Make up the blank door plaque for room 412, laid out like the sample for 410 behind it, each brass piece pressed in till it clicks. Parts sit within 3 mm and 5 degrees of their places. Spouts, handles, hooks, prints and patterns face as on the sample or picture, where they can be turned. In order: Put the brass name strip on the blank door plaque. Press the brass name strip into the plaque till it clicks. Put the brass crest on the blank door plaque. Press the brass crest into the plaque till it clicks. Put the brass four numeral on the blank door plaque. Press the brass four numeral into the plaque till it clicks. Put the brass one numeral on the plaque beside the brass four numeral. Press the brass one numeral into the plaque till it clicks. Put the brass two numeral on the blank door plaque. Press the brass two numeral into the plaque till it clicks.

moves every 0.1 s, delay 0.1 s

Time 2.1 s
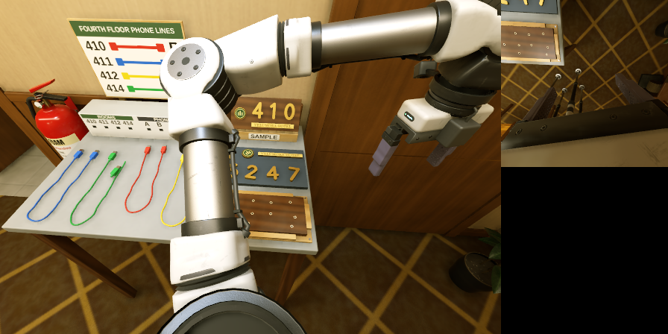C547 R569576320500600500598500519110e482537327

hold
R499501501500499500500
R497502502500497500500
R491507507500492500500
R483512514500485500500
R476518521500477500500
R470523525500472500500
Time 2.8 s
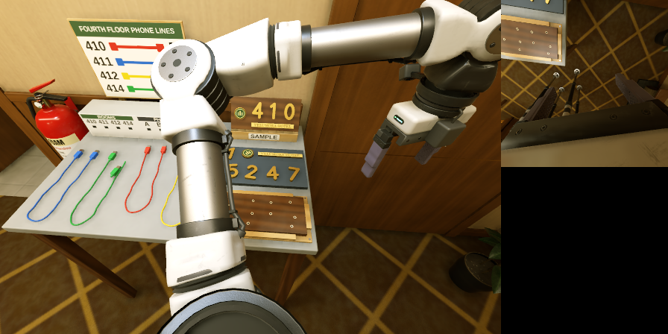C547 R565578323500600500595500530110e477538327

R467526527500469500500
R466526528500468500500
R466525528500468500500e469516494
R466525528500468500500e471524497
R466526528500468500500
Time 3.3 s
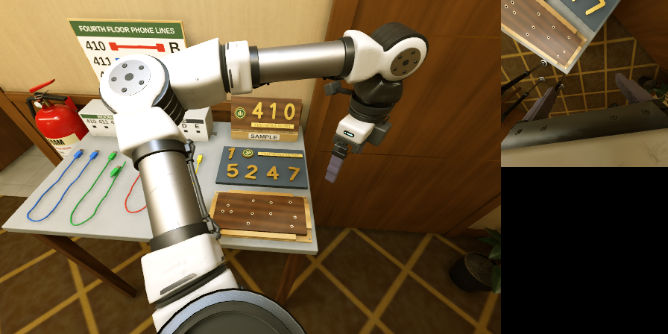C547 R549591337500600500565500576110e461543323

R466526528501469500500
R469523525501471500500
R474520522500475500500
R481514516500482500500
R489508509500490500500
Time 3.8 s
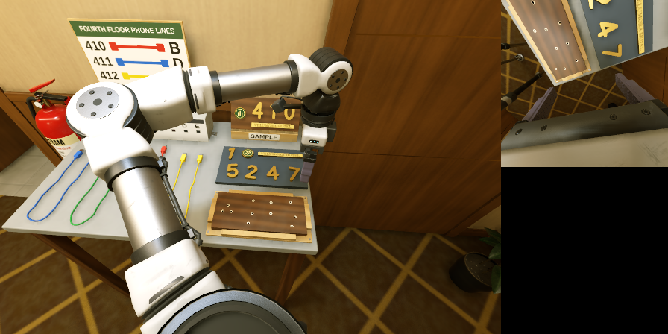C547 R533604350500600500517500599110e448549319

R496503503
R499501501501499500500
hold
hold
R501500500
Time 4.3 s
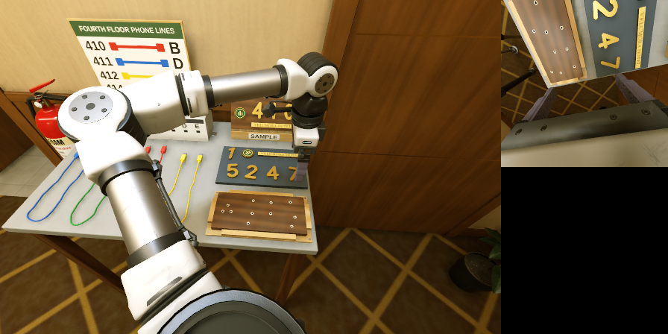C547 R530606353501600500508500600110e446550318

R501506500
R500516500
R499534501
R499549502
R499551508
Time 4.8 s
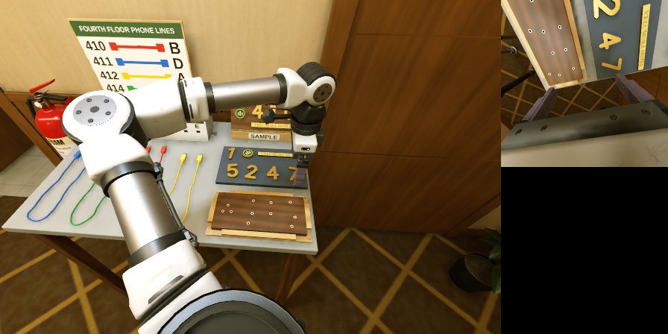C547 R530613353500600501508499600110e446553319

R499543515500500500460
R498527524500500500460
R497513531500500500460
R497504535
R497501537500500500460
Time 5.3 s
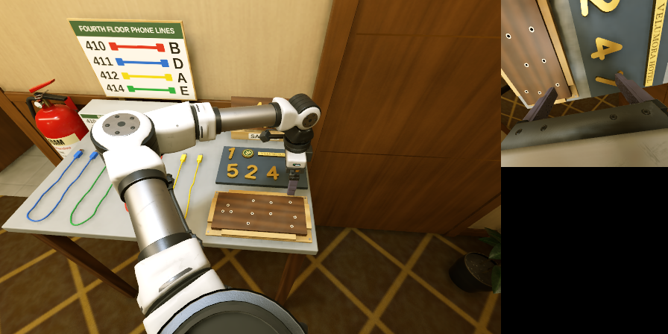C547 R529631362500600500508500600102e448563323

R497500537500500500460
R497499537501500500463
R497499537
R497500537
R497501534
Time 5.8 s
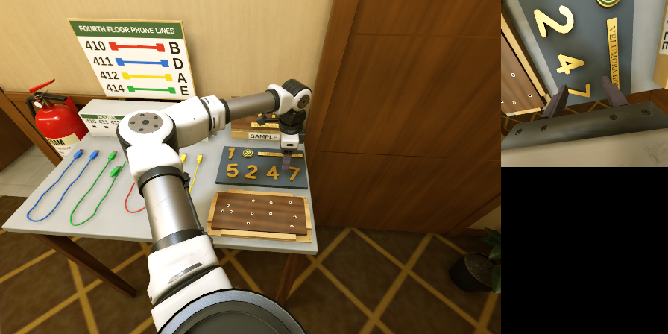C547 R528632381500600500508500600056e456565327

R497502531
R498504523
R498506515
R499505508
R500504503500500499500
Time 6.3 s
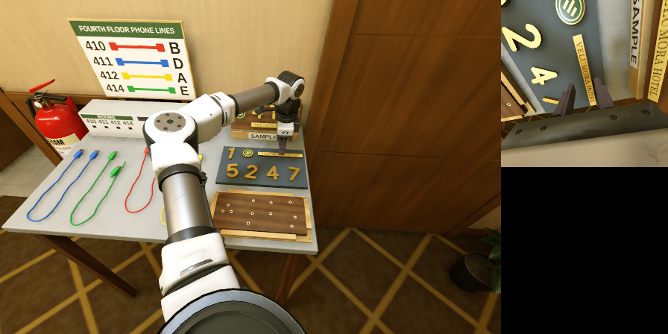C547 R526633395500600500508500600036e463568331

hold
R500501500
hold
hold
R500506500
R500512500
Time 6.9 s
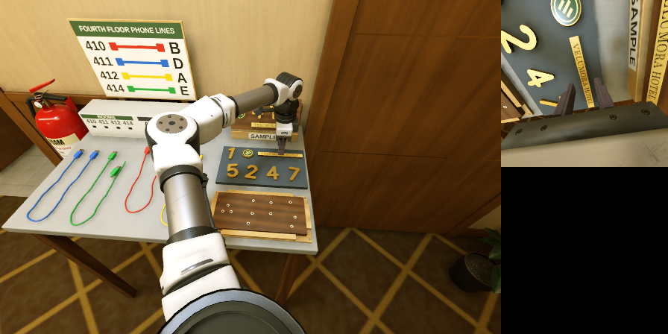C547 R526635396501600500508500600036e464569331

R500517500
R500518501
R500514500
R500508500
hold
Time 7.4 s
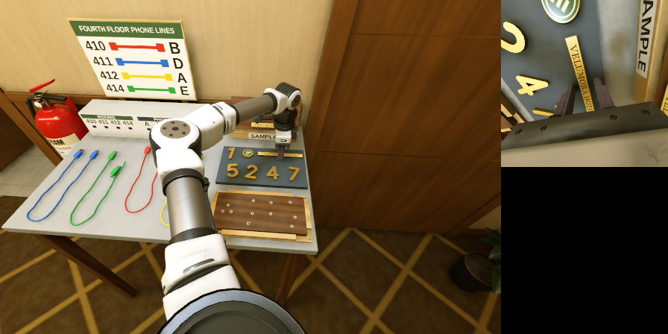C547 R526642396501600500508500600036e464572332

hold
R500502500500500500464
hold
hold
hold
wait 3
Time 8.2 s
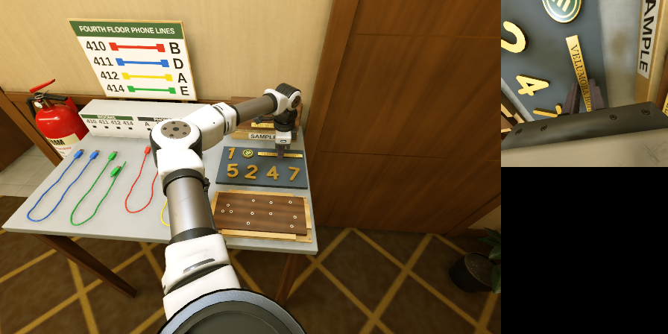C547 R526642396501600499508501600016e464573332

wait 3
R500496501
R500489501
R500478499
R500471495
R497474482
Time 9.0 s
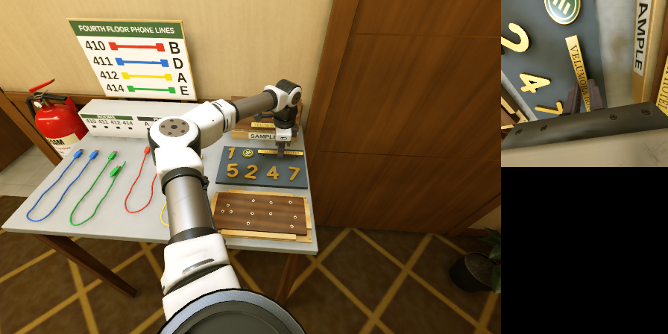C547 R526638396501600500508500600015e464570331

R493484467
R490493454
R490497447
R489500443
R489501442
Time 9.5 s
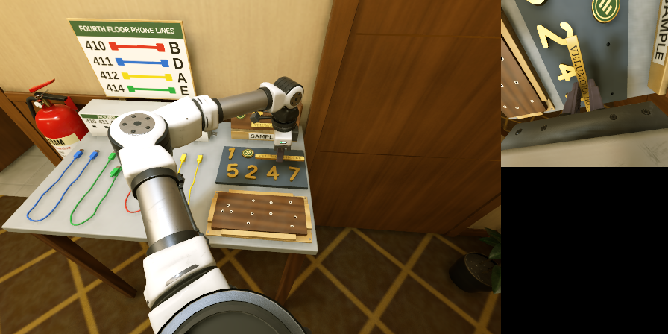C547 R523631378501600501508499600015e450564324

R489500443
R489500443
R489500442
R489501443e476498476
R489501445e479500477
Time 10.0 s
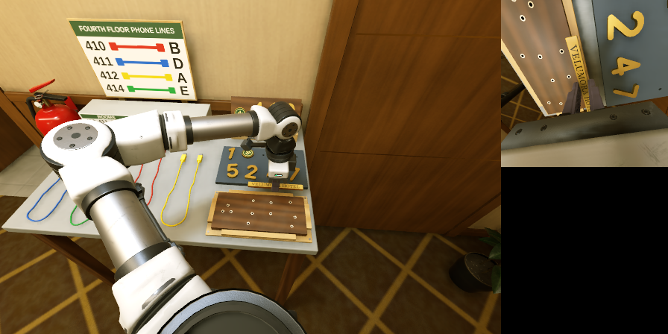C547 R517631349501600501508499600015e435560312

R490503449
R493506462
R496509477
R498508490
R500504497
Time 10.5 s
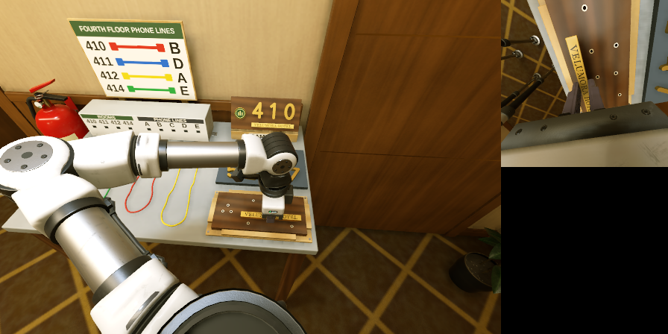C547 R513633327501600500508499600015e426560303

R500501500
hold
hold
R500500500
R500504500
R501507499500501501500
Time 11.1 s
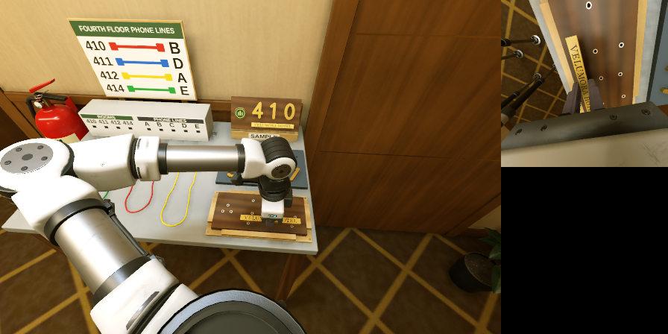C547 R512634326501600500508500600015e426561302

R501509499
R500509500
R499508500
R500506500
R500503500
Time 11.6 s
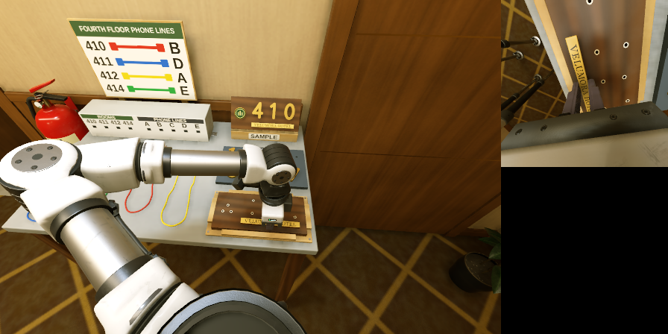C547 R513639326500600500509500600016e427563304

hold
hold
R500500500500500500500
R500500500500500500510
R500500500500500500507
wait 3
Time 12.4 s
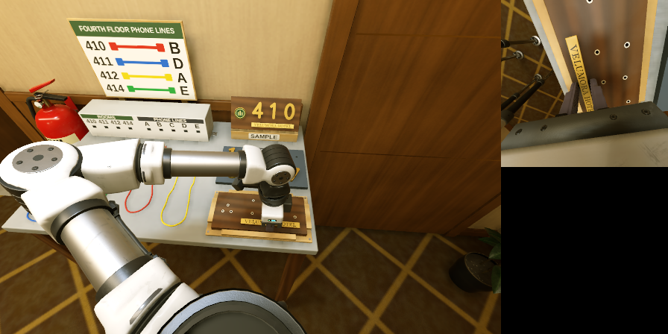C547 R513639326501600500509500600022e426563304

hold
R500499500
R500495500
R500490500
R500491500
R500494500
hold
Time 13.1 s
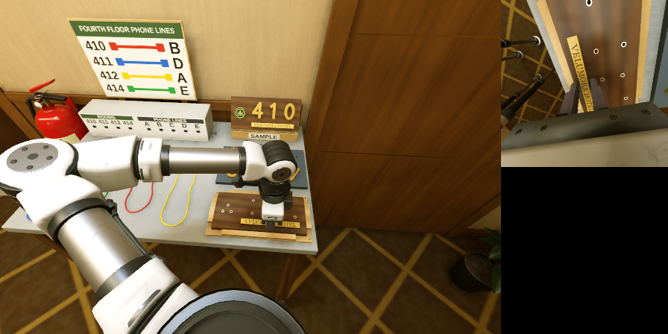C547 R513636326501600500509500600022e426561303

hold
R500500500500500500478
hold
hold
hold
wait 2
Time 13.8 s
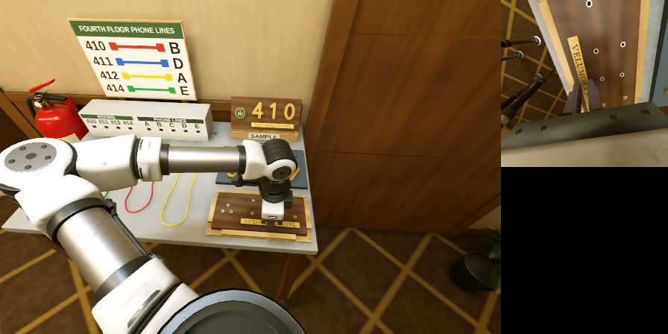C547 R513635326501600500509500600006e426561303

hold
hold
R500503500
R500508500
R500512500
R500514500
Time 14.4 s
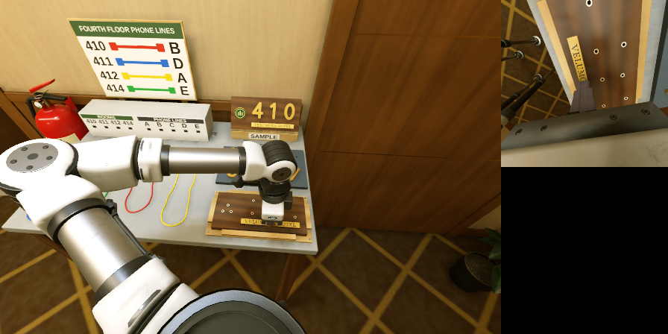C547 R513637326501600500509500600000e426562303

R500516501
hold
hold
hold
R500503501
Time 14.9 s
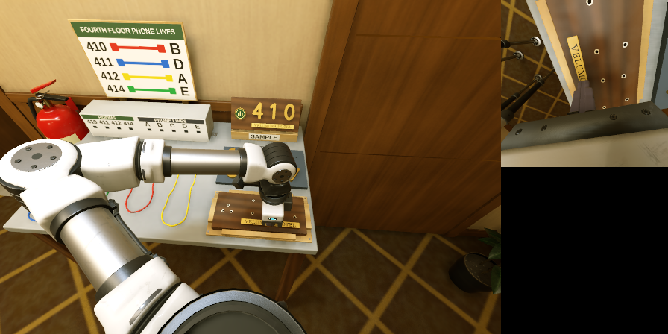C547 R513638327500600500509500600000e427562305

hold
R500494504
R499484510501498499500
R495483526500496500500
R491490541500495500540
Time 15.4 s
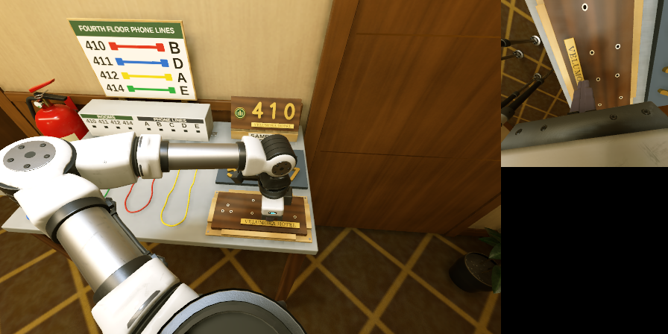C547 R512633329501600500507500600000e426560303

R489496551500495500540
R488499555500494500540
R488499556500493500540
R488500556501493500540
R488500556501493500527
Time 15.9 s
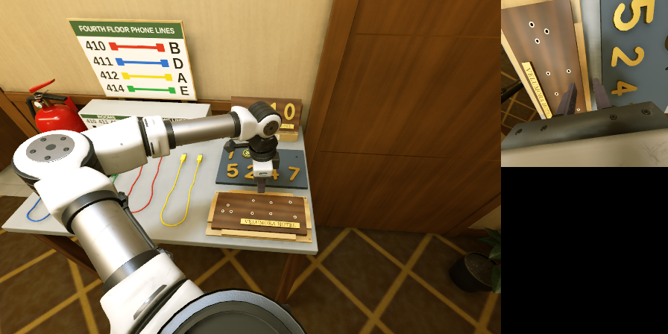C547 R506632356501600499496501600038e430561308

R488500556501493500500
R488500556501494500500
R488500556501494500500
R488500555501494500500
R489502550501494500500
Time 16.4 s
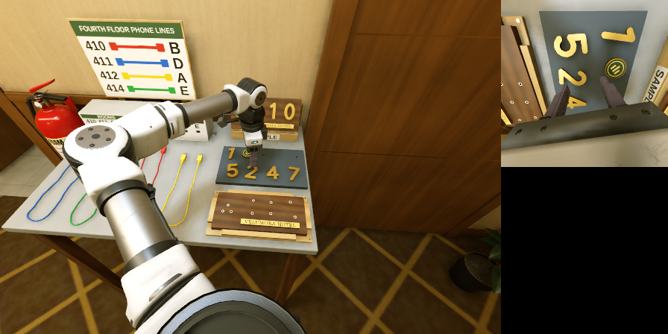C547 R500632385501600499485501599058e439564317

R492505537501495501500
R496507522
R499506510
R500504503
hold
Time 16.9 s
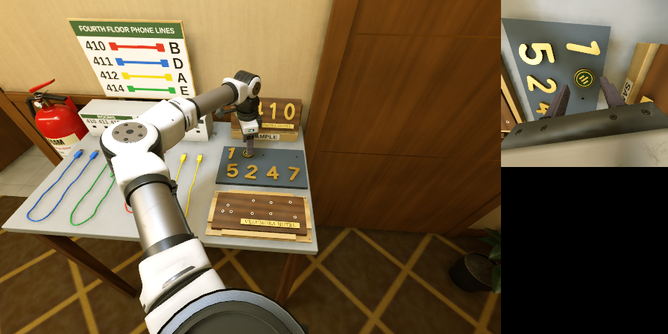C547 R498634399501600500479500598058e448567324

hold
hold
R500506500500499500500
R500512500500498500500
R500517500500498500500
R500517500
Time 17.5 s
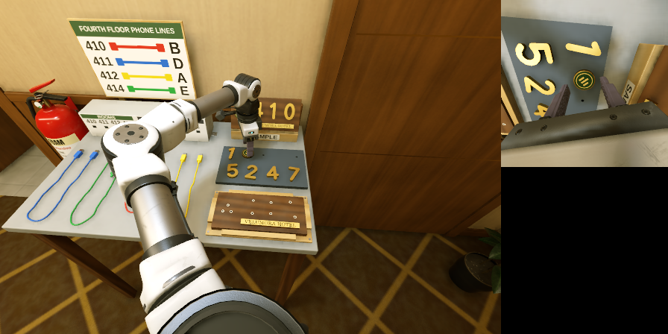C547 R498637399501600500478500598058e448569324

R500513500
R500507500
R500503500
hold
R500501500500500500460
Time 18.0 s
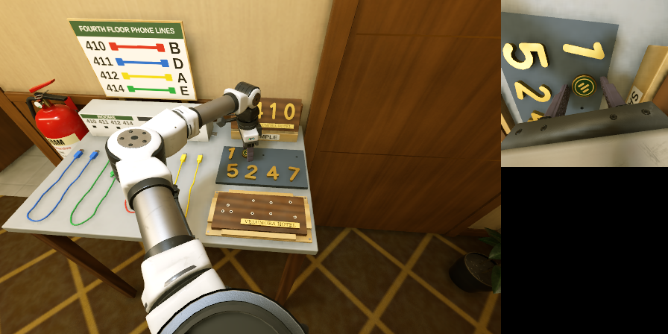C547 R498642399501600500477500597058e448571324

R500501500500500500460
R500501500500500500460
hold
R500501501500500500460
R500501500500500500490
R500501500500500500490
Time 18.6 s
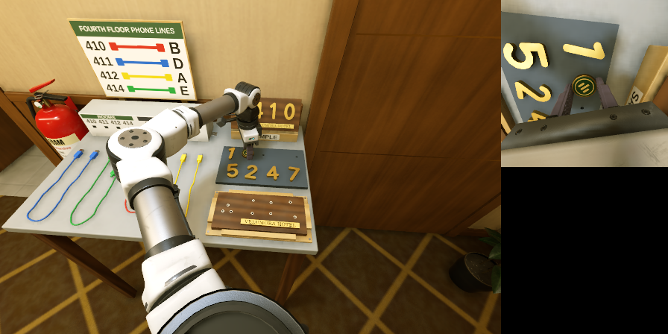C547 R498642399501600500477501597043e448572324

R500501500500500500490
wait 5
R500495500
R500487500
R500474499
R499468494500501500500
R495473480500506500500
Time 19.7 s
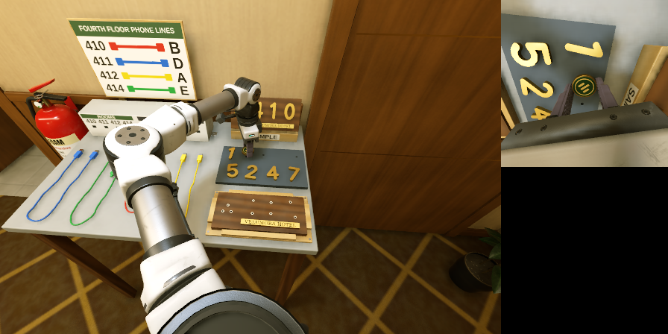C547 R498637398500600500477501597043e448569324

R491484465500512500500
R488493453500516500500
R486499445499519500500
R486501442499520500500
R486501442499520500500
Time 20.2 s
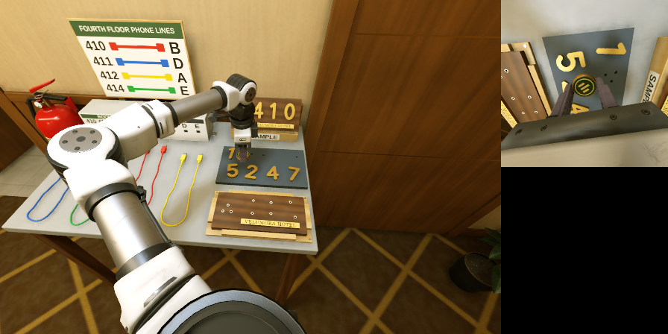C547 R493629380500600500498500600043e434562312

R486500441499519500500
R486501442499519499500e470501458
R486501443499519499500e473504458
R487502447499518500500
R491504460500514500500
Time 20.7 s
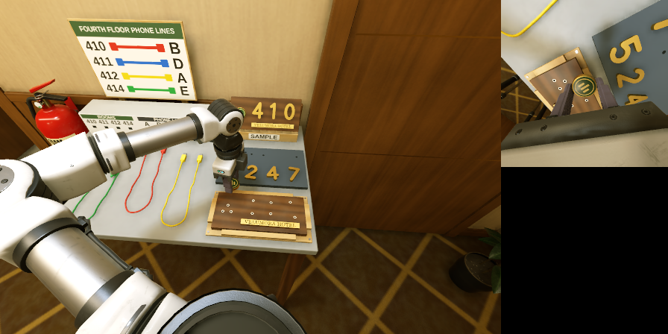C547 R485630350501600500532500595043e418562291

R494506476500509500500
R497505489
hold
hold
R501500500
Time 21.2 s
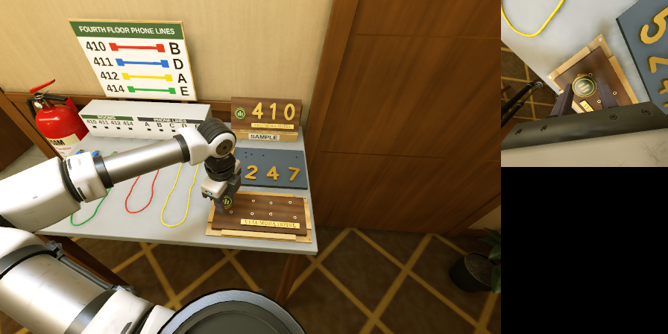C547 R482632338501600500545500589043e413563281

hold
R500500500
R500501500
R500505500
R501509500
R501512501
R501512501
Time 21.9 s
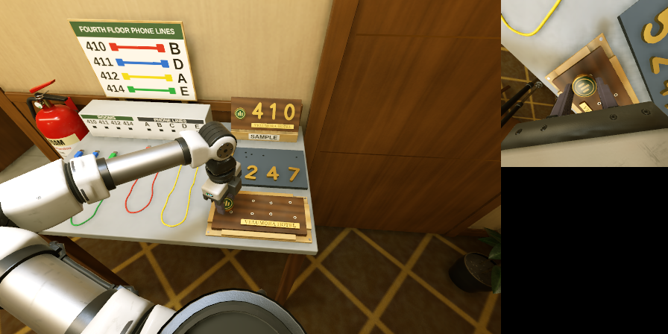C547 R483635338501600500545500589043e413564282

R500511500
R500510500
R500508500
R500506500
hold
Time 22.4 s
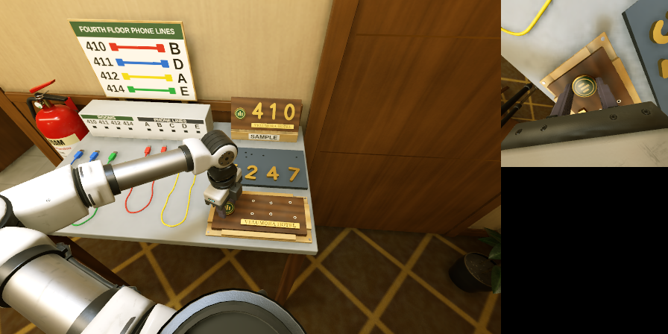C547 R483640339501600500545500589043e413567283

hold
R500501500
R499501500500500500510
R499502500500500500508
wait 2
R500501500
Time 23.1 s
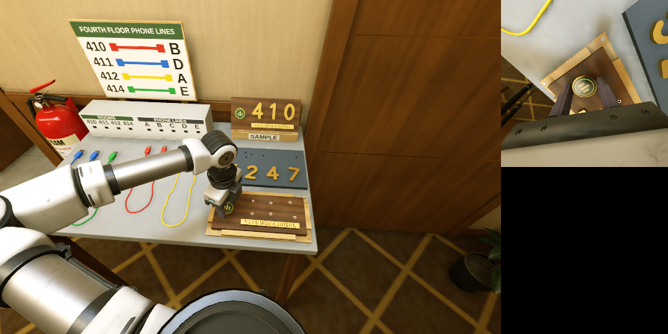C547 R483640339501600500545500589052e413567283

hold
hold
R500495500
R500490499
R500490499
R500494500
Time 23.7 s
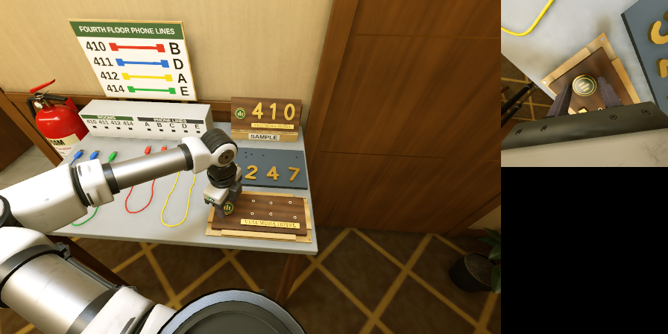C547 R483638338501600500545500589051e413566282

hold
hold
R500500500500500500466
hold
hold
hold
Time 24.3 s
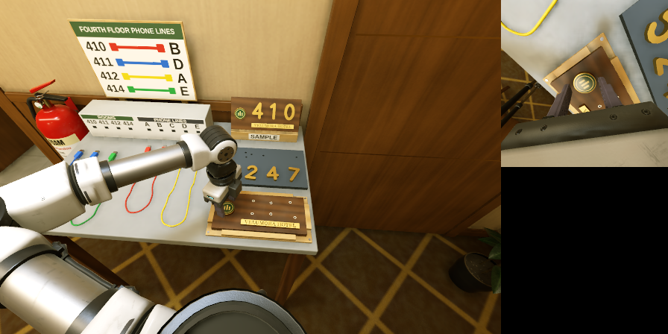C547 R483636338501600500545500589049e413565282

hold
hold
hold
hold
R500503500
R500508500
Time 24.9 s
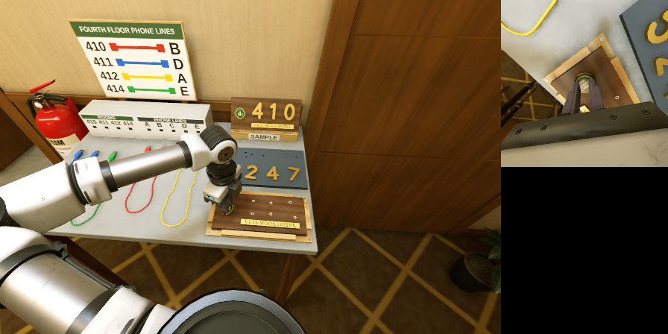C547 R483636338501600500545500589017e413565282

R500512500
R500515500
R500517500
R500517500
hold
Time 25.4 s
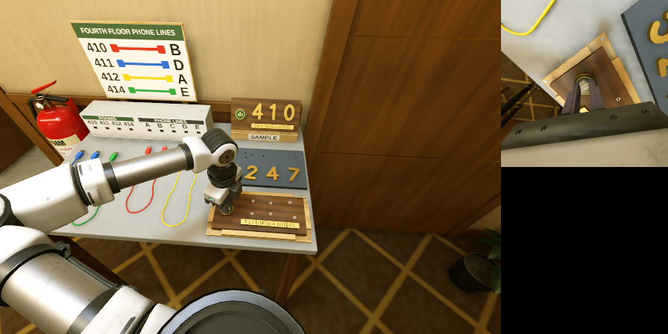C547 R483638339500600500545500589017e413566284

hold
R500504501
R501503501
R503494503500499499500
R508485507500497499500
R519484519500493500500
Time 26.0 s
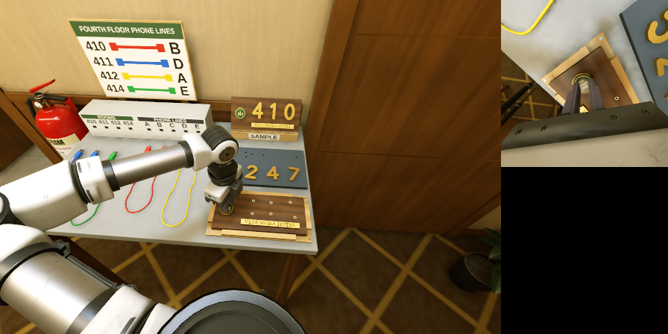C547 R484636339501600500544500590017e413565283

R531490531500489500540
R539496538500486500540
R541499540500485500540
R541500541501485500540
R541500541501485500540
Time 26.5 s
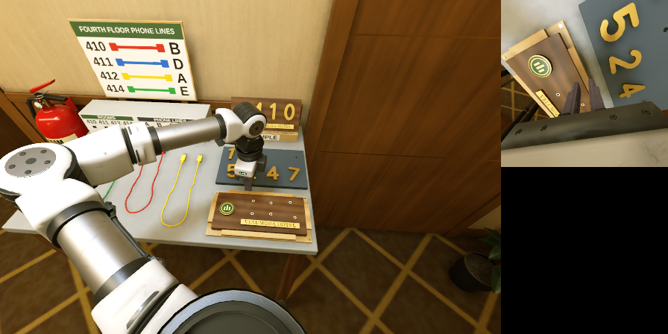C547 R501632356501600499524501597019e425563303

R540501540501485500540
R537502537500486500534
R527505527500490500500
R516507516501494499500
R507507507
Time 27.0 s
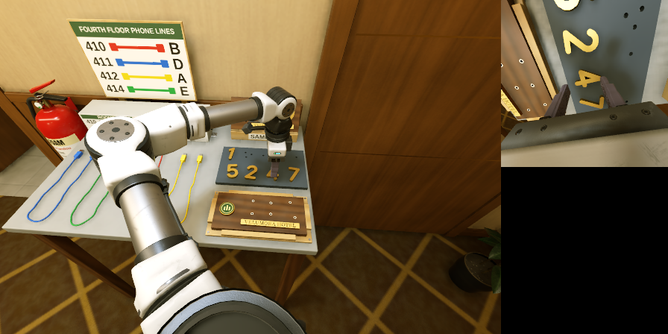C547 R519634373500600499501501600065e445564321

R502504502501499500500
hold
hold
hold
R500505500
R500511500
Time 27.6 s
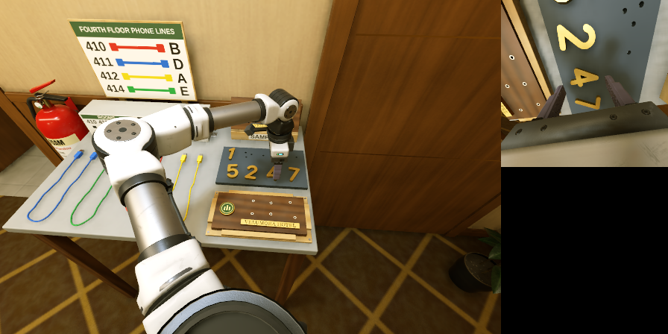C547 R520635374501600500500500600075e447565322

R500516500
R500517500
R500513500
R500508500
hold
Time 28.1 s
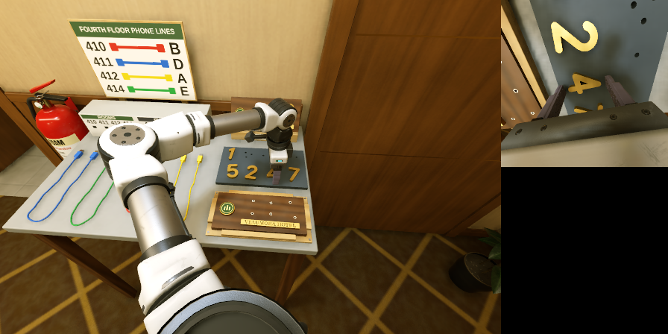C547 R520642374501600500500500600075e447569323

R500502500500500500460
R500502500500500500460
R500502500500500500460
hold
R500502500500500500460
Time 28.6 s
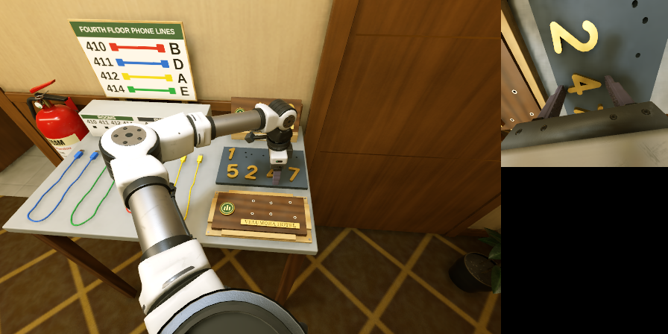C547 R520643374500600499500501600067e447569323

R500502501500500499490
R500502501500500499490
R500502500500500500490
hold
hold
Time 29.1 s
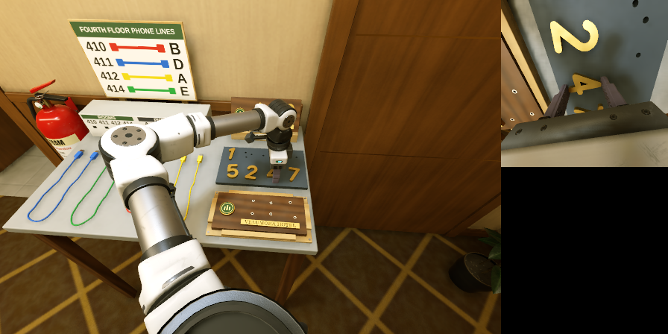C547 R520643374501600499500501600059e447569323

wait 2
R500497500
R500491500
R500481500
R499474498
R494475490
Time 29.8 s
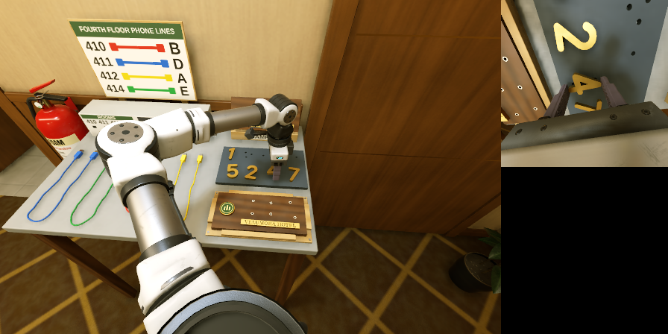C547 R520637374501600500500500600059e447567323

R489481480500501500500
R482491468500502500500
R477497459500503500500
R475500454500504500500
R475500454499504500500e468500468
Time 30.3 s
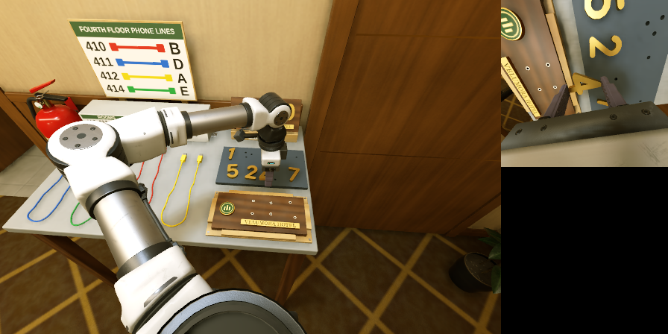C547 R512631360501600501503499600059e437561314

R477502457499503500500
R479505462499503500500
R485507473
R492508486
R497506495
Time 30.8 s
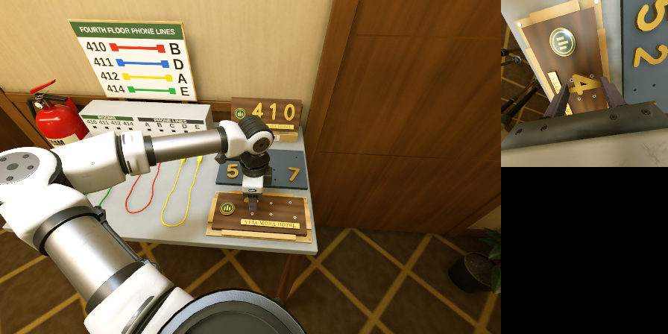C547 R501633341501600500508500600059e423562299

R500504499
R500501500
hold
hold
R500502500500501500500
R500506500
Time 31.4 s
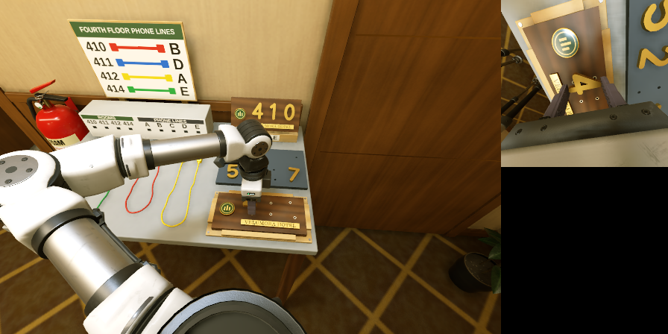C547 R501634341501600500508500600059e422562298

R499510500
R499511500
R500510500
R500508500
R500507500
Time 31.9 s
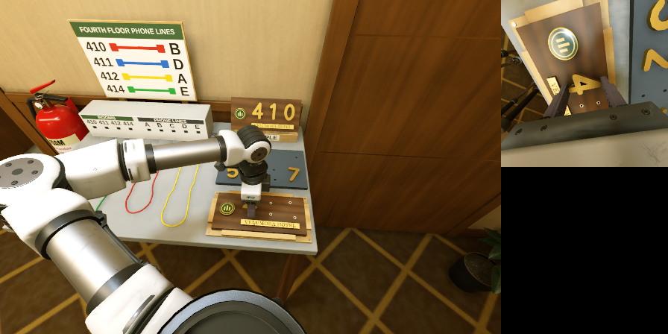C547 R501639341501600500509500600059e422565299

hold
hold
R500500500
R500500500500500500510
R500500500500500500507
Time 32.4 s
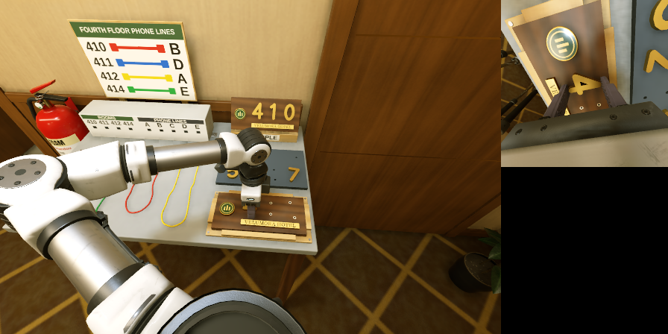C547 R501640341501600500509500600059e422565299

hold
hold
R500499500
R500494500
R500490500
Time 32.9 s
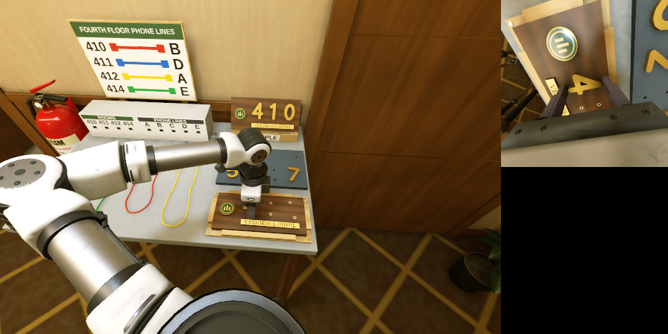C547 R501639341501600500509500600066e422565299

R500491499
R500494500
hold
hold
hold
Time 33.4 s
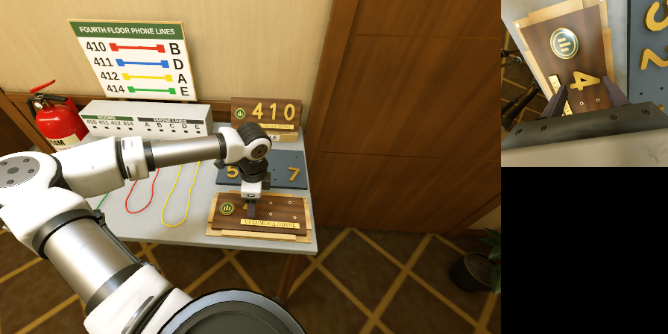C547 R501636341501600500509500600066e422563298

R500500500500500500470
hold
hold
hold
hold
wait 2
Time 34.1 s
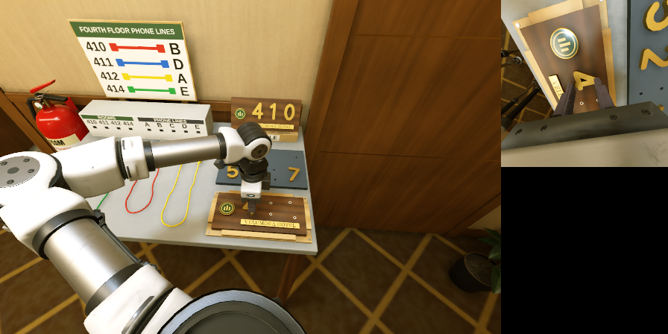C547 R501636341501600500509500600036e422563298

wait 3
R500503500
R500508500
R500512500
R500514500
R500517500
hold
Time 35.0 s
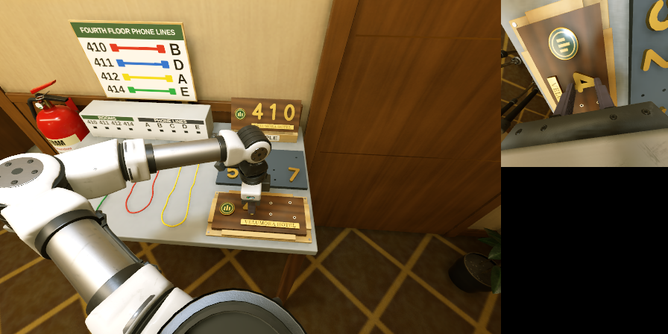C547 R501638341501600500509500600036e422564299

hold
R500517500
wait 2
R500504501
hold
R499495503
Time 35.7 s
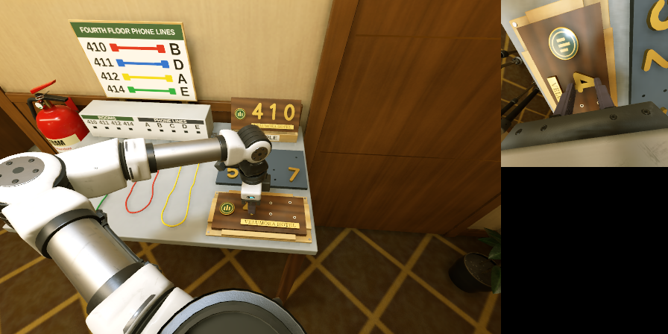C547 R501638341500600499509501600035e422564299

R498486508500501500500
R493484524500502500500
R488490539500503500539
R484496549500503500500
R483499553501503500500
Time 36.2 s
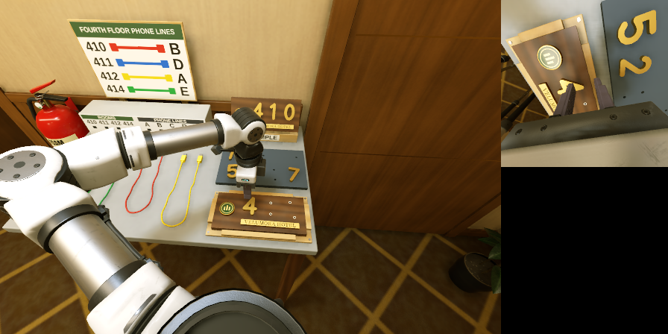C547 R497633352501600499512501599036e424562300

R482500554501503500500
R482500553500504500500
R482500553500504500500
R483500554501503500500
R483501552501503500500
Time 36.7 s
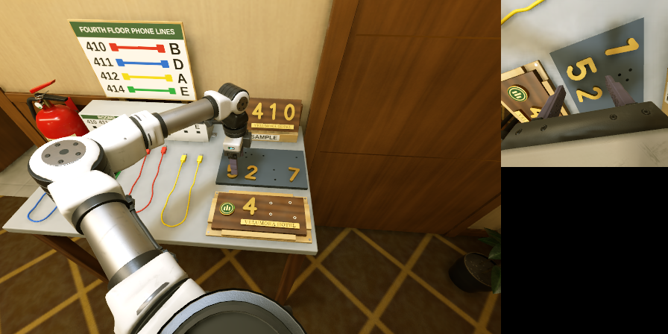C547 R488633380501600499518501598075e431565309

R485502547501503500500
R489505534
R494508521501501501500
R497507509501501501500
R499504503
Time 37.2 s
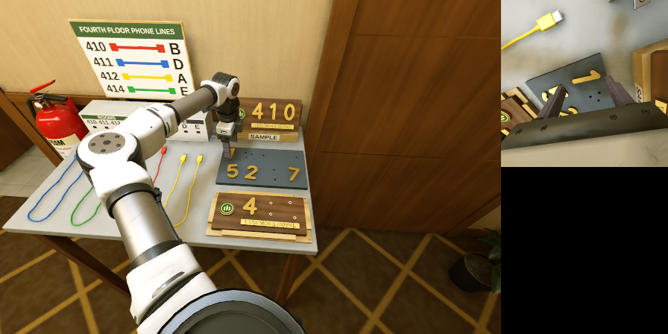C547 R483635398501600499522501598075e441569319

hold
hold
hold
R501505500500499500500
R502511500
R502516500500499500500
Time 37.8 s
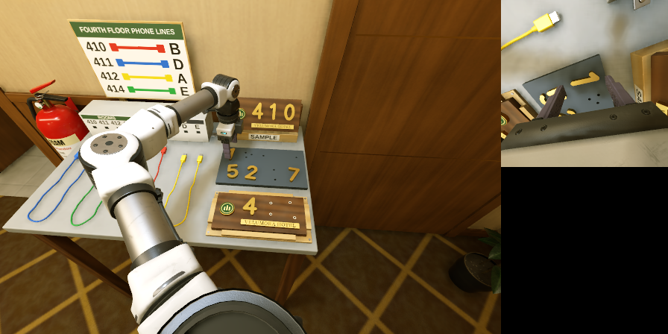C547 R483637398501600500521500598075e441570319

R501516500
R500512500
R500508500
hold
hold
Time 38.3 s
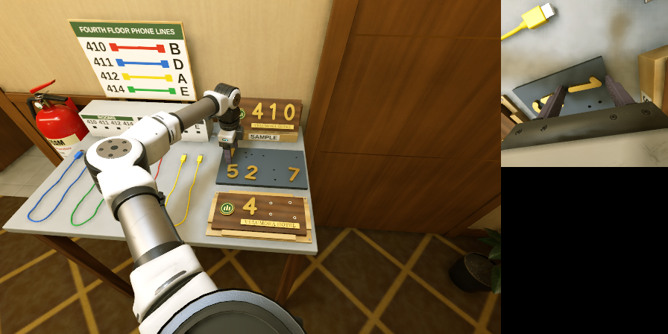C547 R483643399501600500521500598075e441573319

hold
R500502500500500500460
R500501500500500500460
R500501500500500500460
R500501500501500499460
R500501500500500499460
R500502501500500500490
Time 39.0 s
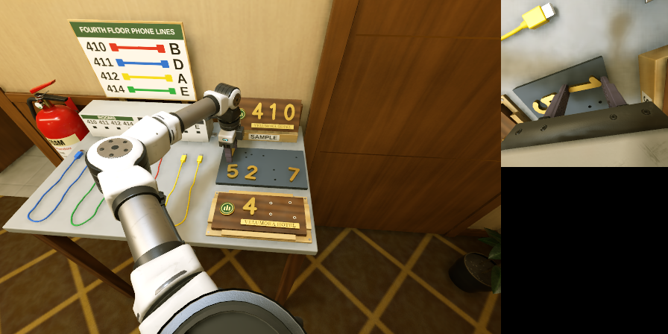C547 R483643398501600500521500598059e441573319

R500502501500500500490
R500501500501500500490
hold
hold
hold
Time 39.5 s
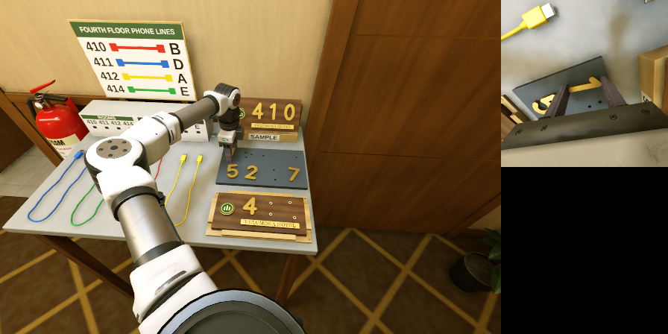C547 R483643398501600500521500598059e441573319

hold
R500496500
R500490500
R501479500
R502472497
R507474486500499500500
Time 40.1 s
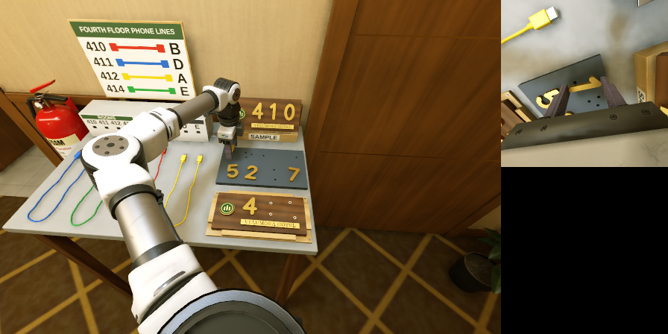C547 R483637398501600500521500598059e441571319

R513483474499498500500
R520492463499498500500
R525498455499497500500
R527500451500497500500
R527500451500497499500
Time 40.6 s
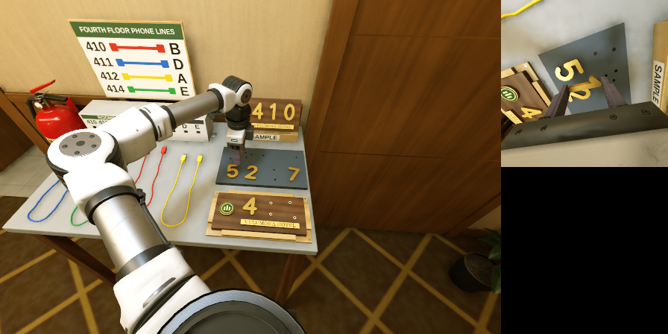C547 R492631381500600500517500599059e435565313

R526501451499497499500
R526501451499497500500e493497492
R527501450499497500500
R527500451499497500500
R526501453
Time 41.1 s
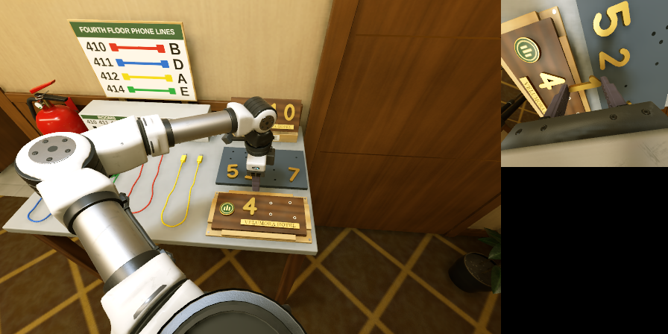C547 R506631355500600500511500599059e430562308

R523504458500498499500
R517507470500498499500
R509508483
R504507493
R502505498
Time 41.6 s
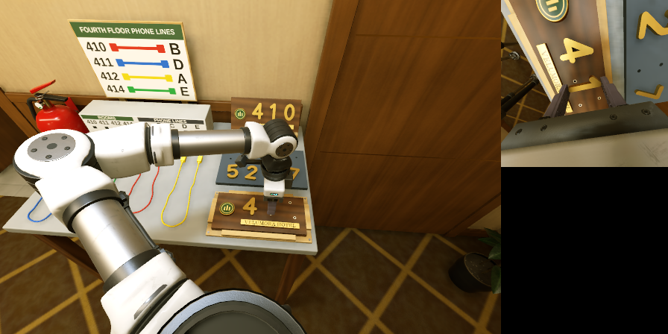C547 R514634339501600500509500600059e430561308

hold
hold
hold
R499502500
R498506501
R498510501
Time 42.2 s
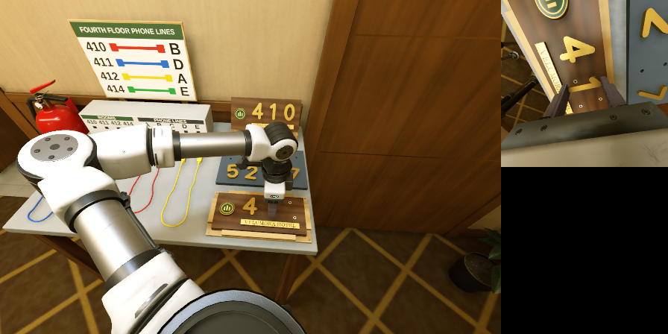C547 R514635339501600500509500600059e431562308

R499511501
R500509500
R500508500
R500506500
hold
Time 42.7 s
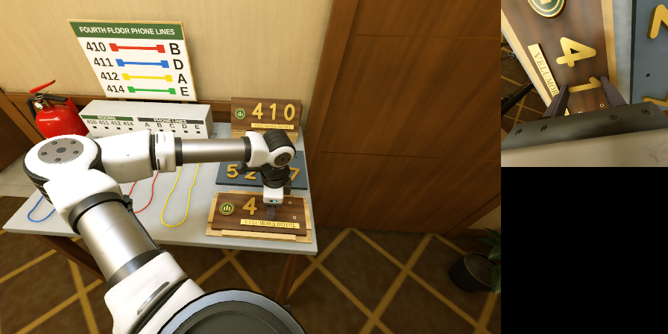C547 R514640339501600500509500600059e430564309

hold
R500500500
R500500500500500500510
R500500500500500500507
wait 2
R500499500
R500494500
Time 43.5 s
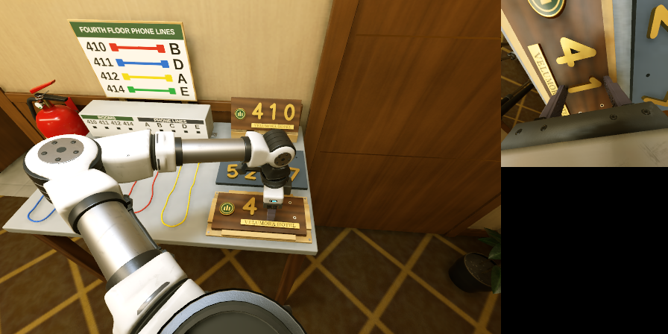C547 R514640339501600500509500600066e431564309

R500489500
R500490500
R499495500
R500498500
hold
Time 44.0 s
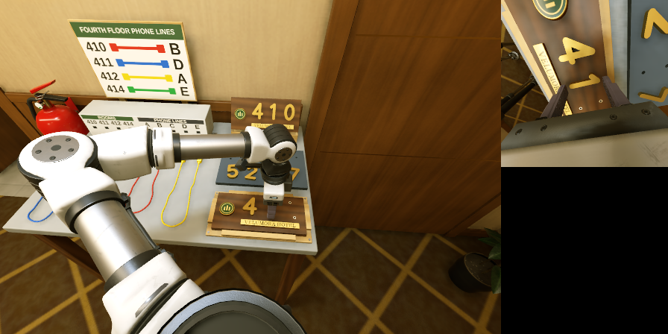C547 R514636339501600500509500600066e430562308

hold
R500500500500500500470
hold
hold
hold
hold
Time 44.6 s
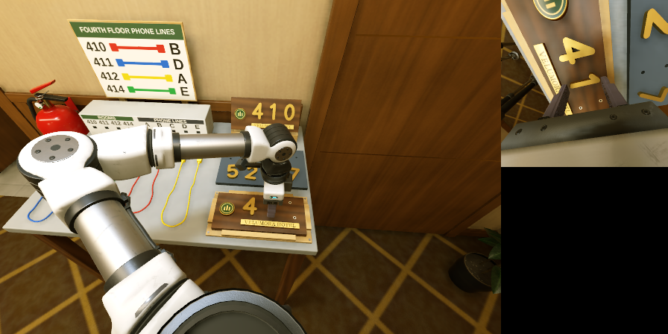C547 R514636339501600500509500600053e430562308

hold
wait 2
R500503500
R500508500
R500512500
R500514500
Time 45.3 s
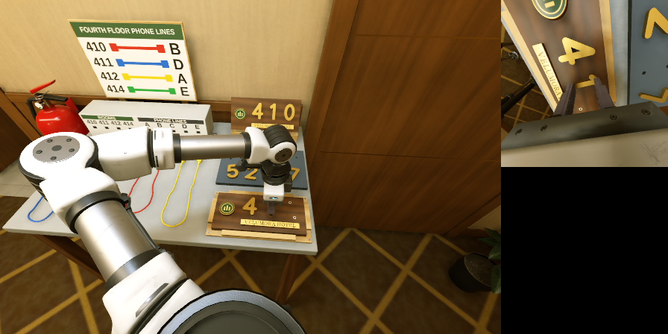C547 R514638339501600500509500600036e430563308

R499516500
R499517500
hold
hold
R500504501
hold
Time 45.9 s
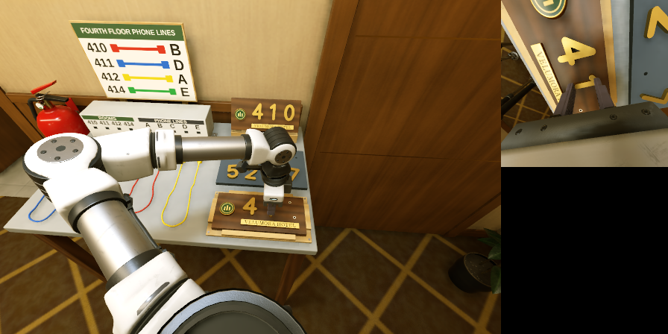C547 R514638340501600500509500600036e431563310

R499495504
R496485509500501500500
R491483525500502500500
R486490540500503500539
R482497550500504500500
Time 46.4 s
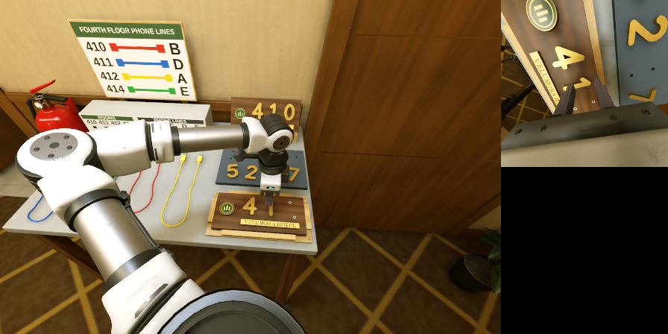C547 R512633347501600500511500599036e431561308

R481499553500504500500
R481501552501504500500
R483502548501504500500
R487505535501503500500
R493507521501502500500
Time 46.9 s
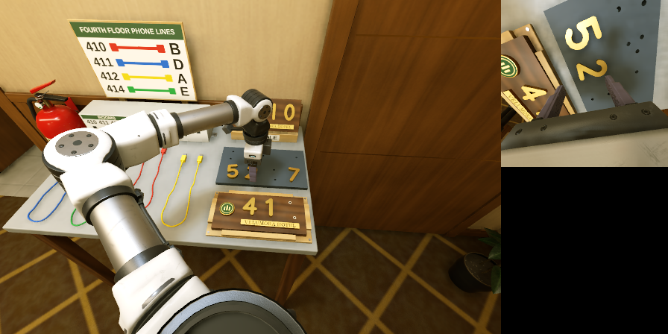C547 R503633372501600499518501598075e435564313

R497507509
R499504503
hold
hold
R501505499
R502511499
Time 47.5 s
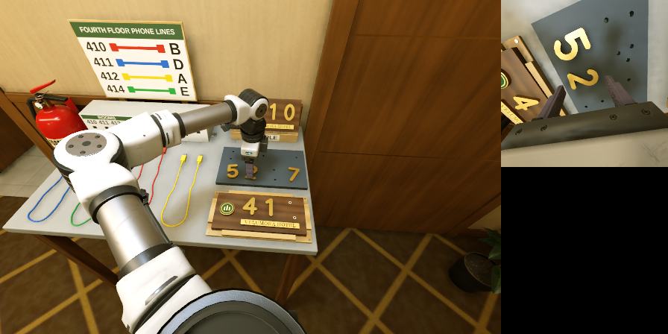C547 R501636376501600500519500598075e436566314

R502516499
R501516500
R500513500
R499507500
R500503500
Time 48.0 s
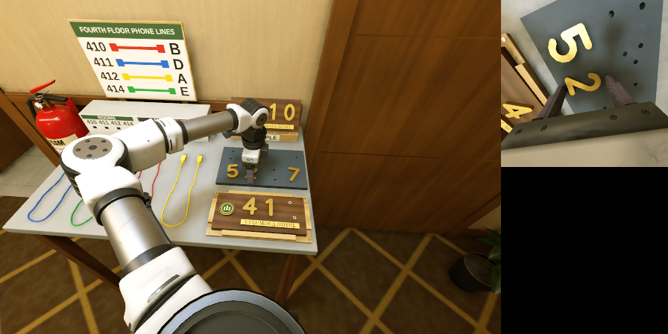C547 R502643375501600500519500598075e436569315

R500502500500500500460
R500502500500500500460
R500502500500500500460
hold
R500502502500500500460
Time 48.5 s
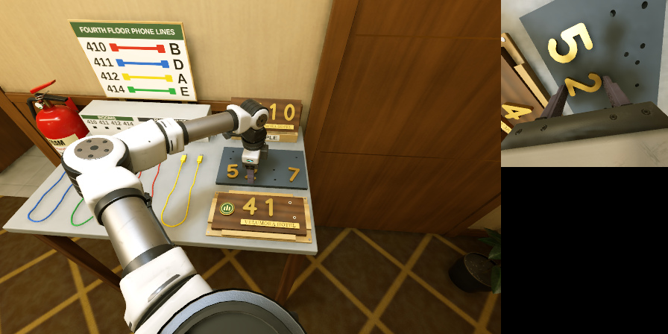C547 R502643375501600500519500598060e436569315

R500502501500500500490
R500502500500500500490
R500502500500500499490
hold
hold
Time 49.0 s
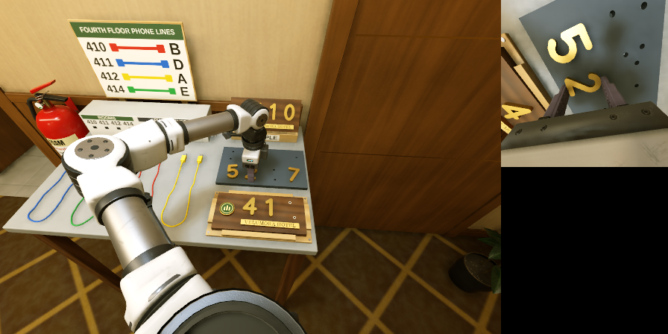C547 R502643376501600499518500598059e436569315

hold
hold
R500496500
R500490500
R501478499
R503471496
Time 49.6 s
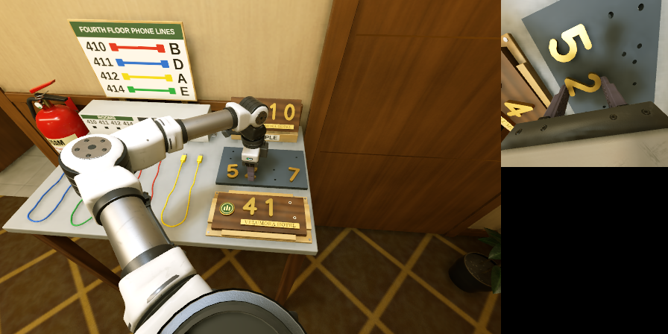C547 R502640375501600500518500598059e436568315

R511475486500499501500
R520485474500498501500
R528494463500497500500
R532498457500497499500
R534500454499497499500
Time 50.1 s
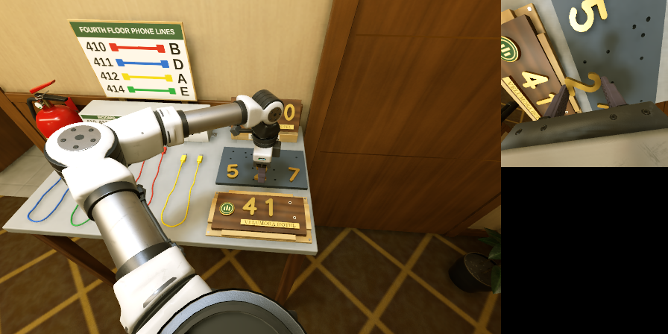C547 R511631364501600500515500599059e436562314

R535500454499496500500
R534501456499496500500
R531503459500497500500e512500510
R522505470500498500500
R513507483
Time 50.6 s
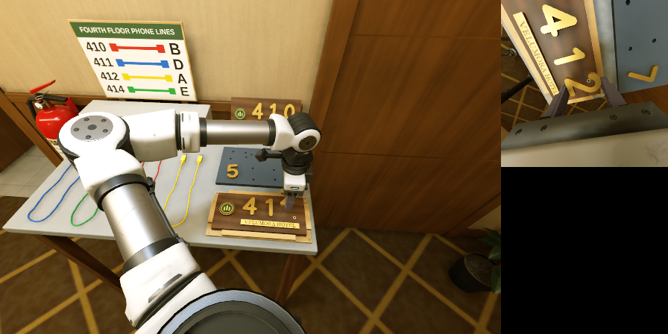C547 R527632341501600500509500600059e441559317

R506506493
R502504498
hold
hold
hold
R500503500500499500500
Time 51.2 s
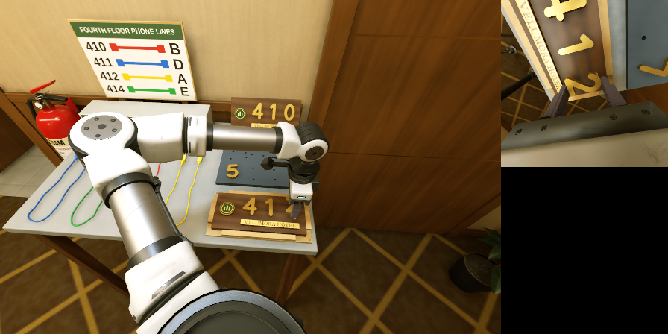C547 R530634338501600500509500600059e443561319

R500507501
R500510501
R500511500
R499511500
R499509500
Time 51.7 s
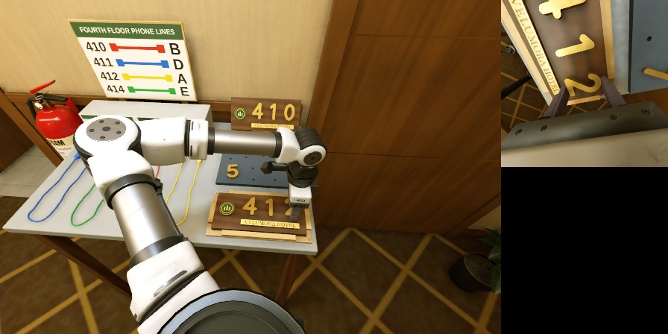C547 R530638338500600500508500600059e443562319

R500507500
hold
hold
R500500500
R500500500500500499510
R500500500500500499507
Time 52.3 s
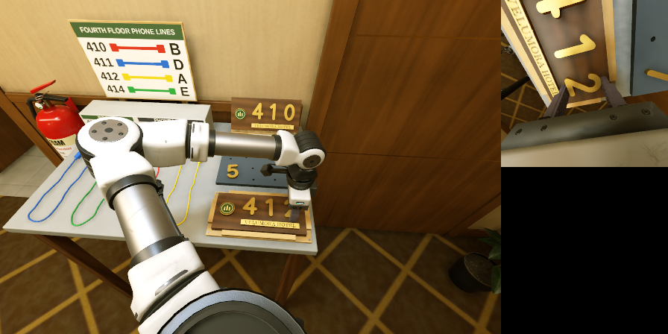C547 R530640338500600500508500600059e443563319

hold
hold
hold
hold
R500499500
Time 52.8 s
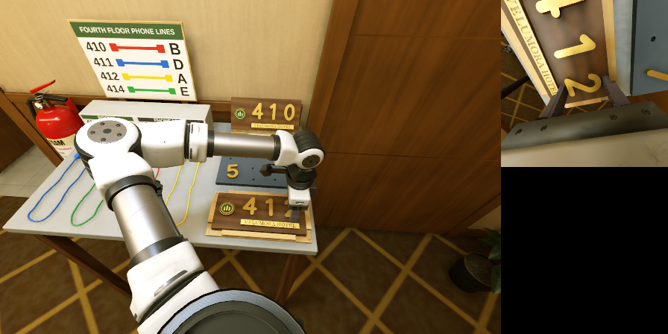C547 R530640338501600500508500600066e442563319

R500494500
R500490500
R500490500
R500494500
hold
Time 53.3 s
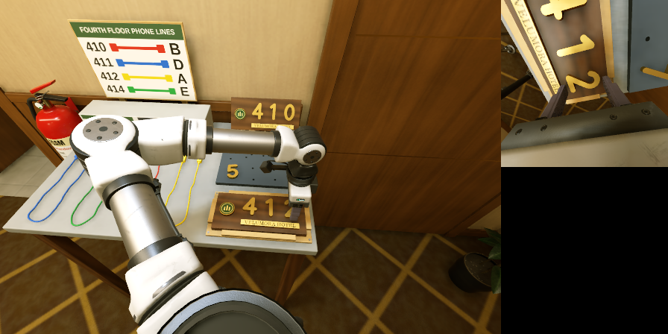C547 R530637338501600500508500600066e442562319

hold
R500500500500500500472
hold
hold
hold
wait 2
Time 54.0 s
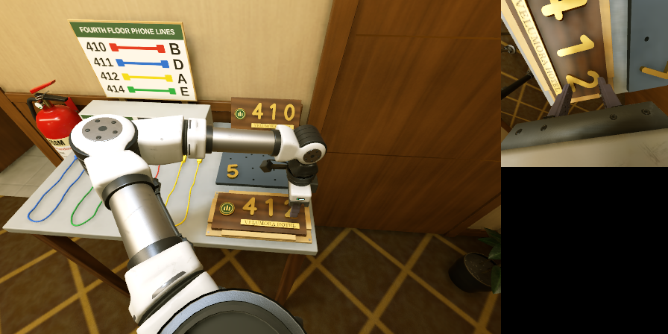C547 R530636338501600500508500600042e442562319

hold
hold
R500503500
R500508500
R500512500
R500514500
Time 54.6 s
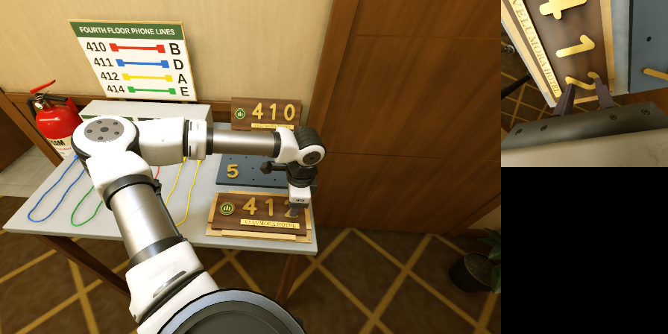C547 R530638338501600500508500600038e442562319

R500517500
hold
hold
R500517500500500500500
hold
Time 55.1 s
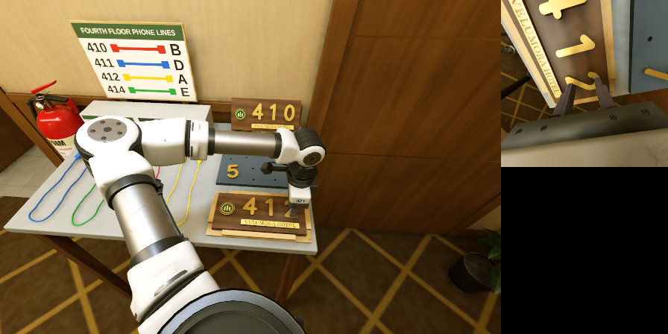C547 R530638339501600500508500600038e443563320

hold
R500504501
R500502500
R500487500
R498468499500500499540
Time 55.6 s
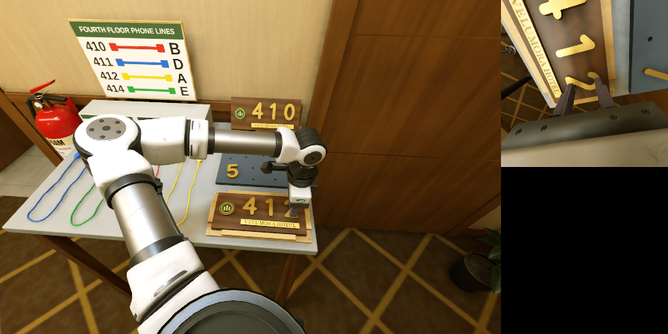C547 R530638338500600500508500600038e443562319

R489454497500500499540
R481451494500500500540
R475455492500500500540
R474462491500500500540
R480475494500500500540
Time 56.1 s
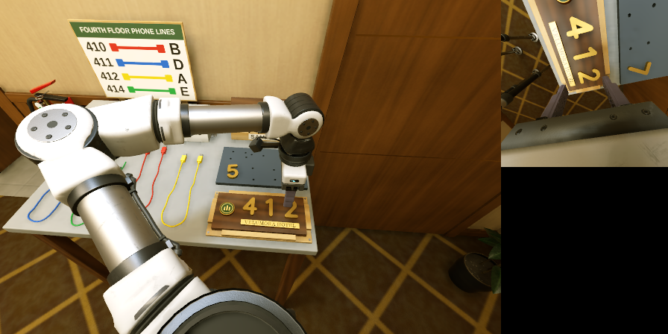C547 R521615336501600500508500600072e436552311

R489487496499500500532
R496496499
hold
hold
R500500500
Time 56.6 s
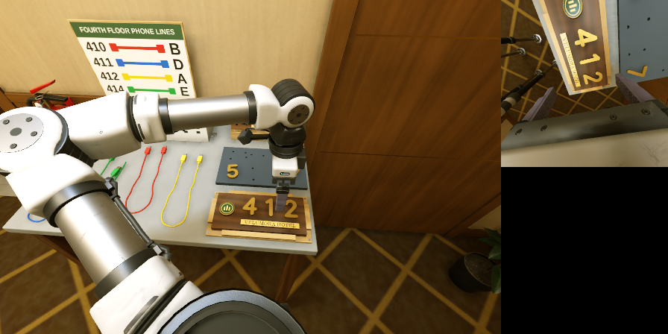C547 R517610334501600499508500600110e431550305

hold
hold
hold
hold
hold
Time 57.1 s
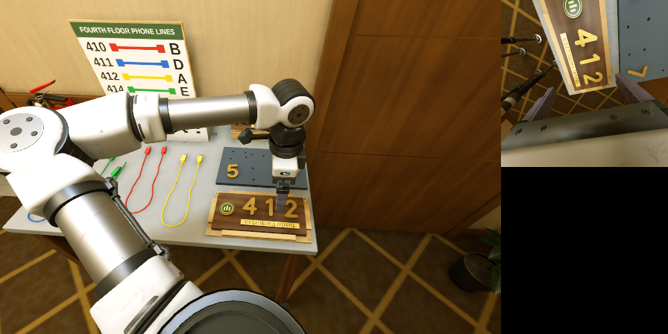C547 R517610334501600499508500600110e431550305

hold
hold
hold
hold
hold
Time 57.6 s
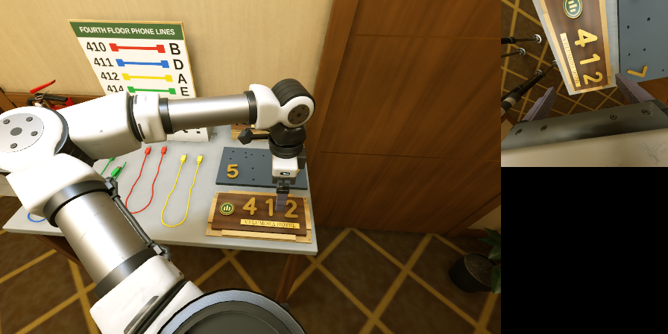C547 R517610334501600499508500600110e431550305

done
